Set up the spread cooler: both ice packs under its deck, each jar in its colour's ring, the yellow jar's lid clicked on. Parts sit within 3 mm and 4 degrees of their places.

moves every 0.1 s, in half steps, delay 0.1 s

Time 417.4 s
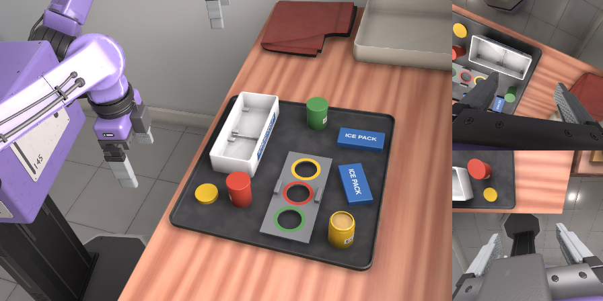C546 R442643384500600500486500401094e384593324 L479636491500600500514500599094e409599534

hold
B500500496
B502500486
B503500471
R500500496 L502500496 B505500457
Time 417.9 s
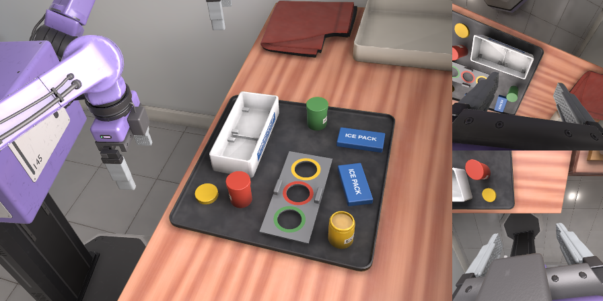C546 R441643382500600500483500401094e382593323 L481636488500600500516500599094e411599533

L502500494 B506500445
B507500436
L500500496 B507499430
R498500498 B508499426
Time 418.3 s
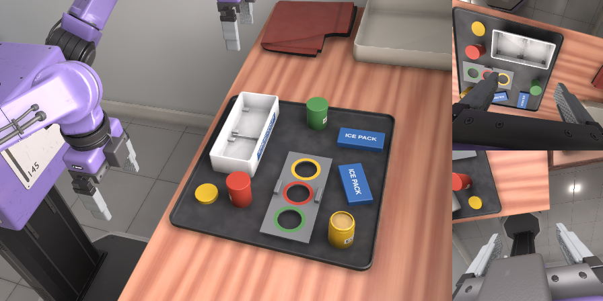C546 R435643368500600500469500405094e368593318 L490636467500600500530500595094e428599521

B508499426
B508499428
B508499433
B507500441
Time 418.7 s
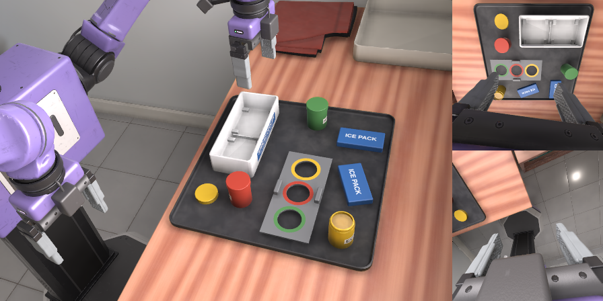C546 R422643349500600500449500414094e346593315 L498636434500600500551500586094e449599500

R500500502 B505500452
L500498504 B504500464
R500498504 B502500477
L500500504
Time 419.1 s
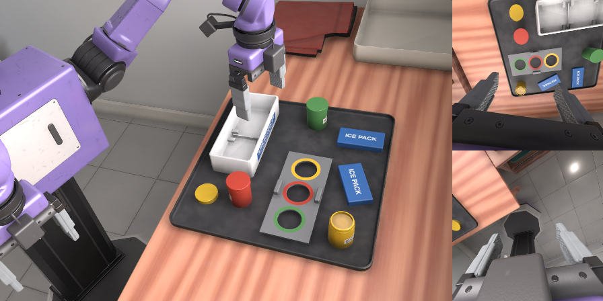C546 R411643338500600500436500423094e331593316 L498636409500600500564500577094e461599483

R502498504 L500500504
R502500504 L500500504
hold
hold
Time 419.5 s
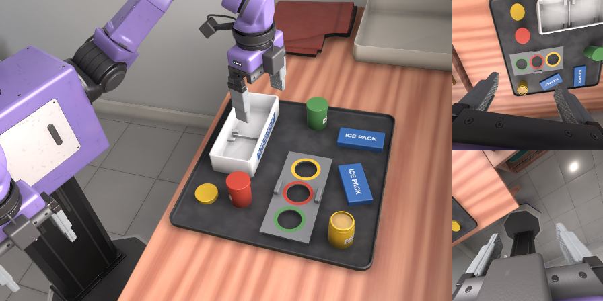C546 R410643338500600500436500423094e329593317 L498636409500600500564500577094e462599482

R500500498
hold
L500500502
hold
hold
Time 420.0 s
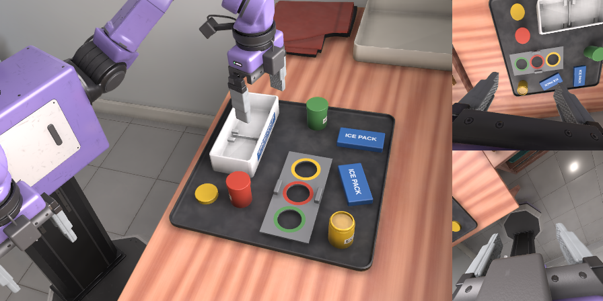C546 R411643338500600500436500423094e329593317 L498636409500600500564500577094e462599482

hold
L508508506
L518518514
L536538526500498500500
L552554536500496500482
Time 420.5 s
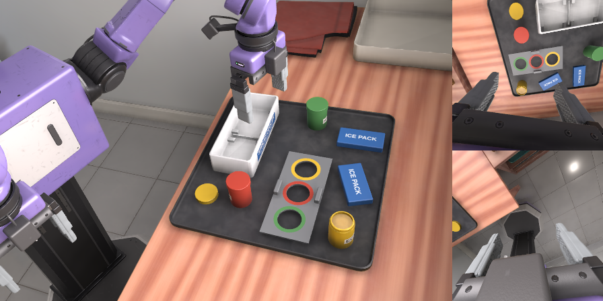C546 R410643338500600500436500423094e329593317 L500637410500600500564500577094e462600483

L564568546500492500500
L570574550500488500500e522548524
L572576552500486500500e520550524
L572576552500486500500e518548520
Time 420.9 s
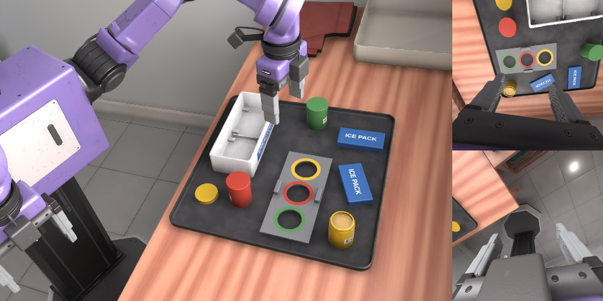C546 R411643338500600500436500423094e329593317 L511649418500600500560500580076e466607487

L572576552500484498500
L572576552500484498500
L572576552500484498500
L572576552500484500500
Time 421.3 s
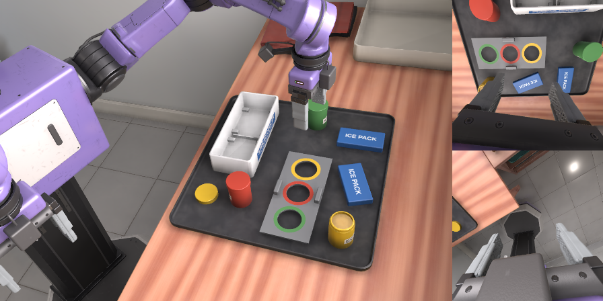C546 R411643338500600500436500423094e329593316 L525664427500600500552500585076e469615490

L572576552500484500500
L572576552500486498500
L572576552500486498500e518536482
L572576552500486498500e520536474
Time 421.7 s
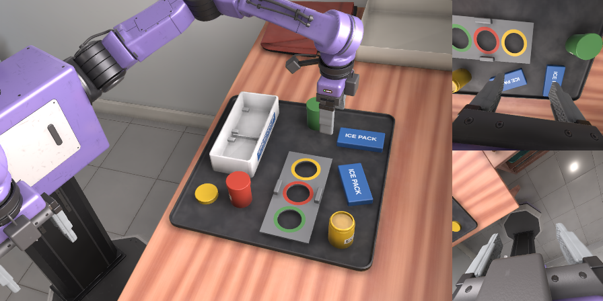C546 R411643338500600500436500423094e329593316 L537676436499600500544501590076e472621488

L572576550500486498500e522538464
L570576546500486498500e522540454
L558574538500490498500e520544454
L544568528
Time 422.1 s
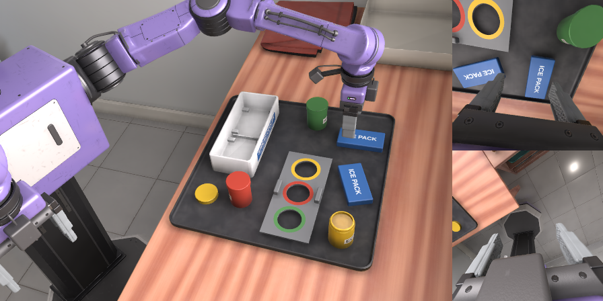C546 R411643338500600500436500423094e329593317 L552693447499600500535500594076e476628481

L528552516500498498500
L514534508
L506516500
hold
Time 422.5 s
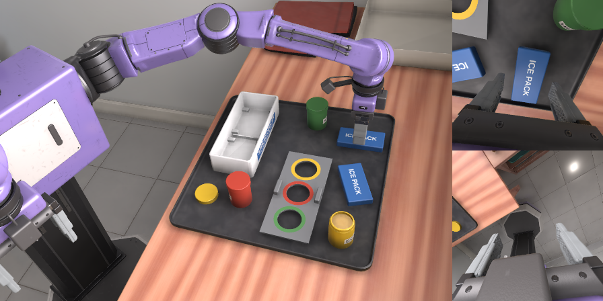C546 R411643338500600500436500423094e329593317 L558704452499600500533500595076e478635475

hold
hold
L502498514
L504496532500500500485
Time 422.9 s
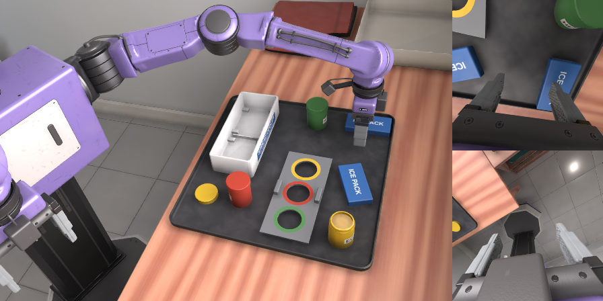C546 R411643338500600500436500423094e329593317 L558705451500600500533500595076e479636474

L508494556
L512494570
L510500562
L506506542
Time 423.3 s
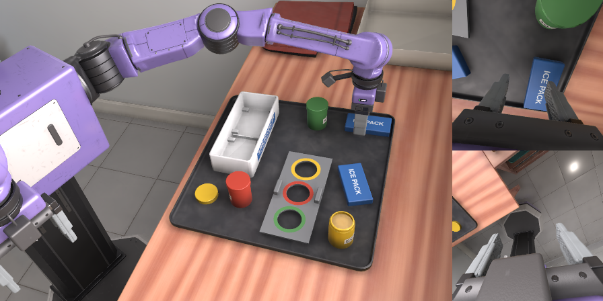C546 R411643338500600500436500423094e329593317 L560704460500600500532500595061e478636477

L502506520
L502502508
hold
hold
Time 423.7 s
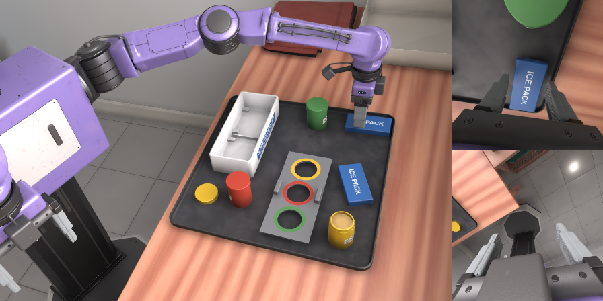C546 R411643338500600500436500423094e329593317 L560705466500600500532500595061e478638478

hold
L500508500
L500520502
L500532502
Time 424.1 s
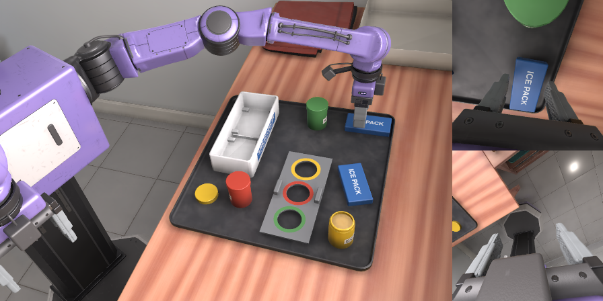C546 R411643338500600500436500423094e329593317 L560705466500600500533500595061e478638478

L500538502
L502532500
L500524498
L500512498
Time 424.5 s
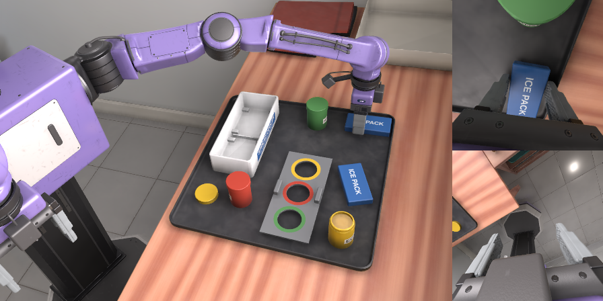C546 R411643338500600500436500423094e329593317 L561712466500600500533500595061e479641476

hold
hold
L500498500500500500486
hold
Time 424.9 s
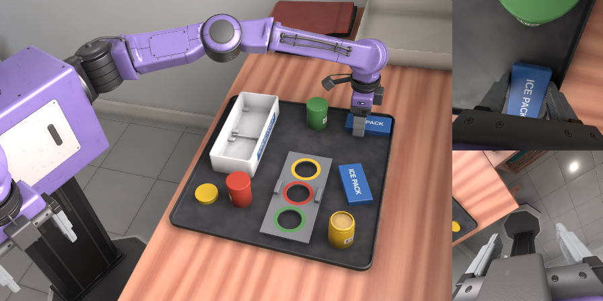C546 R411643338500600500436500423094e329593317 L561713466500600500533500595061e479642476

hold
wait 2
L500486500
L498466500500502498500
L492436502500508498500
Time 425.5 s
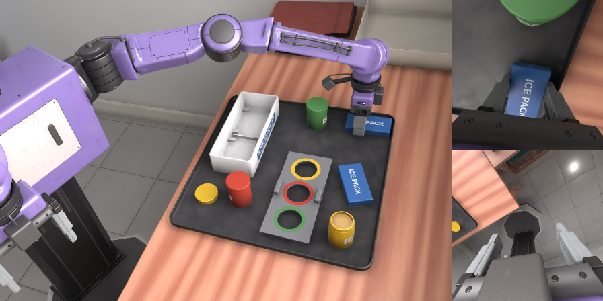C546 R411643338500600500436500423094e329593317 L561712466500600500533500595056e479642476

L482412504500516500500e484456550
L470412508500528500500e478458564
L462426510500536500500
L452450510500542502500
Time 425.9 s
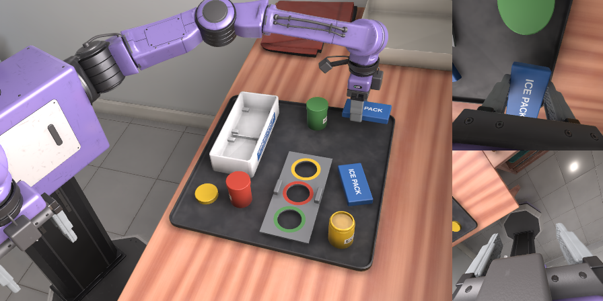C546 R411643338500600500436500423094e329593317 L558698467501600500541500591056e476634485

L446466512500544502500
L440478512500544502500
L438486514500544502500
L438492514500544502500
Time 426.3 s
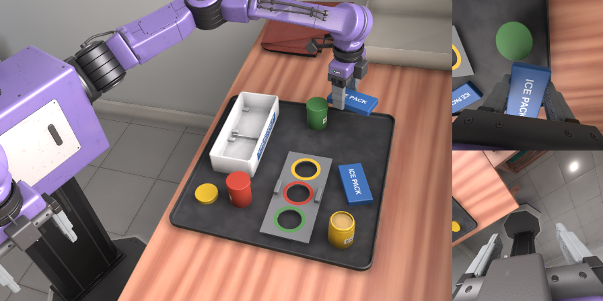C546 R411643338500600500436500423094e329593317 L549691469501600500565499576056e470632499

L438496514500544502500
L438498514500544502500
L436498514500544502500
L436498514500544502500
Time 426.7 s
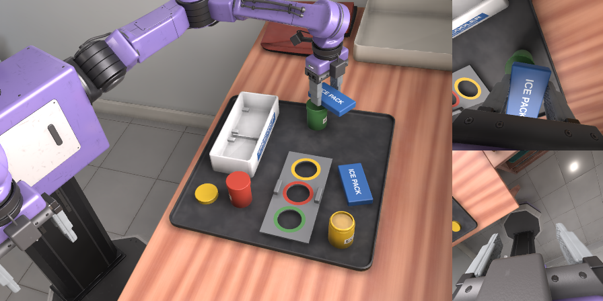C546 R411643338500600500436500423094e329593317 L537690471501600500584500555056e462638511

L436500514500544502500
L438500514500544500500
L438500514500544500500
L438498514500542502500
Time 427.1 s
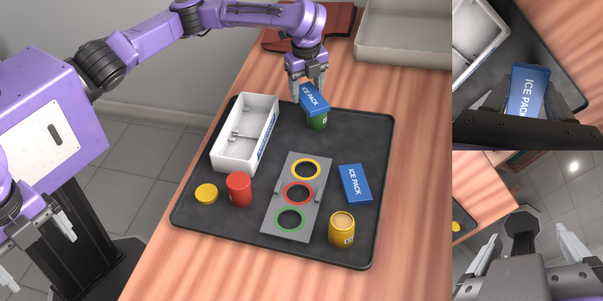C546 R411643338500600500436500423094e329593317 L525689474501600500596499529056e455649518

L436500516502542502500
L436500516502544502500
L436500516502544502500
L434500514500544502500
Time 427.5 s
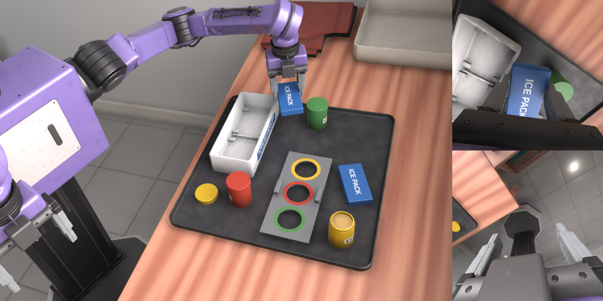C546 R411643338500600500436500423094e329593317 L514689477501600500600499501056e447659522

L430504516500542502500
L424512518500538502500e438522524
L424520518500530502500e432514526
L442524512500518502500e446504520
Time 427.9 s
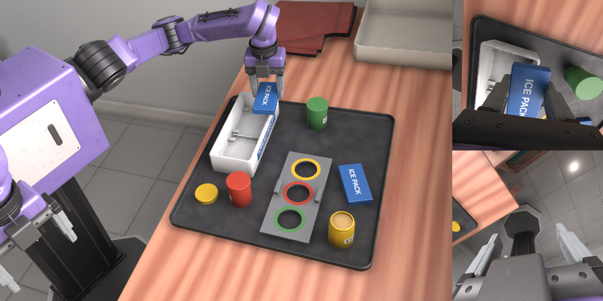C546 R411643338500600500436500423094e329593317 L503690479501600500597499477056e437665526

L468526506500510502500e466504512
L488518502
hold
hold
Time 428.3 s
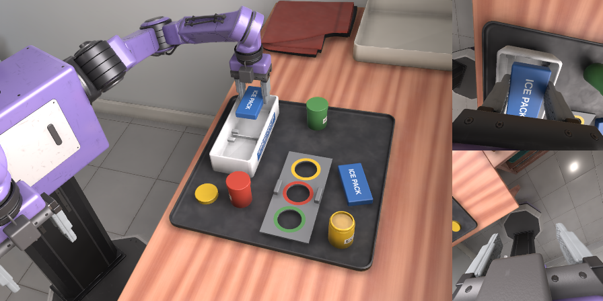C546 R410643338500600500436500423094e329593317 L493694481500600499594499466056e430666529

hold
hold
hold
L498508502
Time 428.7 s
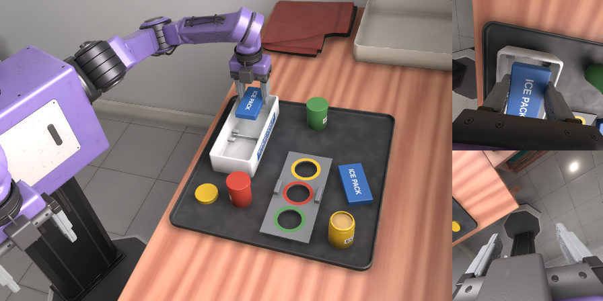C546 R411643338500600500436500423094e329593317 L493694481500600500594500466056e429666529

L498518502
L498532502
L500542502
L500550500
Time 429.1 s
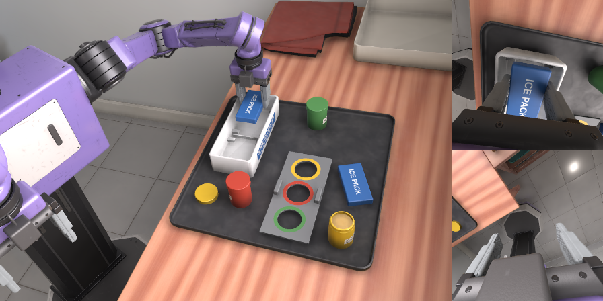C546 R411643338500600500436500423094e329593317 L493699481500600500594500466056e428668529

L500554500e486536488
L498546500502500500500e488532488
L498536500
L500526500
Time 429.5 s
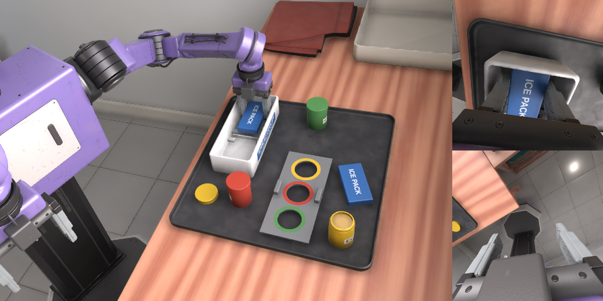C546 R411643338500600500436500423094e329593317 L493708481500600500594500466056e426674527

L500518500
L500510500
hold
hold
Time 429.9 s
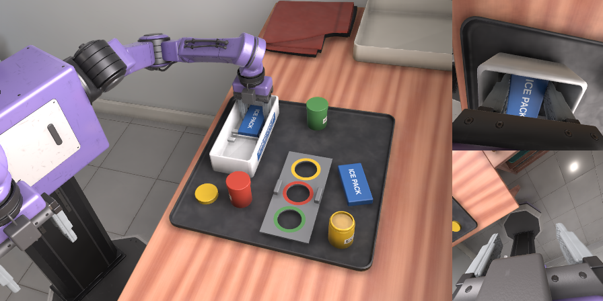C546 R411643338500600500436500423094e329593316 L493711481500600500594500466056e425677526

hold
L500500500
L500500500500500500510
L500500500500500500506
L500498500
L498490500
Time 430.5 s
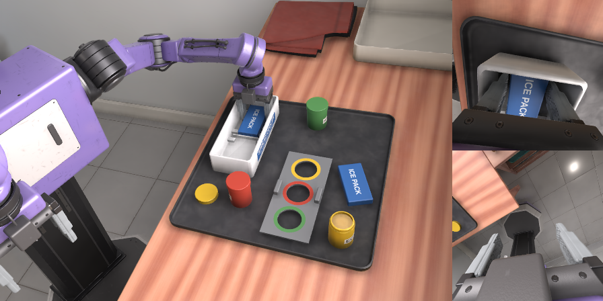C546 R411643338500600500436500423094e329593316 L493711481500600500594500466064e425677526

L498478500
L500460500
L502442500
L500436500
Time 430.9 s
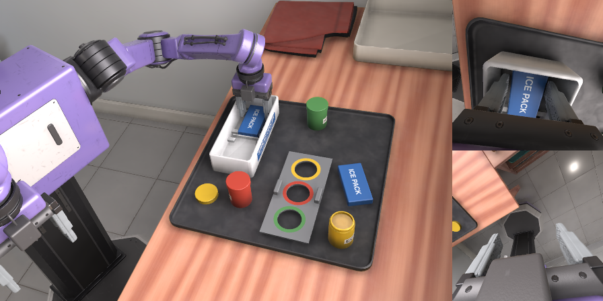C546 R411643338500600500436500423094e329593316 L493709482500600500594500466062e425674527

L500440498e518468508
L500456498
L500472500
L500486500
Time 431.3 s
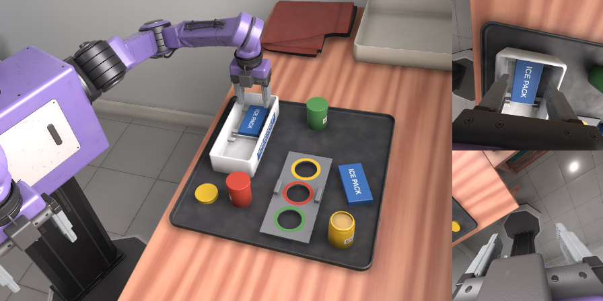C546 R410643338500600500436500423094e329593316 L493697481500600500594500466062e429668529

hold
hold
hold
L510496490
L522494476500498500500
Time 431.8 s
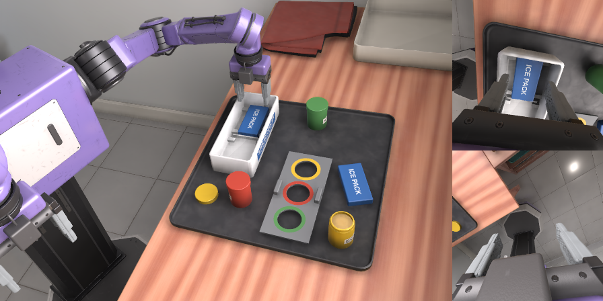C546 R411643338500600500436500423094e329593317 L493695481500600500594500466062e429667529

L542494450500496500500
L560496428500492500515
L576498412500486500500
L582500404500482500500
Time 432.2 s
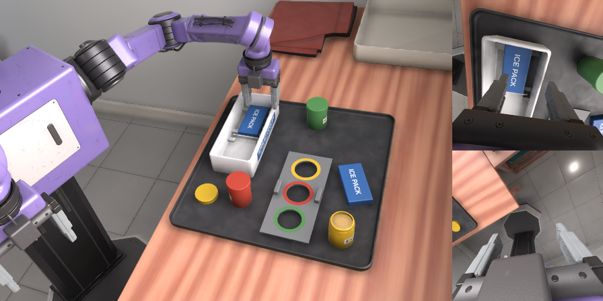C546 R410643338500600500436500423094e329593317 L498694475500600500595500467064e439661526

L584500402498480498500
L584502400498480498500
L584506402498478498500
L584510402498478498500
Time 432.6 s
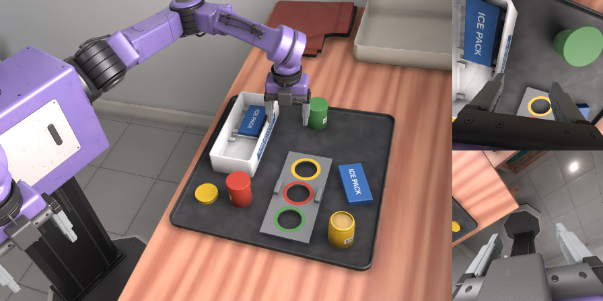C546 R411643338500600500436500423094e329593317 L515694455499600501598501480077e458645516

L584512402498480498500
L584512400498480498500
L584512400500480498500
L582516402500480496500
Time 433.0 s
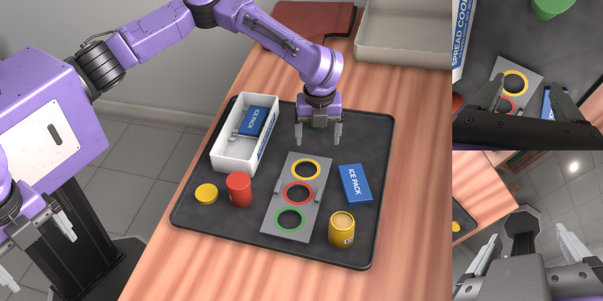C546 R411643338500600500436500423094e329593317 L531696437498600501600502494077e472630494

L574524410498484496500
L562530424498490498500
L542534450
L522530474498498498500
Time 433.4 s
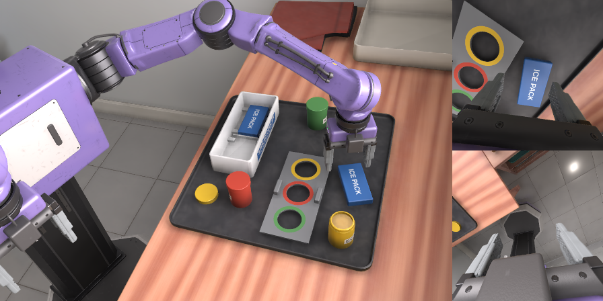C546 R411643337500600500436500423094e329593317 L545701420499600501600501504077e478630468

L508520490
hold
hold
hold
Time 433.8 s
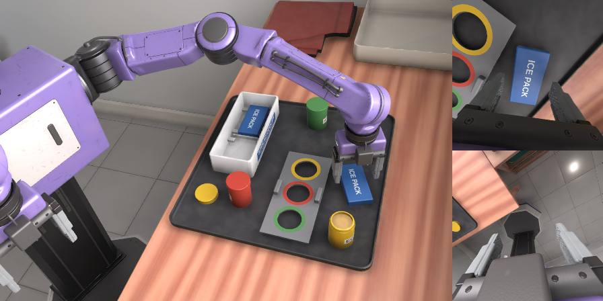C546 R411643338500600500436500423094e329593317 L548705417499600500600501505077e479633462

L500510500
L500520500e502514500
L500532502e502522502
L500536502
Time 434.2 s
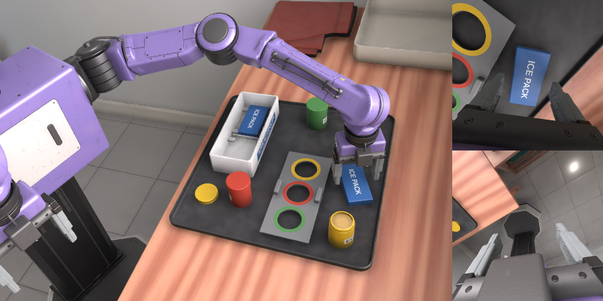C546 R410643338500600500436500423094e329593317 L548706417500600500600500505077e479634462

L500532500
L500522498
hold
L498504500
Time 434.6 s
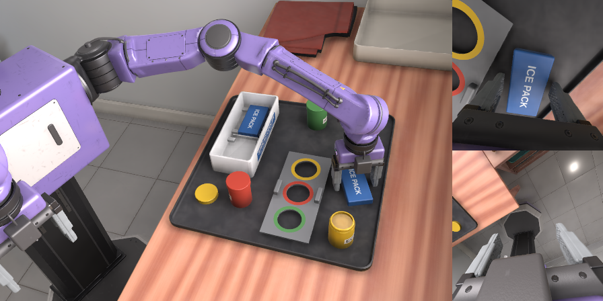C546 R411643338500600500436500423094e329593317 L548712417499600500600501505077e480637461

hold
L500500502500500498471
hold
hold
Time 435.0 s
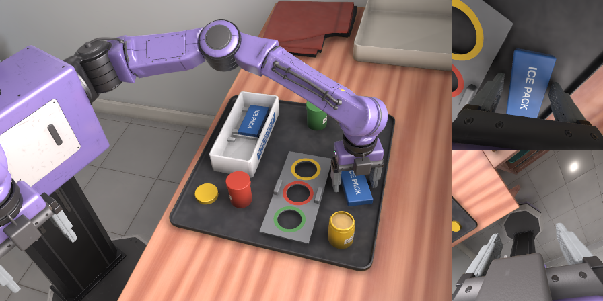C546 R411643338500600500436500423094e329593317 L548713417500600500600500505070e480637462

hold
L498492500
L498480500
L482462508500502500500
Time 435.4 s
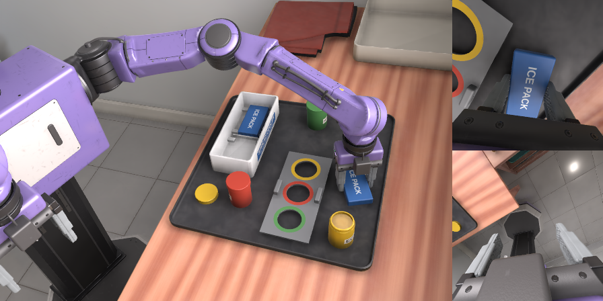C546 R411643338500600500436500423094e329593317 L548713417500600500600500505056e480637462

L458446520500506502500
L430440534500510502500
L410448544500516502500
L396460548500518502500e466482622
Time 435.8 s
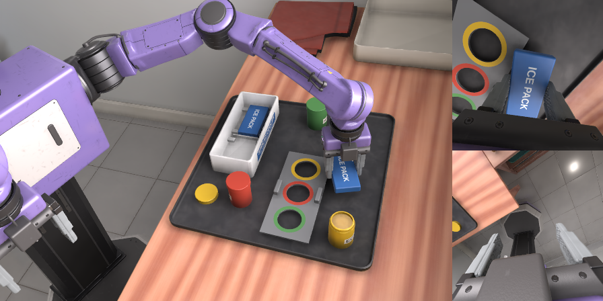C546 R411643338500600500436500423094e329593317 L539703421501600500600499501056e478630473

L390468550500520502500e460506622
L390470552502520502500
L390472552502522502500
L390472552502522502500
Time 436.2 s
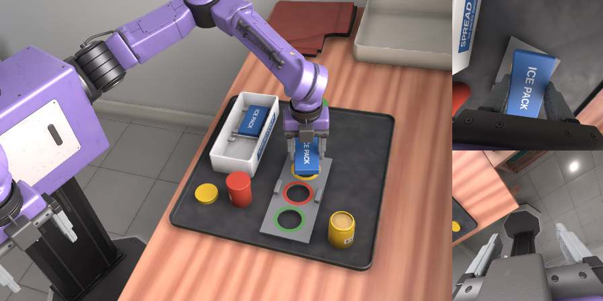C546 R411643338500600500436500423094e329593317 L521697429501600499599499489056e471629496

L390474552500522502500
L390476552500522502500
L390480552502520502500
L396488548502518502500
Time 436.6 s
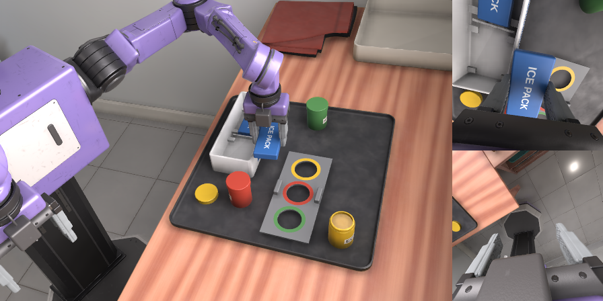C546 R411643338500600500436500423094e329593317 L498692440501600499596499474056e460641513

L408500544502512502500
L430512534502508502500
L458520520
L482520510
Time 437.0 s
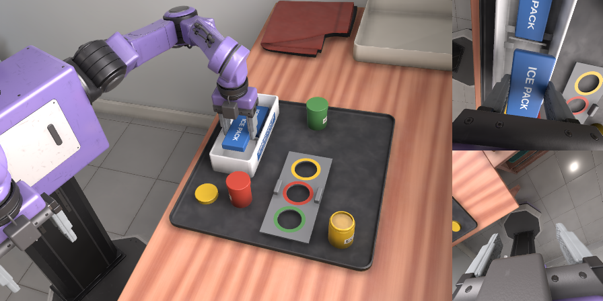C546 R410643338500600500436500423094e329593317 L483692447500600499594499467056e449657521

hold
L498504500
hold
hold
L498508500
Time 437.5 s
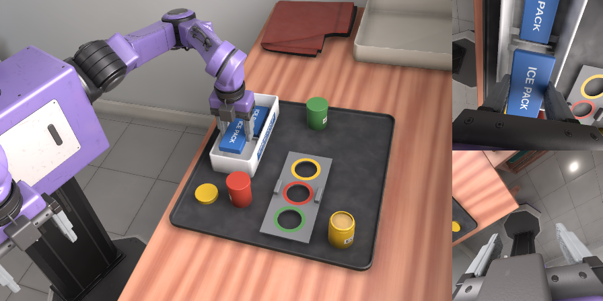C546 R411643338500600500436500423094e329593317 L481694448500600500594500466056e447659522

L498518500
L498532500
L498542500
L500550500
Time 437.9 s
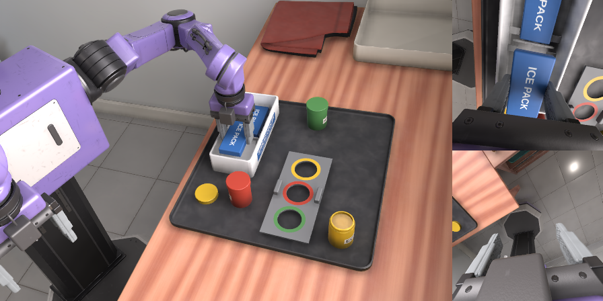C546 R411643338500600500436500423094e329593317 L481698448500600500594500466056e446660523

L500552500
L500546500
L498536500
L500526500
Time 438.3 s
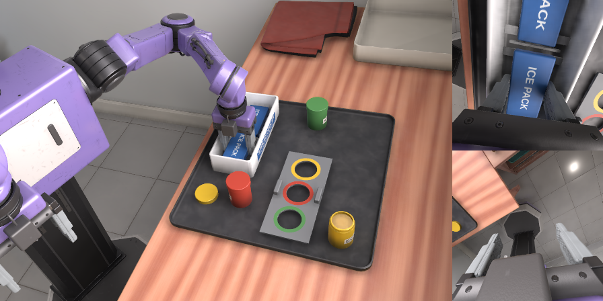C546 R411643338500600500436500423094e329593317 L481707448500600500594501466056e444663523

L500518500
L500510500
hold
hold
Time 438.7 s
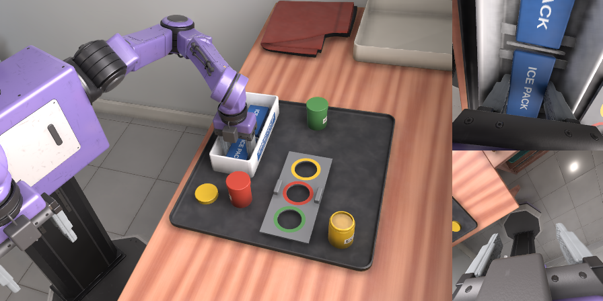C546 R411643338500600500436500423094e329593317 L481711448500600500594500466056e444664523

L500502500500500500510
L500502500500500500506
L500498500
L500484500
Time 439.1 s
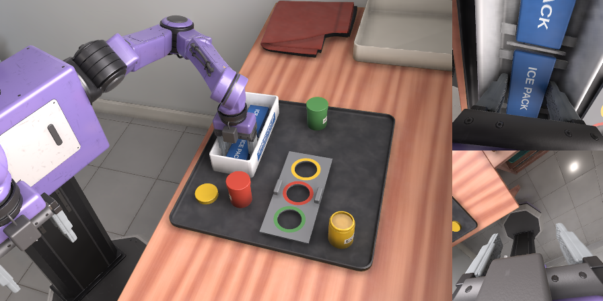C546 R411643338500600500436500423094e329593317 L481712448500600500594500466062e443664523

L500466500
L500436500
L502414498
L510414492500490500500
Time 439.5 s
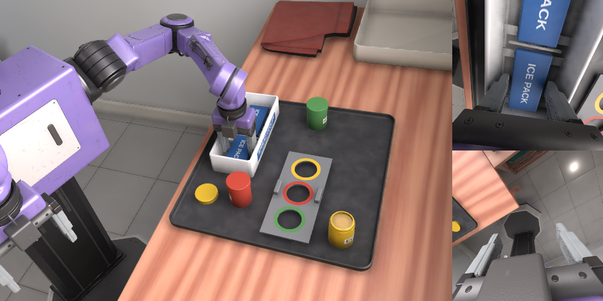C546 R411643338500600500436500423094e329593317 L481706448500600500594500467062e444662523

L518430484500480500470
L526456478500468500500
L528478474500460502500
L526492476500456502500
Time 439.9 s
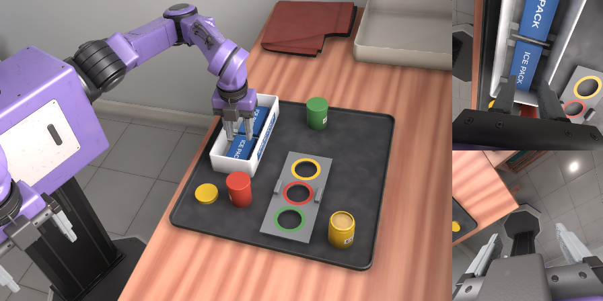C546 R410643338500600500436500423094e329593317 L483693446500600500597500474039e450654521

L524498478500456500500
L522500482500456500500
L520500482500456500500
L520500484500456500500
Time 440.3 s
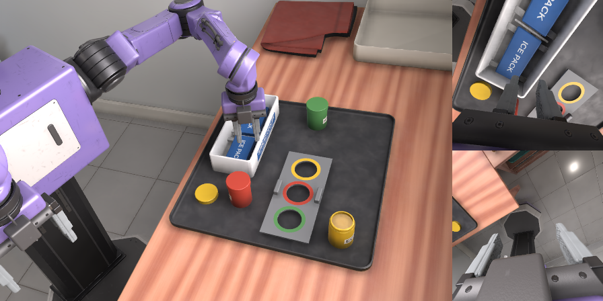C546 R411643338500600500436500423094e329593317 L489691442500600500600500506032e455648518

L520502482500456498500
L520504484500456498500
L518504484500458500500
L518502484500458500500
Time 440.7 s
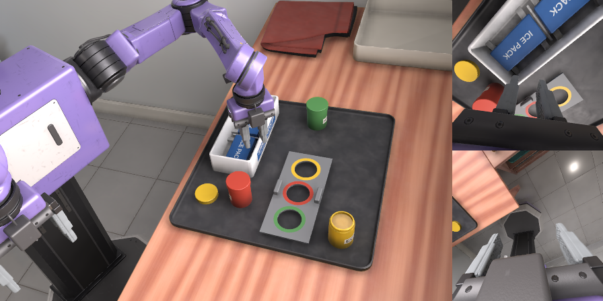C546 R411643338500600500436500423094e329593317 L492691438500600500594500535032e459643515

L518502482500456500500
L520502482500456500500
L520504482500456500500
L520504484500456500500
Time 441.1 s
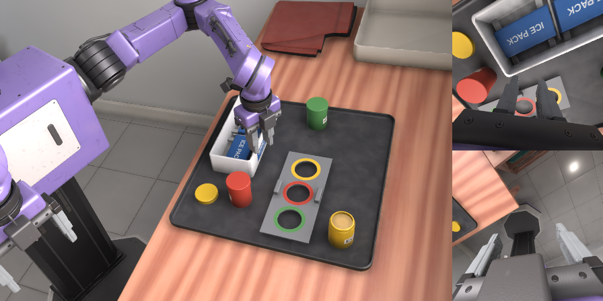C546 R411643338500600500436500423094e329593317 L496692435499600501580500560032e462639511

L518504484500456498500
L518502484498456498500
L518502482498456500500
L518502482500456500500
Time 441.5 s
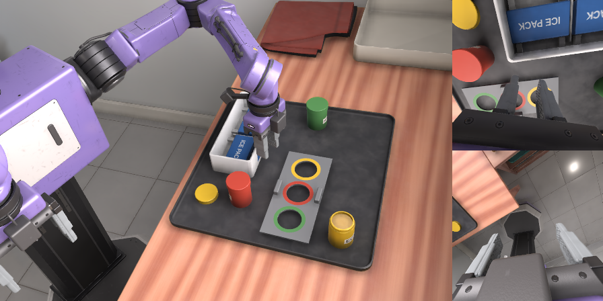C546 R411643338500600500436500423094e329593317 L499693432500600501562500578032e464636508

L520504484500456500500
L520504484500458500500
L520502484500458500500
L518502482500456500500
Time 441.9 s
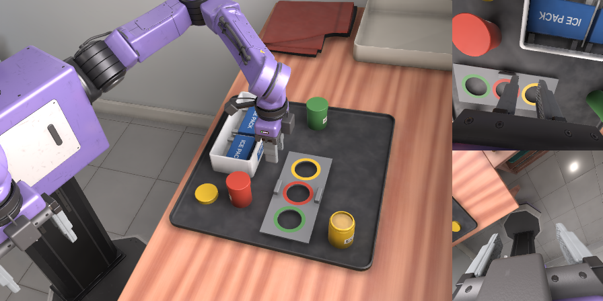C546 R411643338500600500436500423094e329593317 L503694429499600500534500594032e467632504

L518502482500456498500
L518504482500456498500
L520502484500456500500
L520502484500456500500
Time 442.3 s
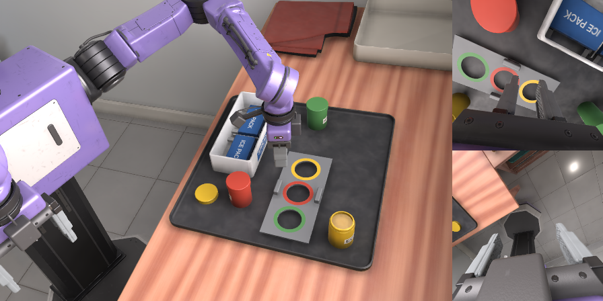C546 R411643338500600500436500423094e329593317 L507694425500600501505499600032e469628499

L520502484498456500500
L518504482500458498500
L518504482500458500500
L518504484500456500500e508490476
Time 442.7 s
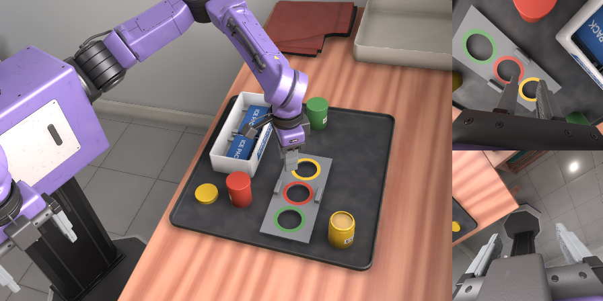C546 R411643338500600500436500423094e329593317 L511695422499600500477500597032e470625494

L520502484498456500500e508494478
L520502484500456498500e508494476
L520502482500456498500
L518504482500456500500
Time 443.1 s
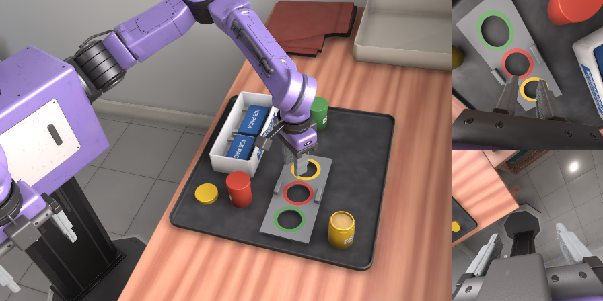C546 R411643338500600500436500423094e329593317 L514695419499600500450500587032e472623489

L518504482500456500500
L520504482500456500500
L520506482500458500500
L522508482500458500500
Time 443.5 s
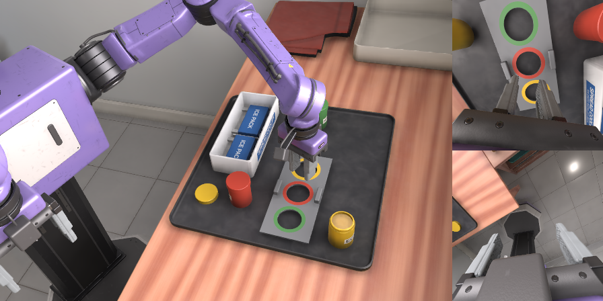C546 R411643338500600500436500423094e329593317 L517696416499600500429499571032e473620483

L522508480500460498500
L516506486500472498500
hold
hold
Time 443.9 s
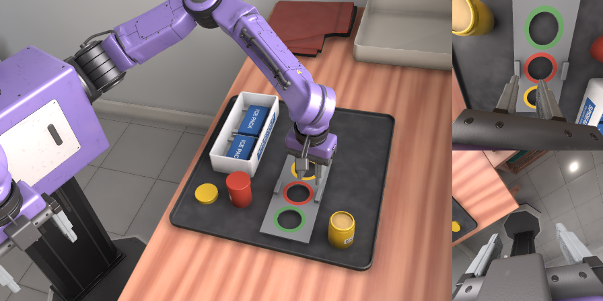C546 R411643338500600500436500423094e329593317 L522698412500600500413499549032e474619477

hold
hold
L512508488500488500500e506510486
L522518480500476500500
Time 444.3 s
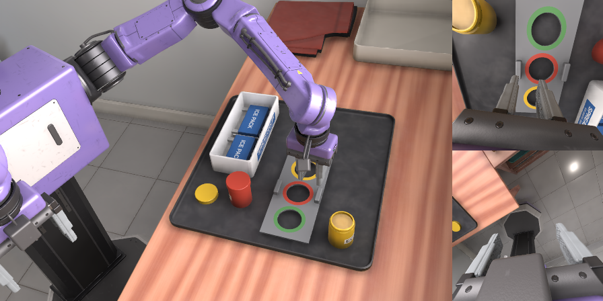C546 R411643338500600500436500423094e329593317 L522698412500600500412500547032e474619477

L522528480500478500500
L514528488500486500500
L506518496
L502506498
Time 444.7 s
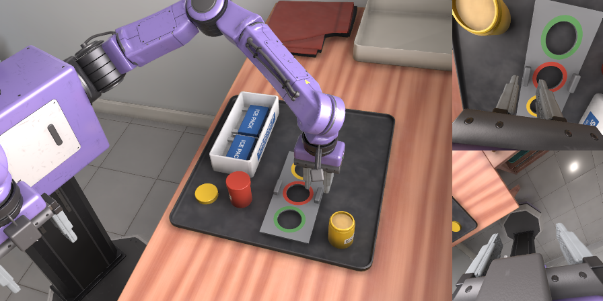C546 R411643338500600500436500423094e329593317 L525701409499600500407499536032e476621471

hold
hold
hold
L498508500
L498518500498500498500
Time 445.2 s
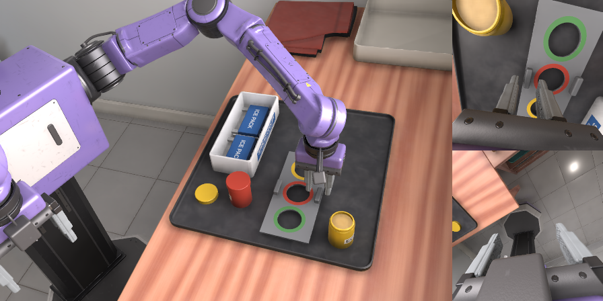C546 R411643338500600500436500423094e329593317 L526703409500600500406499535032e476621471

L498530500
L500534500
L500530500
L500522500
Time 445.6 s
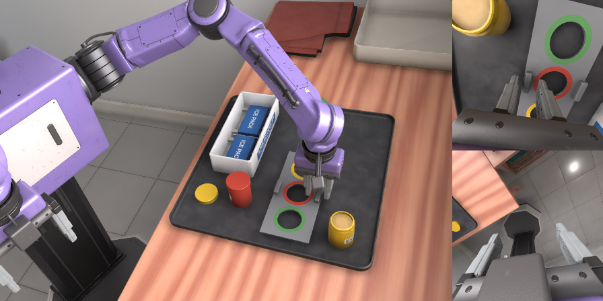C546 R411643338500600500436500423094e329593317 L526708409500600499406500535032e477623470

hold
hold
L500500500
L500500500500500500475
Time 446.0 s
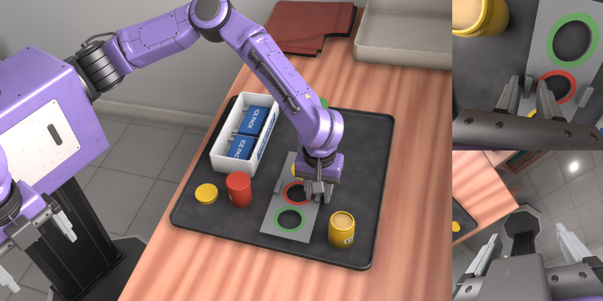C546 R411643338500600500436500423094e329593317 L526710409500600500406501535032e477624470

hold
hold
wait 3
L500484500500502500500
L500468502500504500500
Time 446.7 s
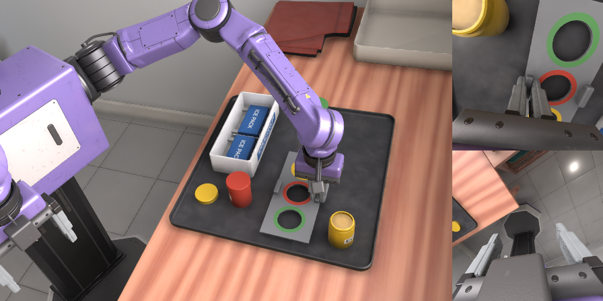C546 R411643338500600500436500423094e329593317 L526710409500600500406501535012e477624470

L498442502500516500500e494486518
L494426504500526500500e492484524
L494426506500536500500
L492438510500542502500
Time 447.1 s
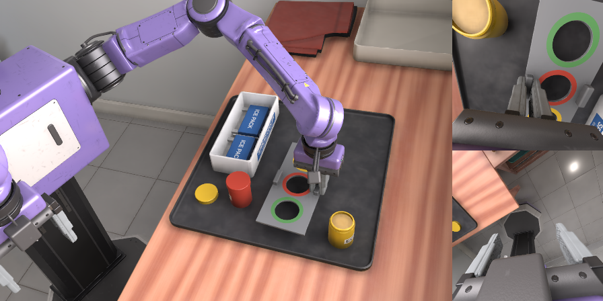C546 R411643338500600500436500423094e329593317 L525701409501600499410501543012e476621473

L490452510502544502500
L488458512500544500500
L486466516500542500500
L482472520500542500500
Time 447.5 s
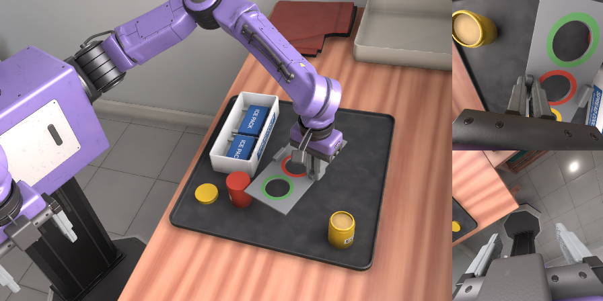C546 R411643338500600500436500423094e329593317 L524691411500600499425501567012e474619477

L480480524502544502500e494508534
L478484526502544502500e494514538
L476488526500544502500
L474490528500542500500
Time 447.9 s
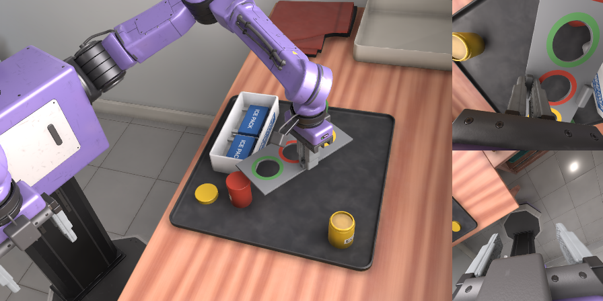C546 R411643338500600500436500423094e329593317 L520687415500600499448500585012e473620484

L474494528500542500500
L474496528500542500500
L474498528502544500500
L474498528502544500500
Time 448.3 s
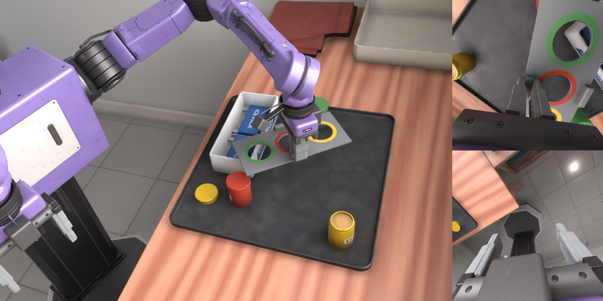C546 R411643338500600500436500423094e329593317 L515686420500600499473501596012e471622492

L474500528502544502500
L476500528500542502500
L476500528500542500500
L474500528500542500500
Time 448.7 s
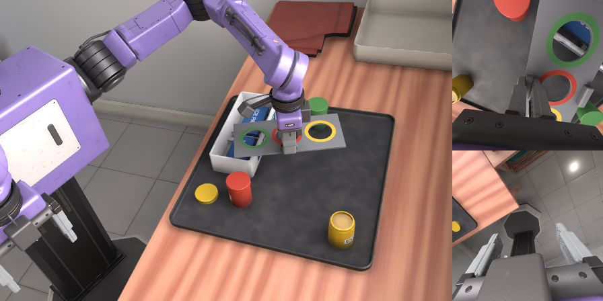C546 R411643338500600500436500423094e329593317 L511686426500600499502501600012e468626499

L474500530502544500500
L474500530502544502500
L476500528502544500500
L476500528500542500500
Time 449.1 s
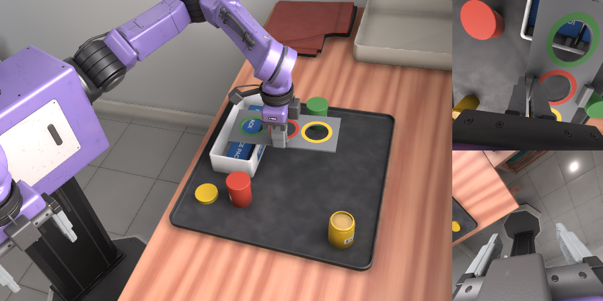C546 R411643338500600500436500423094e329593317 L506686431500600499531501595012e465631505

L474500528500542500500
L474500528500542500500
L474500528502544500500
L476500528502544500500
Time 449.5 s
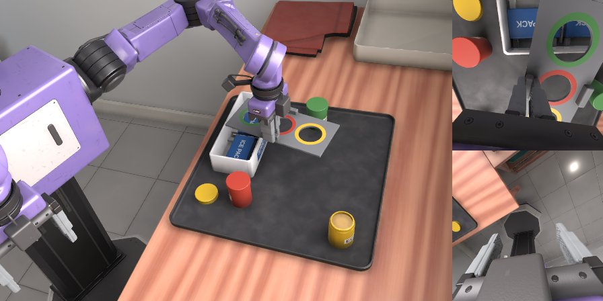C546 R411643338500600500436500423094e329593317 L501686437500600499556501583012e462637511

L476500528502544500500
L474500528500542500500
L474500530500542500500
L474498530500542500500
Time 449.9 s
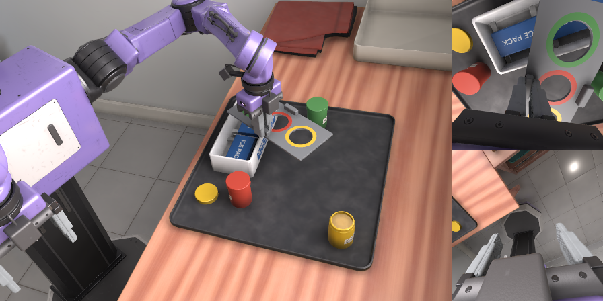C546 R411643338500600500436500423094e329593317 L497686442500600499578500563012e458645516

L474500528502544500500
L474500528502544500500
L476500528502544500500e474526518
L476500528502542500500e474526516
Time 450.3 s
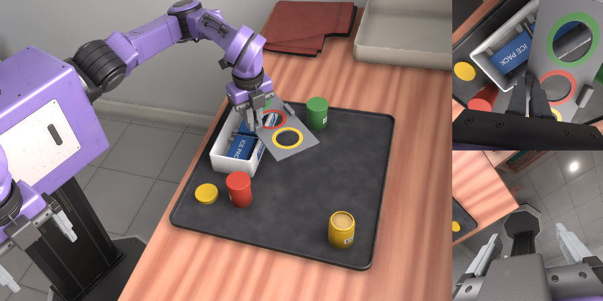C546 R411643338500600500436500423094e329593317 L492686447500600499592500538012e453652519

L474500528502542502500
L474500528500544500500
L474500528500544500500
L472500530500544500500
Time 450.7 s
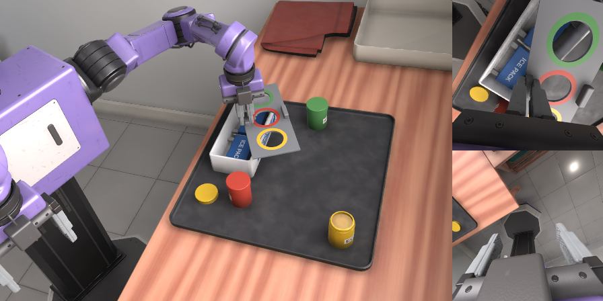C546 R411643338500600500436500423094e329593317 L488686452500600500599500514012e448658522

L470502534500542500500
L466504540500542500500e450518522
L460512546502538500500e436512530
L458520548502532500500e428512528
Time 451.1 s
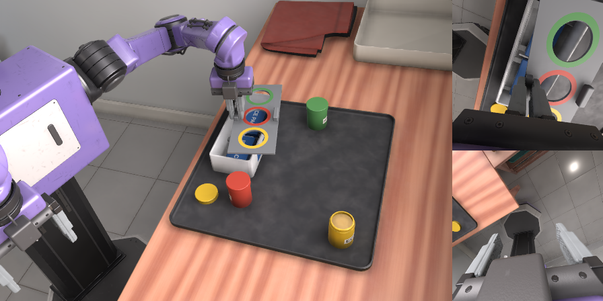C546 R411643338500600500436500423094e329593317 L481687459500600499598500482012e440664525

L466526536502520500500e440516518
L480526520500510500500e460514508
L492516508
hold
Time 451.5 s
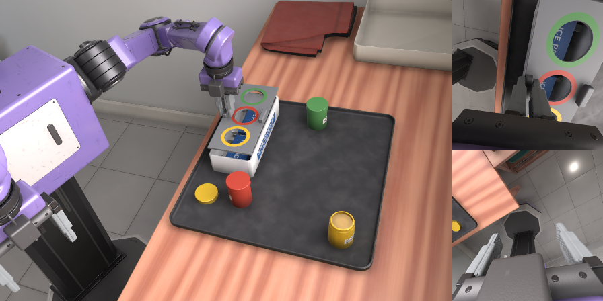C546 R410643338500600500436500423094e329593317 L475691466500600500594500467012e429667529

L500500500500500500500
hold
hold
L500506500
L500512500
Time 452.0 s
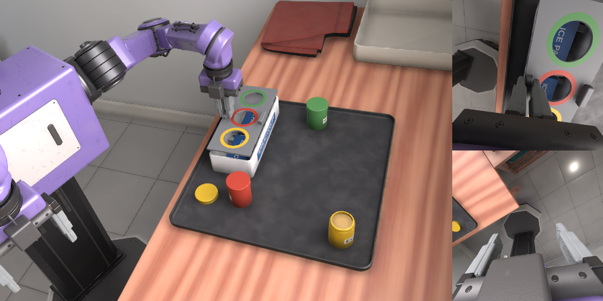C546 R411643338500600500436500423094e329593317 L475692467500600500594500466012e428667529

L500516498500500498500e492502502
L500516500e492498502
L500516500
L500512500
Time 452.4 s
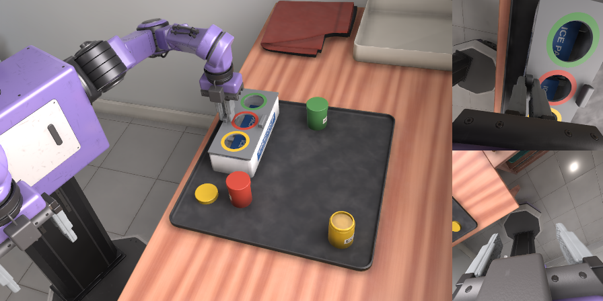C546 R411643338500600500436500423094e329593317 L475695467500600500594500466012e427668529

hold
L500502500
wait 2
L500500500
L500500500500500500515
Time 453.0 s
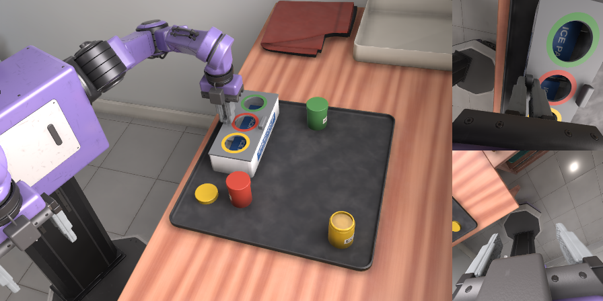C546 R410643338500600500436500423094e329593317 L475696467500600500594500466012e426669529

hold
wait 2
L498498500
L500486500
L500472498
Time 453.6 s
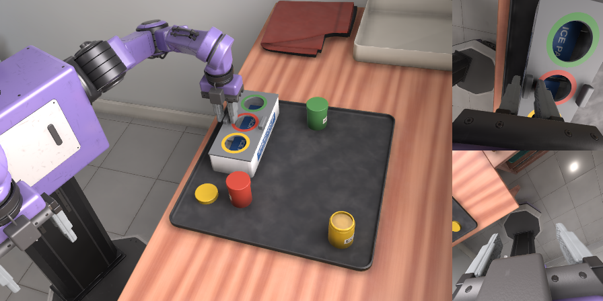C546 R411643338500600500436500423094e329593317 L475696467500600500594500466027e426669529

L502454486500504500500
L504444468500510500540
L506452442500522500540
L510468422500532502540
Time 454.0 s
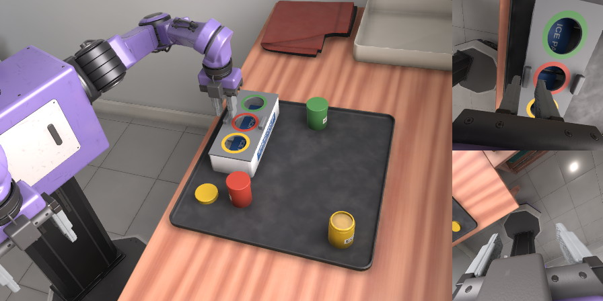C546 R410643338500600500436500423094e329593317 L475689464500600500593500464028e431663530

L510484414500538502518
L510494412500540500500
L510500412498540500500
L510500414498542500500
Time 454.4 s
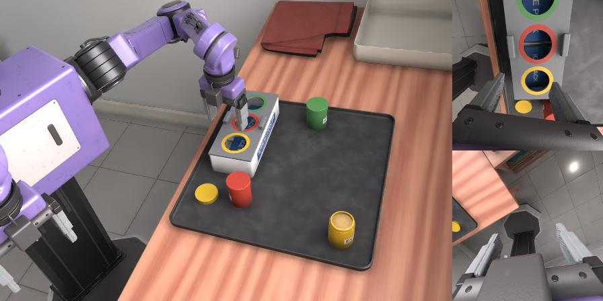C546 R411643338500600500436500423094e329593317 L477685449500600501583501444077e447653523

L510500414498542500500
L510500412498542500500
L510502412498542500500
L510506412498540500500
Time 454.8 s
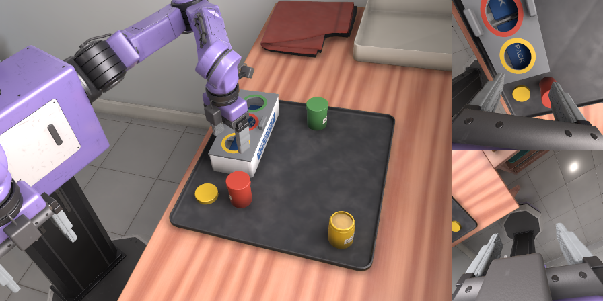C546 R411643338500600500436500423094e329593317 L478685435499600501567501426077e460641513

L510514418498534498500
L510522426498526498500
L508528448498516500500
L504526472
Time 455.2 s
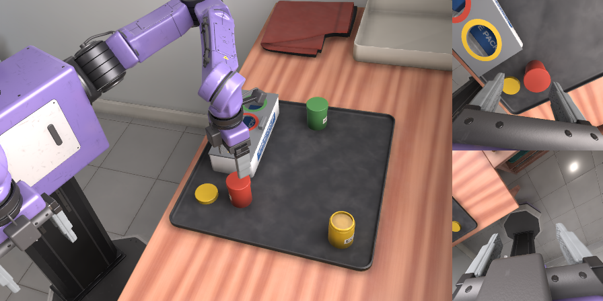C546 R411643338500600500436500423094e329593317 L480687417500600501546501411077e469630500

L502518490
hold
hold
hold
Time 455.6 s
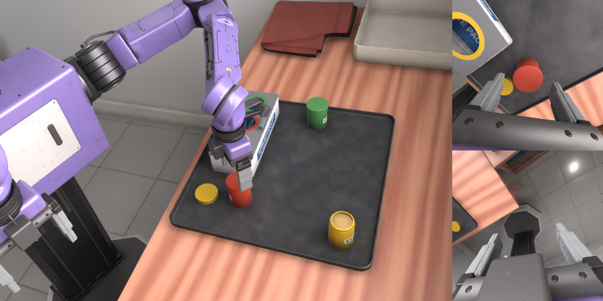C546 R411643338500600500436500423094e329593317 L481690413499600501543501410077e471630496

L500510500498502498500
L500520500
L500532500
L502538500
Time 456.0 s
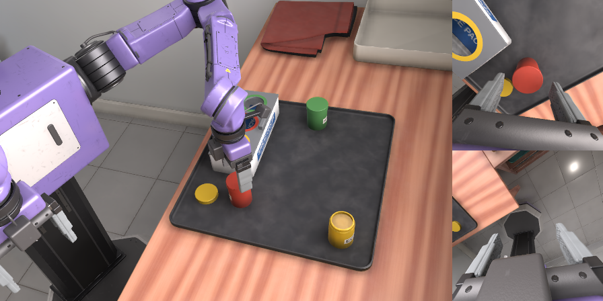C546 R411643338500600500436500423094e329593317 L481692413500600500542500409077e471630496

L500534500
L500524500
hold
hold
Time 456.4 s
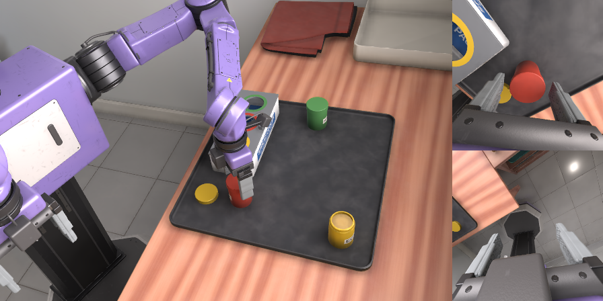C546 R411643338500600500436500423094e329593317 L481698413500600500542500409077e471632496

L500500500
L500500500500500500471
hold
hold
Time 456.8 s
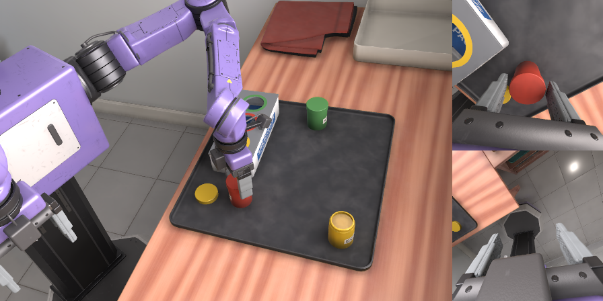C546 R411643338500600500436500423094e329593317 L481699413500600500542500409055e471632496

hold
L500494500
L500482500
L500458506500500500490
L500430514500504500500
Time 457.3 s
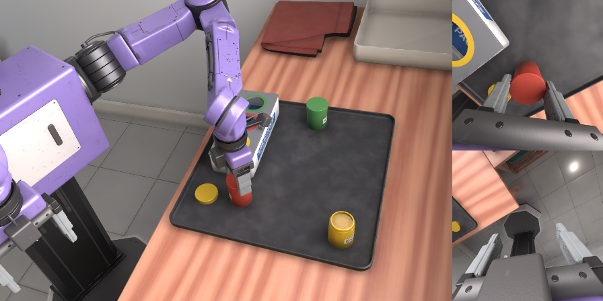C546 R411643338500600500436500423094e329593317 L481697413500600500542500409055e471632496

L502414534500508500500
L506412556500512500500
L508426580502514500500
L510448598502516500500
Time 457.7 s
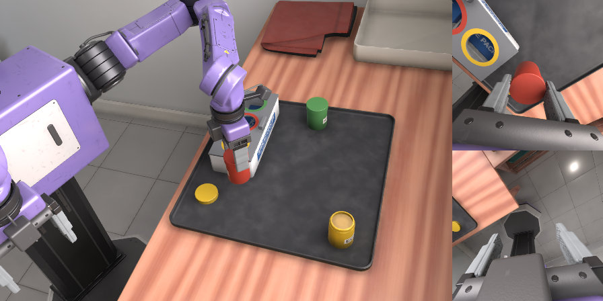C546 R411643337500600500436500423094e329593317 L482684419500600499538499408055e467631502

L510466610502518502500
L512478616502518502500
L512484618502516500500
L512490616502516500500
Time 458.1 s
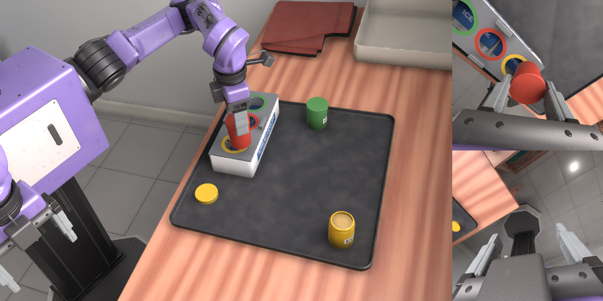C546 R411643338500600500436500423094e329593317 L484675441500600499527499404055e458643516

L510498606502514500500e438560540
L508512590502510500500e442540532
L506524564502506500500e452524526
L502528534e468516516
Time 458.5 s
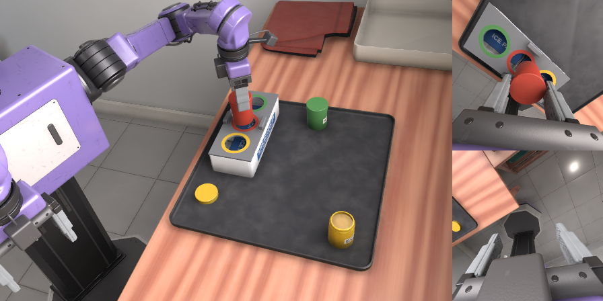C546 R411643338500600500436500423094e329593316 L486676460500600499519499402055e446656524

L500522512e484508508
L500510502
hold
hold
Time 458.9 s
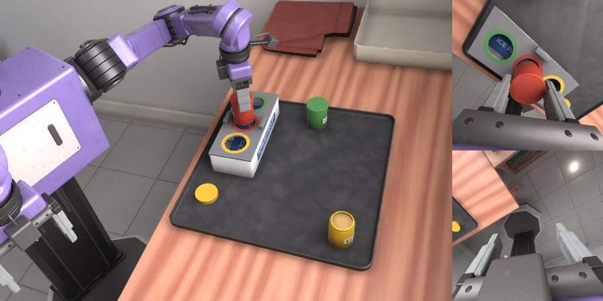C546 R411643338500600500436500423094e329593317 L486679463500600500518500402055e442658526

hold
L500506500500502500500
L500514500
L500520500
L500522500
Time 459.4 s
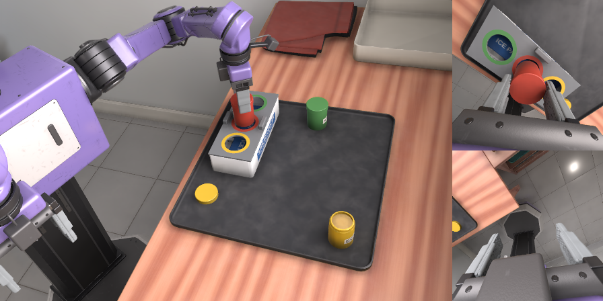C546 R411643338500600500436500423094e329593317 L486681463500600500517500402055e442658526

L500528500
L500536500
L500542500
L498538500
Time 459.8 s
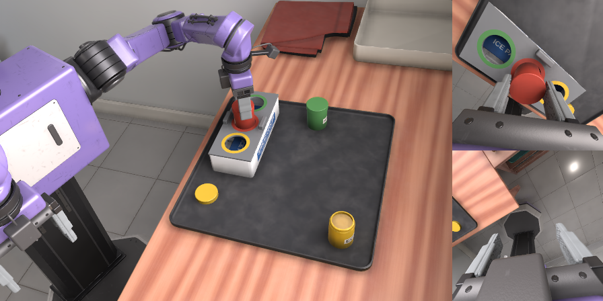C546 R411643338500600500436500423094e329593317 L486687463500600500517500402055e440662526

L498530500
L498518500
L500508500
hold
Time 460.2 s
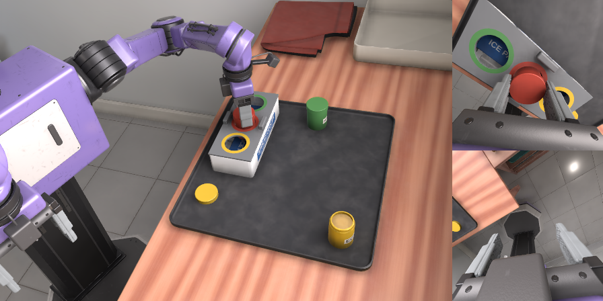C546 R411643338500600500436500423094e329593317 L486692463500600500517500402055e438665526

hold
L500502500500500500510
L500502500500500500509
hold
hold
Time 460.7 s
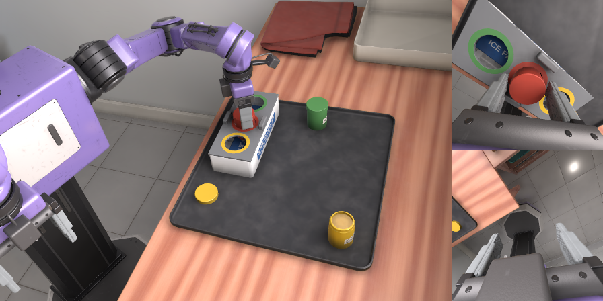C546 R411643338500600500436500423094e329593317 L486693463500600500517500402064e438666526

L500496500
L500484500
L502470500
L514452502
L532442506500500500512
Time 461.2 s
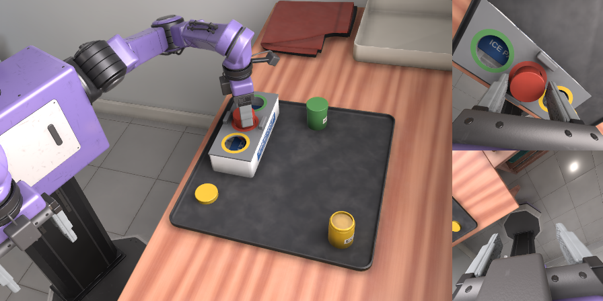C546 R411643338500600500436500423094e329593317 L486691463500600500517500402064e439664526

L566454512
L596476518
L616496522
L622508524
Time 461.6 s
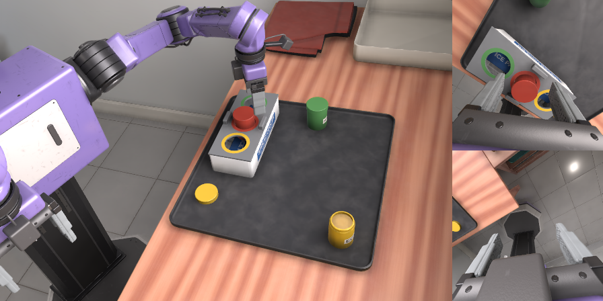C546 R410643338500600500436500423094e329593317 L497682465499600500517500402076e446657524

L624514526
L620516524
L608522522
L592530520
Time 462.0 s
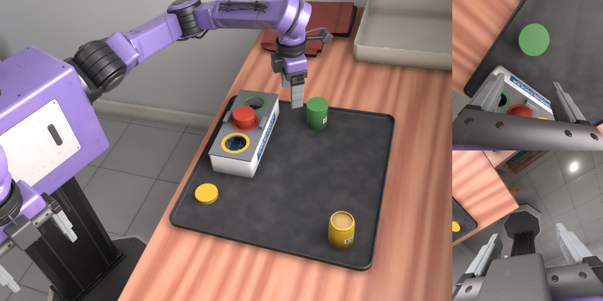C546 R411643338500600500436500423094e329593317 L520684469498600500517500402076e455648518

L562534514
L534530508
L512520504
hold
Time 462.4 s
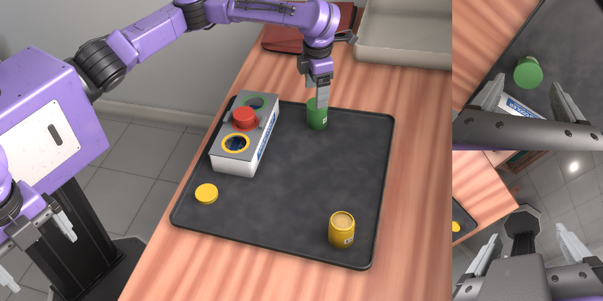C546 R411643338500600500436500423094e329593317 L533690472499600500517500402076e460641513

hold
hold
hold
L498510498
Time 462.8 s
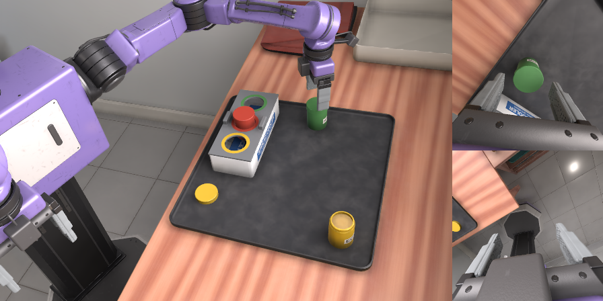C546 R411643338500600500436500423094e329593317 L533691472500600500517500402076e460641513

L498520498
L498532498
L500538500
L500534500
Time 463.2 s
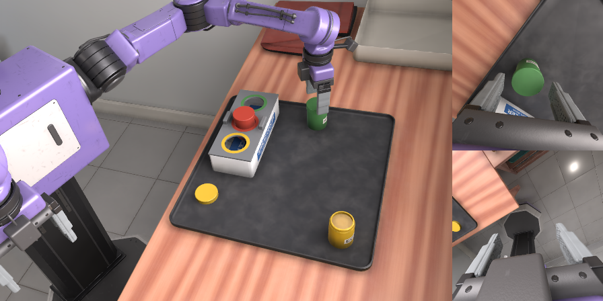C546 R411643338500600500436500423094e329593317 L533694472500600500518500402076e460642513

L500524500
hold
hold
L500500500
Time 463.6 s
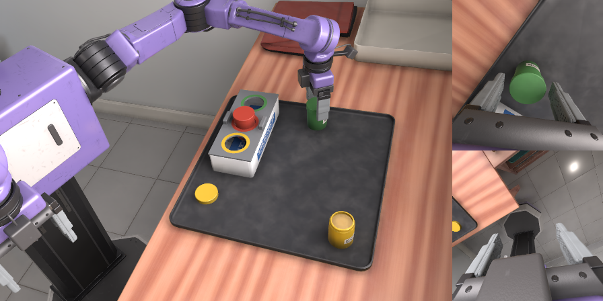C546 R411643338500600500436500423094e329593317 L533699472500600500517500402076e460642513

L500500500500500500471
hold
hold
hold
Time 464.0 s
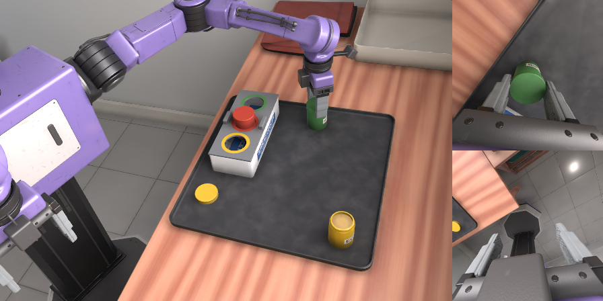C546 R411643338500600500436500423094e329593317 L533699472500600500517500402055e460642513

L500498500
L498488500
L496474500
L482448504500498500500
L464428508500494500500
L440422512500492500500
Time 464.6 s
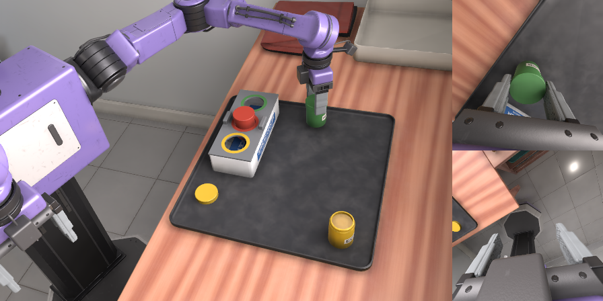C546 R411643338500600500436500423094e329593317 L533696472500600500517500402055e459643514

L420428516500490500500
L406440520500490502500
L400450524502490502500
L396464526502490502500e442526536
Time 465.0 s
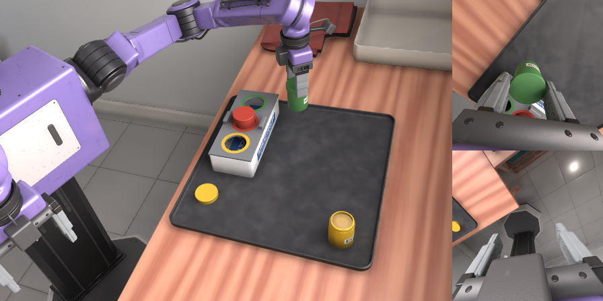C546 R411643338500600500436500423094e329593317 L519681475501600499524499403055e452652520

L394474524502490502500e432508542
L402492522500492502500e426498542
L418506518500494502500e432496534
L448516512e448498524
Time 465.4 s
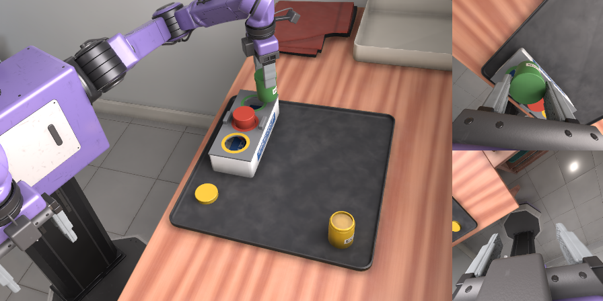C546 R411643338500600500436500423094e329593317 L500676479501600500529500404055e440656527

L474520506
L490514502
hold
L498500498
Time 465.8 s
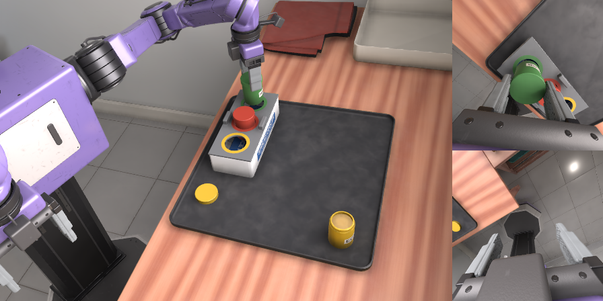C546 R411643338500600500436500423094e329593316 L493680481500600500531500405055e433657530

hold
hold
hold
L500506500
L500514500
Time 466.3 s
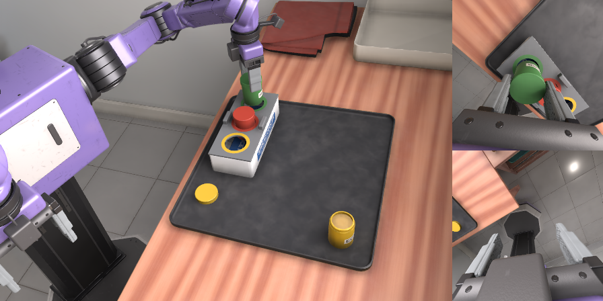C546 R411643338500600500436500423094e329593316 L492680480500600500531500405055e433657530

L500520500
L500522500
L500528500
L500536500
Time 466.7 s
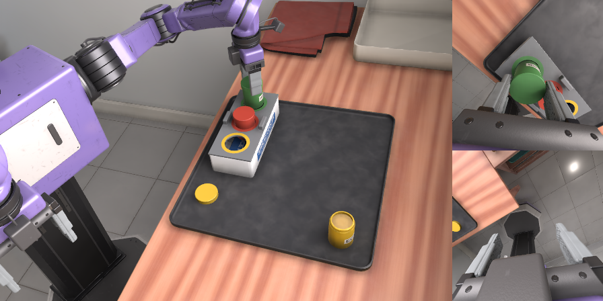C546 R411643338500600500436500423094e329593316 L493683481500600500531500405055e432659530

L498540500
L498538498
L500530500
L500520500
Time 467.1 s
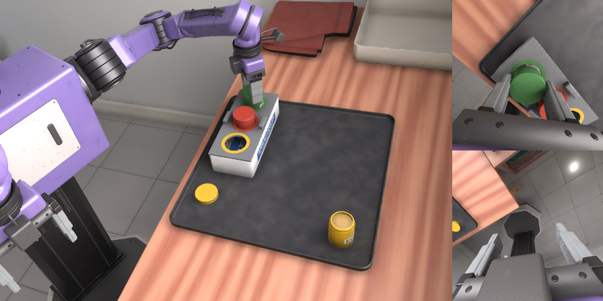C546 R411643338500600500436500423094e329593316 L492690481500600500531500405055e430663530

hold
hold
hold
hold
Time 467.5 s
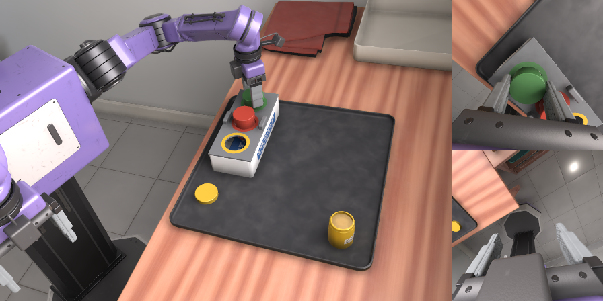C546 R411643338500600500436500423094e329593316 L492693481500600500531500405055e430664529

L500500500
L500502500500500500510
L500502500500500500509
hold
hold
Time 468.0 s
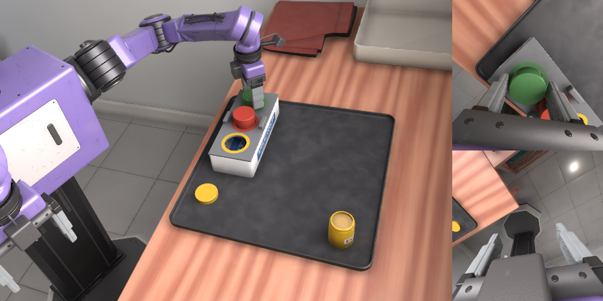C546 R411643338500600500436500423094e329593316 L493693481500600500531500405064e429665529

L500498500
L500486498
L500470496
L504450488
L512440472
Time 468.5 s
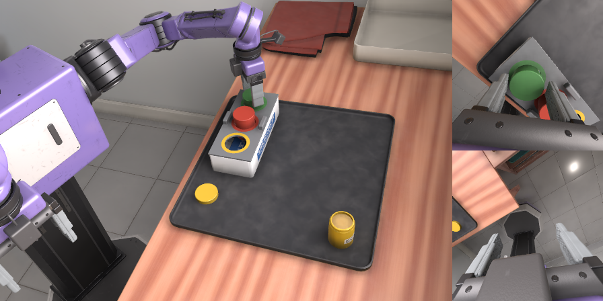C546 R411643338500600500436500423094e329593316 L493690480500600500531500405064e430663530

L526450440
L538470410500500500508
L546490390
L548500384
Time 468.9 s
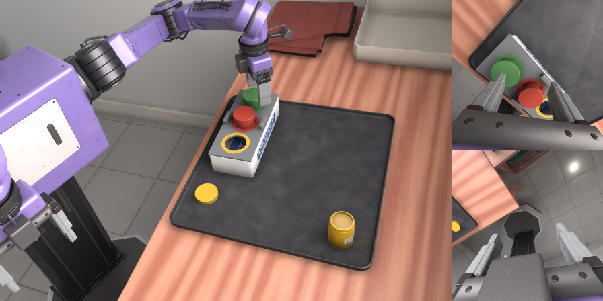C546 R410643338500600500436500423094e329593316 L497682471500600500531500405073e441654527

L548506384
L548506384
L548506384
L550506384
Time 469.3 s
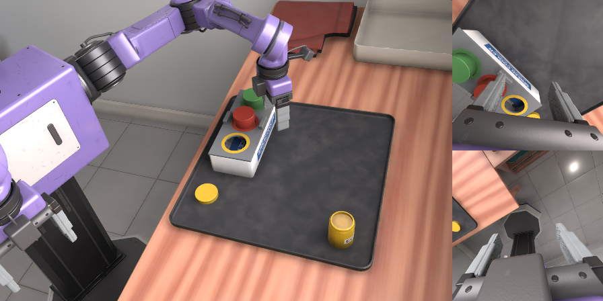C546 R411643338500600500436500423094e329593316 L506682449499600500531501405072e458643516

L550508384
L550508384
L550506384
L550506384e542478386
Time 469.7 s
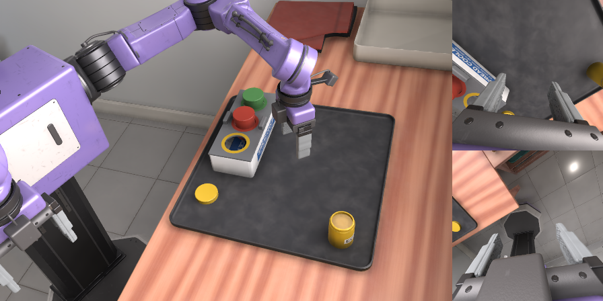C546 R411643338500600500436500423094e329593317 L516684424499600500531501405072e471632498

L548506384e534488382
L548508384e526496376
L550508384e516500368
L550510388e508508358
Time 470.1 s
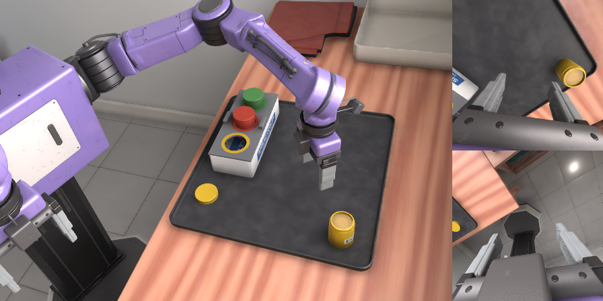C546 R411643338500600500436500423094e329593317 L525685402499600500531500405072e478629475

L546516398e496520366
L538524414
L524530446
L514528472
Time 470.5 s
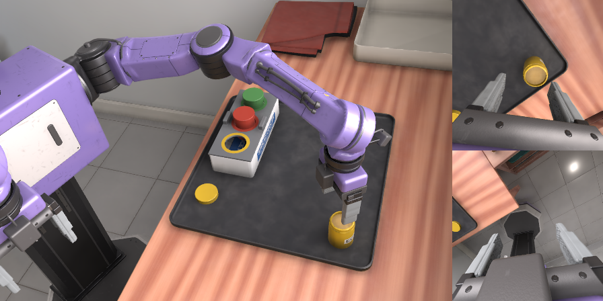C546 R411643337500600500436500423094e329593317 L533689384499600500531500405072e477632449

L508518492500500498500
hold
hold
hold
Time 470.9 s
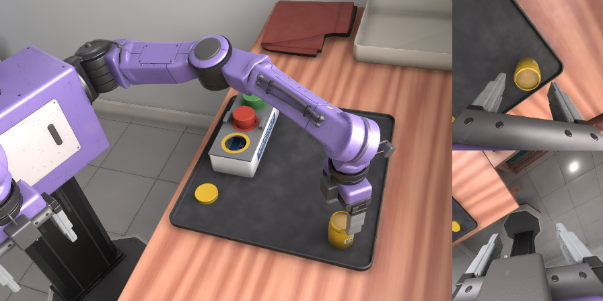C546 R411643338500600500436500423094e329593317 L534692382499600500531500405072e476635442

hold
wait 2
L500500502
hold
hold
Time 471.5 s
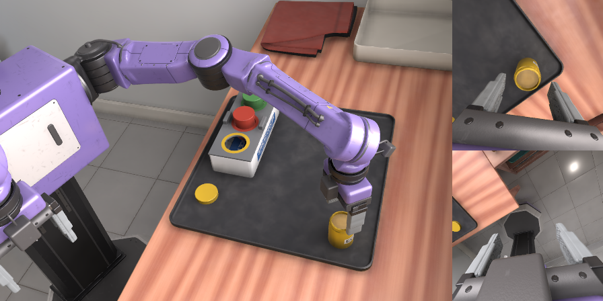C546 R411643338500600500436500423094e329593317 L534692382500600500531500405072e476635443

L500498500
hold
L500502500
L500510500
L500522500
L500534500
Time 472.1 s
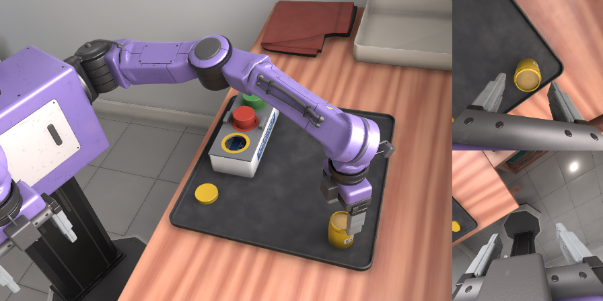C546 R411643338500600500436500423094e329593317 L534692382500600500531500405072e476635443

L500540500
L500538500
L498530500
L498522500
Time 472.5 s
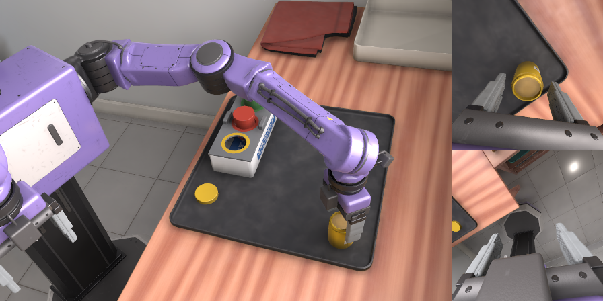C546 R411643338500600500436500423094e329593317 L534700382500600500531500405072e476637442

L500512500
hold
hold
hold
L500500500500502500471
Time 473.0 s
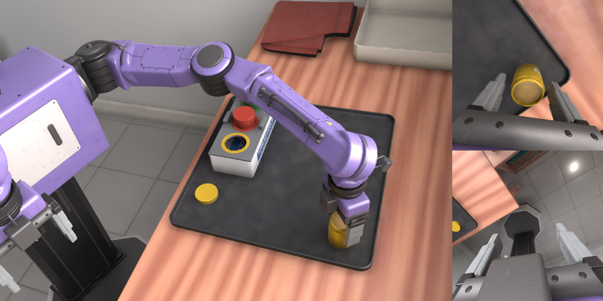C546 R411643338500600500436500423094e329593317 L534702382500600500531500405072e477639442

hold
hold
hold
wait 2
L498492502500500500490
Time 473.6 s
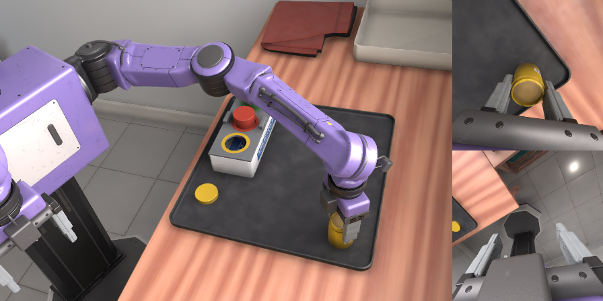C546 R411643338500600500436500423094e329593317 L534702382500600500530500405051e477639442

L498480502
L488462514500498500500
L472446532
L452442556500496500500e512458606
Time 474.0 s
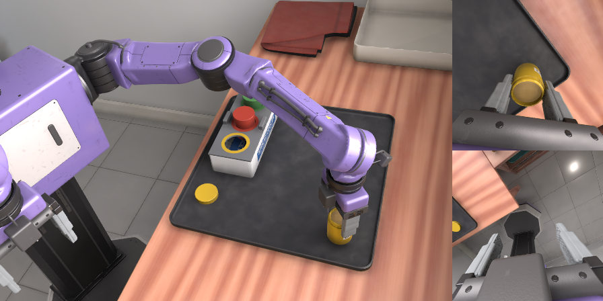C546 R411643337500600500436500423094e329593317 L533698383500600500531500405051e477637444

L436450576500496500500e508466626
L426462586500494500500
L422470590500494502500
L422472590500494504500
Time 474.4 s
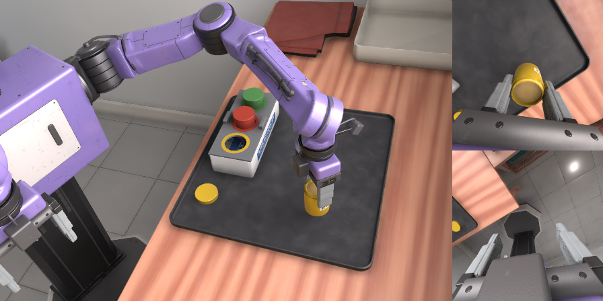C546 R411643338500600500436500423094e329593317 L521689397501600500533499406051e478629467

L422472590500494504500
L422474590502494502500
L422474590502494502500e462522606
L422476590502494502500
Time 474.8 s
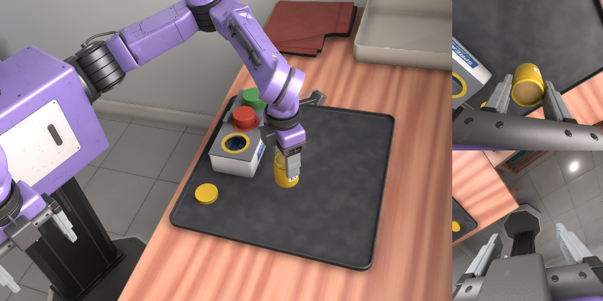C546 R411643338500600500436500423094e329593317 L507684414501600499537499407051e474628489

L422476590502494502500
L422478590502494502500
L420480590502494502500
L426490586502494502500
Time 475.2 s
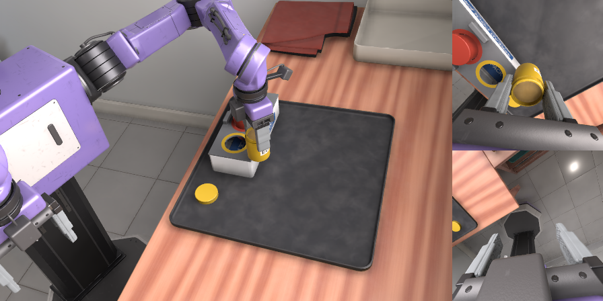C546 R411643338500600500436500423094e329593316 L492680431501600499541499409051e465635507

L434502576
L450514556
L470522532
L488520514
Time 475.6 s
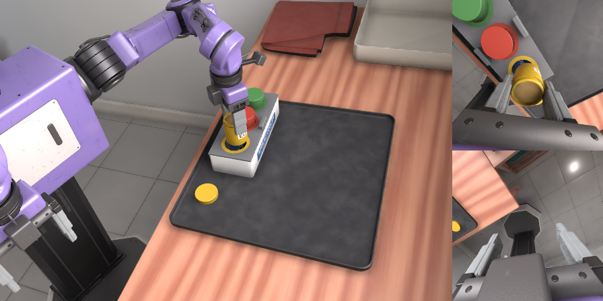C546 R411643338500600500436500423094e329593316 L481680444500600500543500410051e454648519

L496512504
hold
hold
hold
L500506500
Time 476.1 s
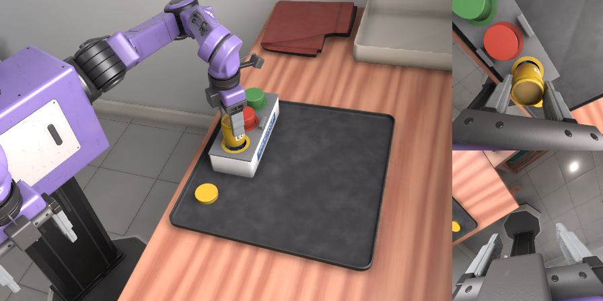C546 R411643338500600500436500423094e329593317 L480683445500600500543500409051e452650521

L500512500
L500518502498500500500
L500522502
L500530500
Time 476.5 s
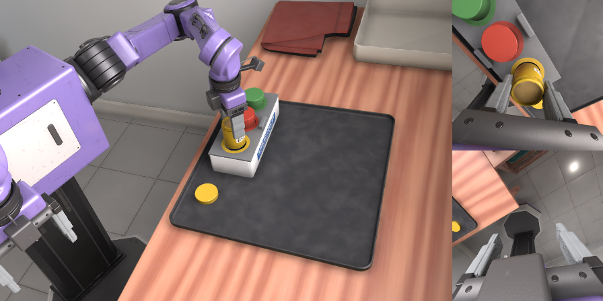C546 R411643338500600500436500423094e329593317 L480685445500600500543500410051e451651521

L500538500
L498540500
L498538500
L500528500
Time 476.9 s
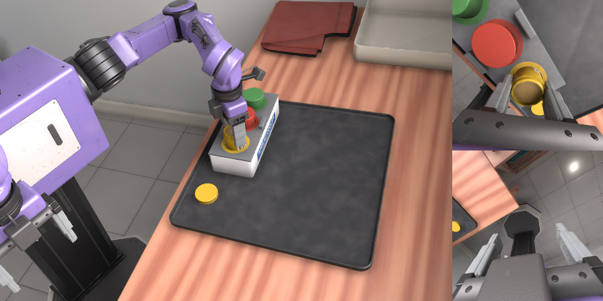C546 R411643338500600500436500423094e329593317 L480692445500600500543500410051e450653522

L500520500
hold
hold
hold
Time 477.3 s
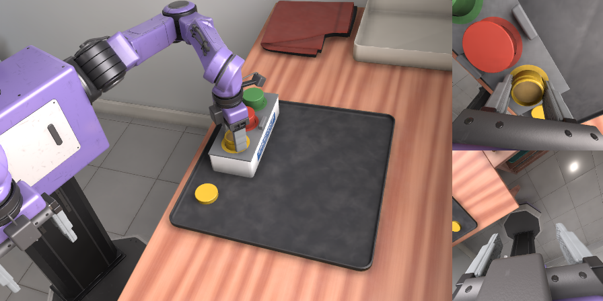C546 R411643338500600500436500423094e329593317 L480696445500600499543500410051e449654522

hold
hold
L500500498
L498500498
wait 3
L500500500500500500510
L500500500500500500509
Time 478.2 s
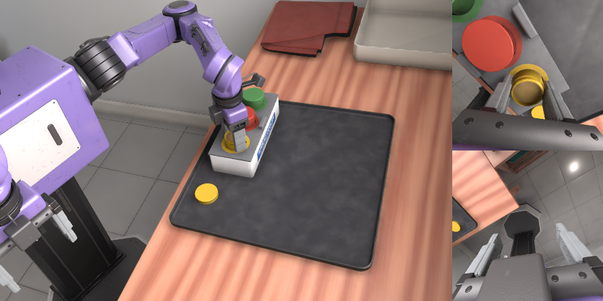C546 R411643338500600500436500423094e329593317 L480696445500600500543500409051e449653522

hold
hold
L500492500
L500478500
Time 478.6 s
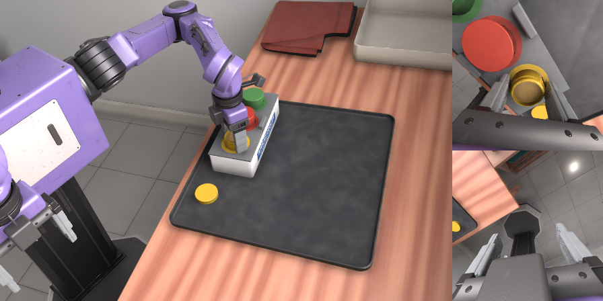C546 R411643338500600500436500423094e329593317 L480696445500600500543500409060e449653522

L498458498
L496438494
L484438478500502500516
L468462456500504500500
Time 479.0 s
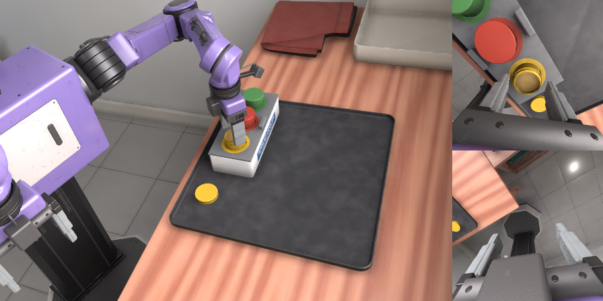C546 R411643338500600500436500423094e329593317 L479687444500600499543499409061e450652521

L450494434502508500500
L440522420500510500500
L434544414500512502500
L434558414498512502500
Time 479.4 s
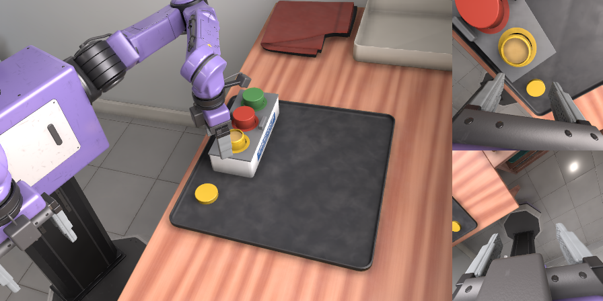C546 R411643338500600500436500423094e329593317 L470687432500600500538500407076e458643515

L444570428498512500500
L462578452498510500500
L480574474e522502468
L490556490e512514482
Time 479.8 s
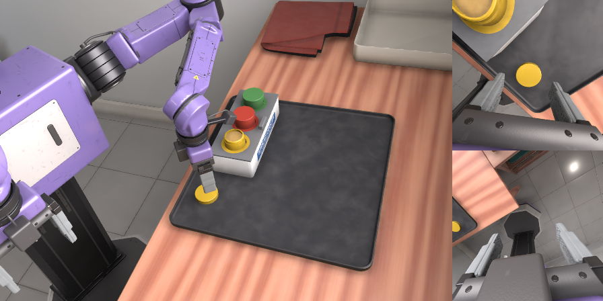C546 R410643337500600500436500423094e329593317 L461698420500600501532501405076e467634503

L496534496
hold
hold
L500500500
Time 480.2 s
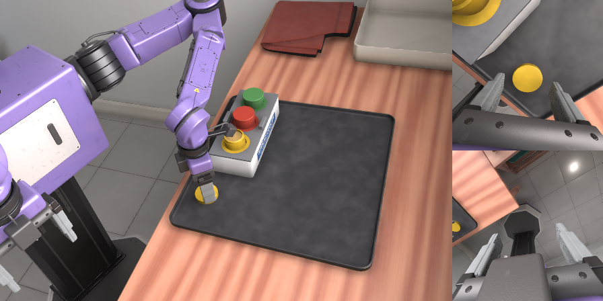C546 R411643338500600500436500423094e329593316 L460706419500600500531500405076e469636501

hold
L500502500
L500508500500502500500
L500516500
L500526500
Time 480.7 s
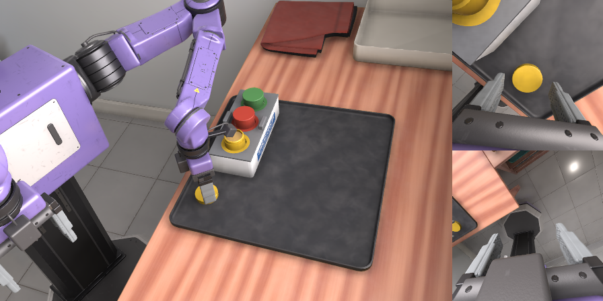C546 R411643338500600500436500423094e329593316 L460706419500600500531500405076e469636501

L500532500
L500530500
L500520500
L498510500
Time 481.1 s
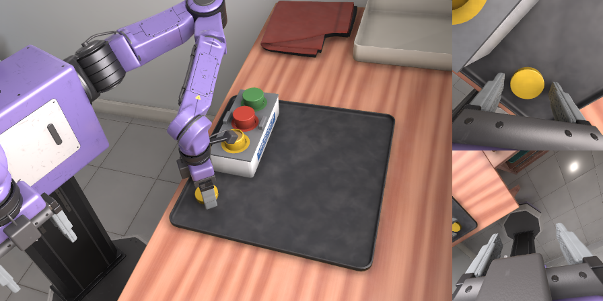C546 R411643338500600500436500423094e329593316 L460711419500600500530500405076e470637500

hold
hold
L500500500500500500469
hold
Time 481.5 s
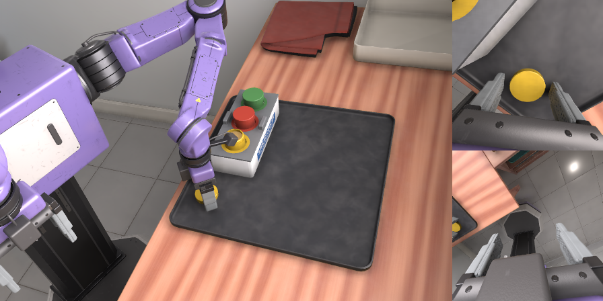C546 R411643338500600500436500423094e329593316 L460713419500600500530500405076e470637499

hold
hold
L500498500
L500488500
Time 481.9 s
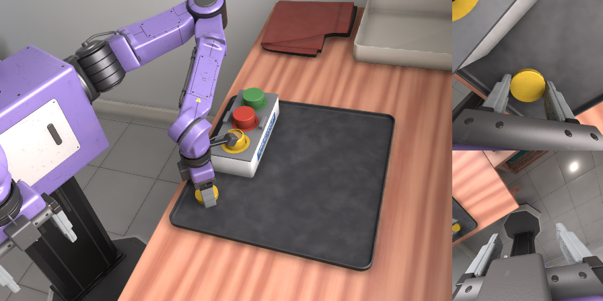C546 R411643338500600500436500423094e329593316 L460713419500600500530500405055e470637499

L502474502
L504448506
L510428512
L520412526
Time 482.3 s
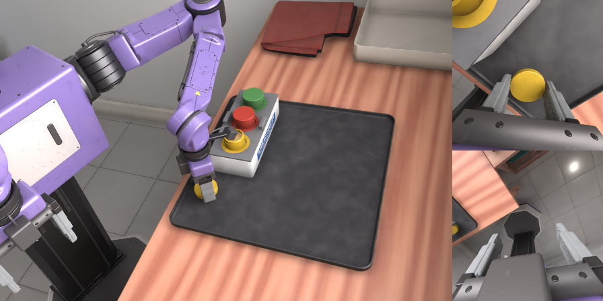C546 R411643338500600500436500423094e329593316 L460707419500600499530500405055e469637501

L528410540
L540416554
L548428564
L556444574
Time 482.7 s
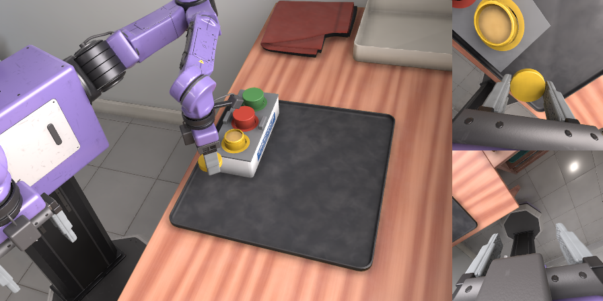C546 R410643338500600500436500423094e329593316 L466690427500600499530499405055e463638510

L560462578
L554484574502498500500
L546502562
L530516540
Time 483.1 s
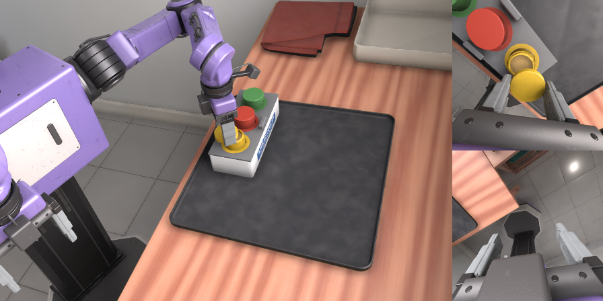C546 R411643338500600500436500423094e329593316 L477684441500600499531499405055e454647519

L516520520
L504514506
hold
hold
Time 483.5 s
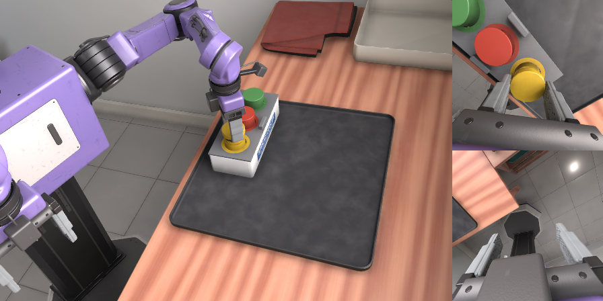C546 R411643338500600500436500423094e329593316 L480687445500600500531500405055e451651521

L500500500
hold
L500504500
L500510500
L500516500500502500500
L500518500
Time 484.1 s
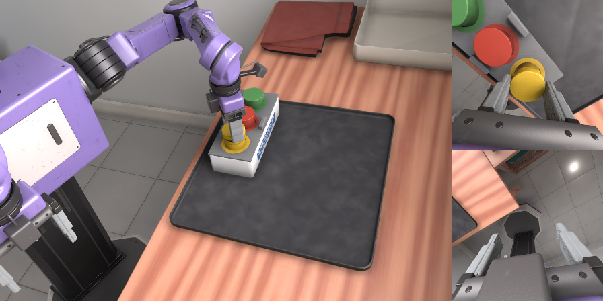C546 R411643338500600500436500423094e329593316 L480688445500600500531500405055e451651521

L498516500
L500514500
L500510500
hold
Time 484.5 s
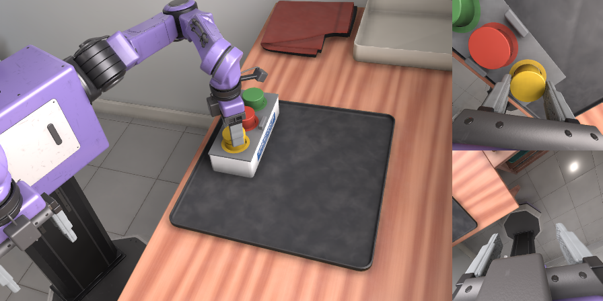C546 R410643338500600500436500423094e329593316 L479691445500600500530500405055e450652522

hold
L500502500
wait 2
L500506500
L500510500
L500514500
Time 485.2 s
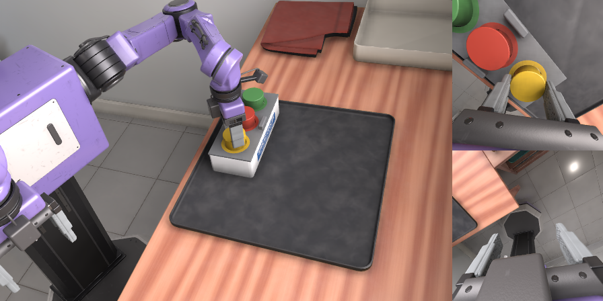C546 R410643338500600500436500423094e329593316 L480691445500600500530500405055e450652522

L500520500
hold
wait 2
L500526500
L500530500
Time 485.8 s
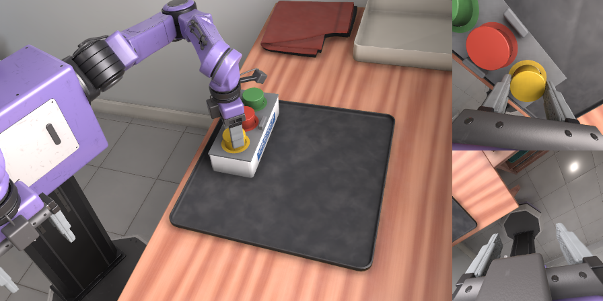C546 R410643338500600500436500423094e329593316 L479691444501600500530500405055e450652522

hold
L502526502
hold
L502520502
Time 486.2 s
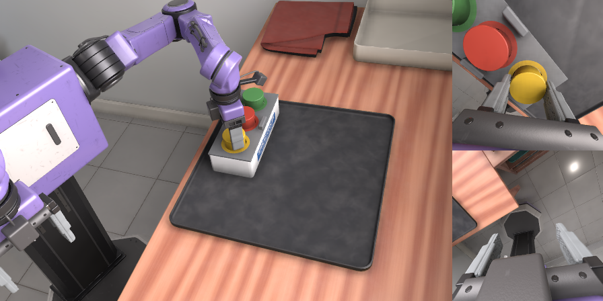C546 R410643338500600500436500423094e329593316 L479693444501600500530500405055e450652522

hold
L502514502
L502506502
L502502502500500502511
hold
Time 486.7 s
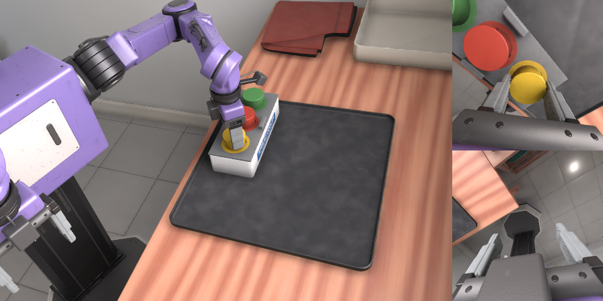C546 R410643338500600500436500423094e329593316 L479693444500600500530500405055e450652522

hold
hold
L500502500
hold
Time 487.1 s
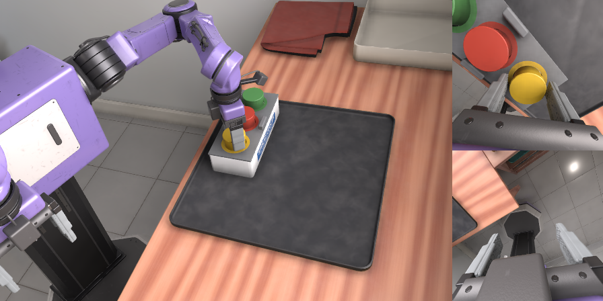C546 R410643338500600500436500423094e329593316 L479693445500600500530500405066e450653522

L500490500
L500470500
L500462500
L500470500
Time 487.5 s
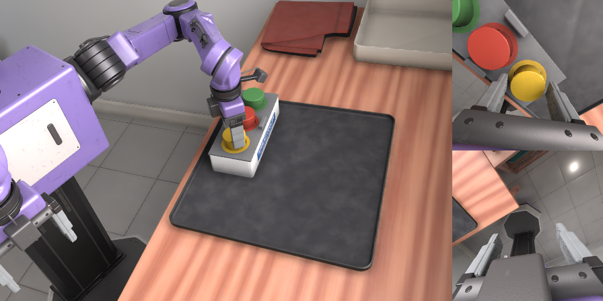C546 R411643338500600500436500423094e329593316 L480690445500600500530500405066e450652522

L500484500
hold
hold
hold
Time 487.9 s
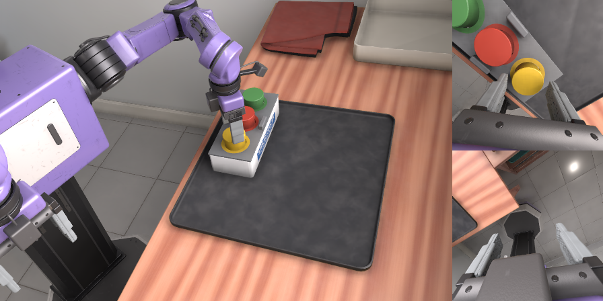C546 R411643338500600500436500423094e329593316 L480687445500600500530500405066e451651521

L500500500500500500460
L500500500500500500460
L500500500500500500460
hold
hold
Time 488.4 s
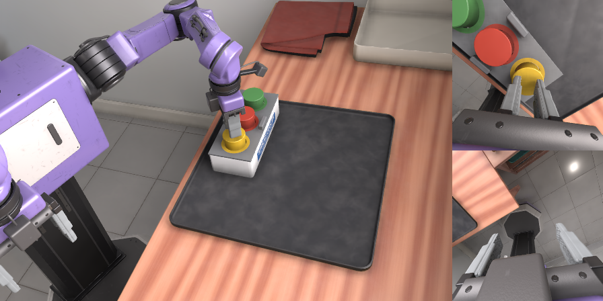C546 R411643338500600500436500423094e329593316 L480687445500600500530500405015e451651521

hold
L500504500
L500510500
L498514500
L500516500
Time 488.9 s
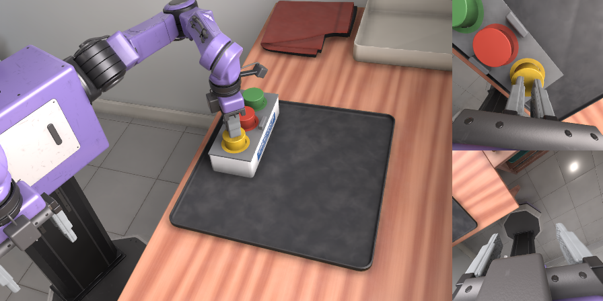C546 R411643338500600500436500423094e329593316 L480688445500600500530500405016e451651521

L500520500
L500526500
L500532500
hold
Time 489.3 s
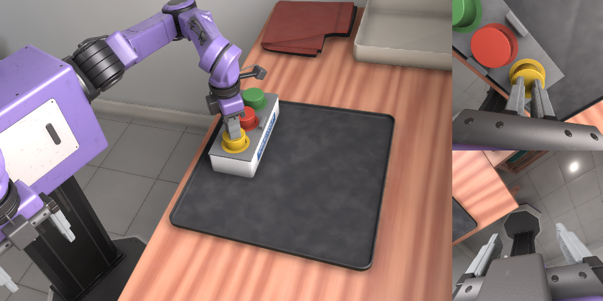C546 R410643338500600500436500423094e329593316 L480689444501600500530499405016e450651521

hold
hold
hold
L500512502
L500498502
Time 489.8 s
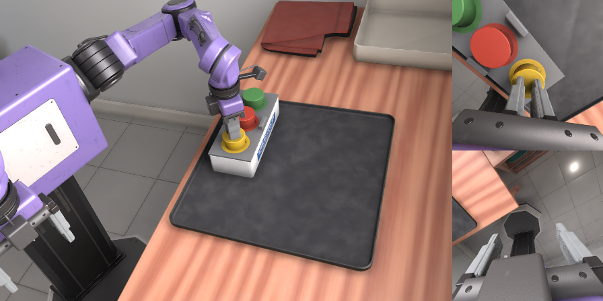C546 R410643338500600500436500423094e329593316 L479689444501600500530500405016e450651521

L500490500
L500486500
L498486500
L500492500500500500540
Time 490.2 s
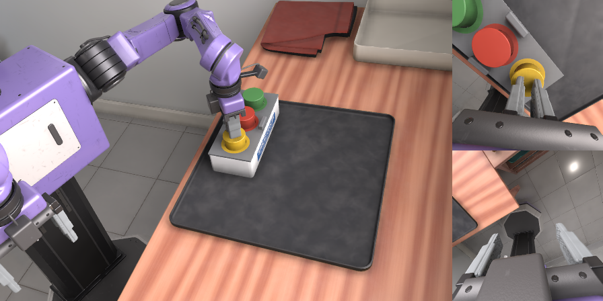C546 R411643338500600500436500423094e329593316 L480687445500600500530500405016e451651521

L500498500500500500540
L500500500500500500540
L500500500500500500518
hold
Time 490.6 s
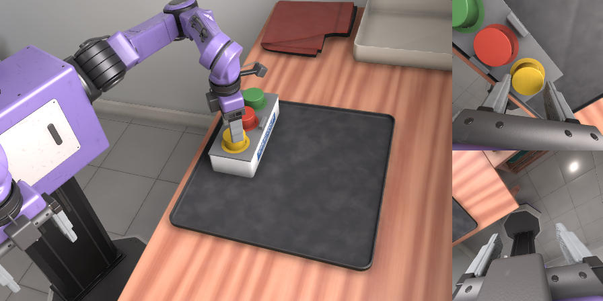C546 R411643338500600500436500423094e329593316 L480687445500600500530500405056e451651521

hold
L500504500
L500512500
L500522500
L500524500
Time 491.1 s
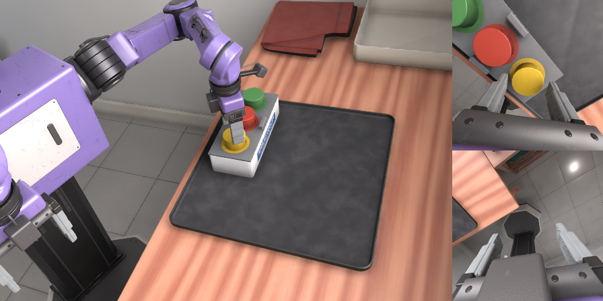C546 R411643338500600500436500423094e329593316 L480688445500600500530500405066e451651521

L498520500
hold
L500504500
hold
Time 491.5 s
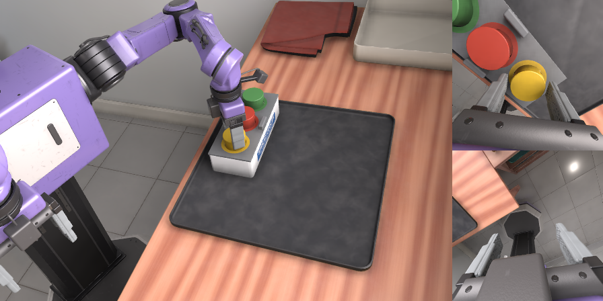C546 R411643338500600500436500423094e329593316 L479691445500600500530500405066e450652522

L500500500500500500480
L500500500
hold
hold
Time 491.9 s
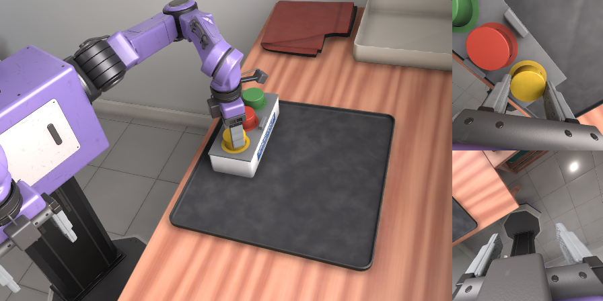C546 R411643338500600500436500423094e329593316 L480691445500600500530500405055e450652522

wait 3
L500496500
L500494500
L500494500
hold
hold
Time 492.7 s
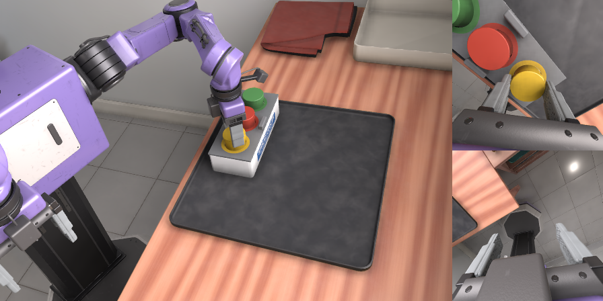C546 R411643338500600500436500423094e329593316 L480691445500600500530500405055e450652522

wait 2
L500502500
L500504500
L500506500
L500504500500500500510
L498502500500500500509
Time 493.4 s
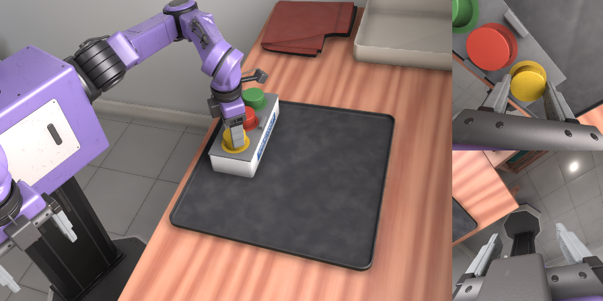C546 R411643338500600500436500423094e329593316 L480691445500600500530500405055e450652522

hold
hold
L500498500
L500486500
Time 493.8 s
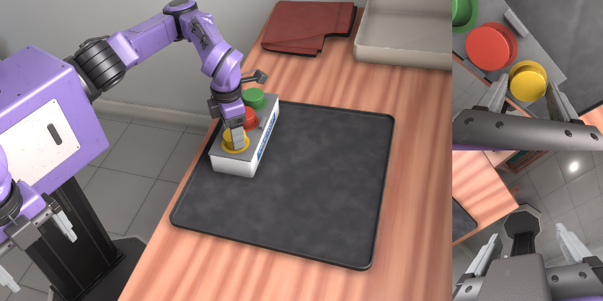C546 R411643338500600500436500423094e329593316 L480692445500600500530500405064e450652522

L502468498
L508442482
L516424462500500500530
L526420436
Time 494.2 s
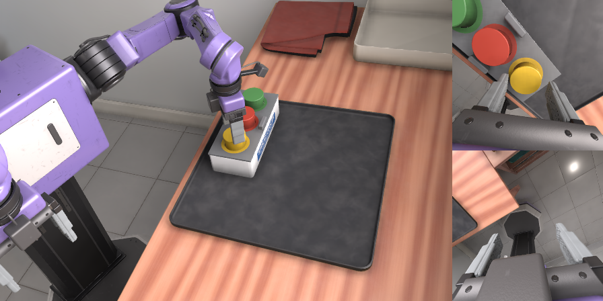C546 R411643338500600500436500423094e329593316 L480684443500600500530500405064e452650521

L534426418
L534442412
L532456418
L524480440
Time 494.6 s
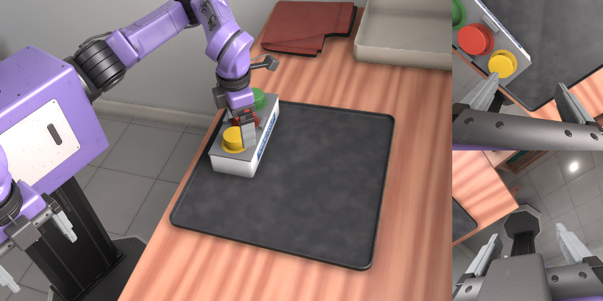C546 R411643338500600500436500423094e329593316 L486671428499600500530500405094e463635509

L516498464
L508506484
hold
L500502500
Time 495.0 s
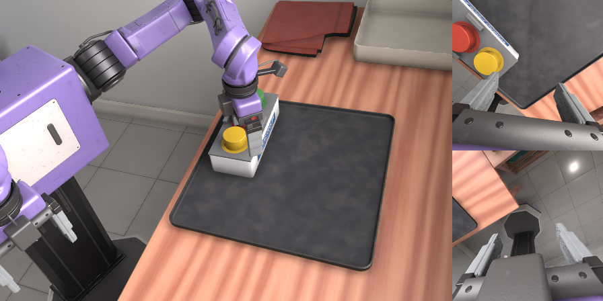C546 R411643338500600500436500423094e329593316 L489670421499600500530500405094e467628501

hold
hold
hold
hold
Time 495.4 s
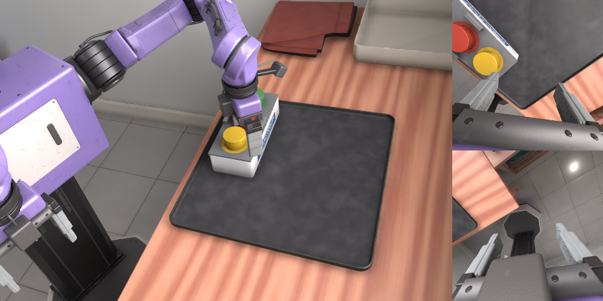C546 R411643338500600500436500423094e329593316 L489671421500600500530500405094e467629502

hold
hold
hold
hold
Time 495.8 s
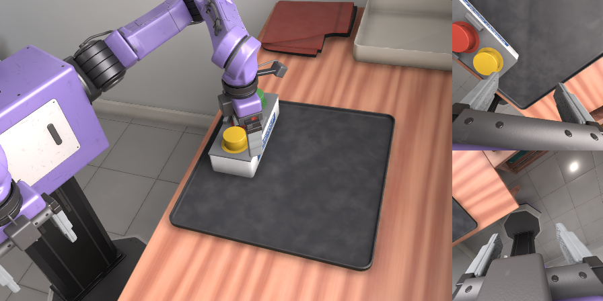C546 R411643338500600500436500423094e329593316 L489671421500600500530500405094e467629502

hold
hold
hold
hold
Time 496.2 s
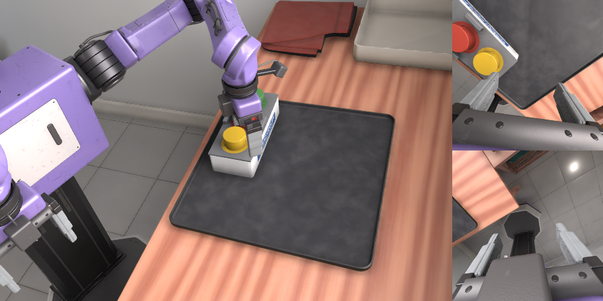C546 R411643338500600500436500423094e329593316 L489671421500600500530500405094e467629502

done
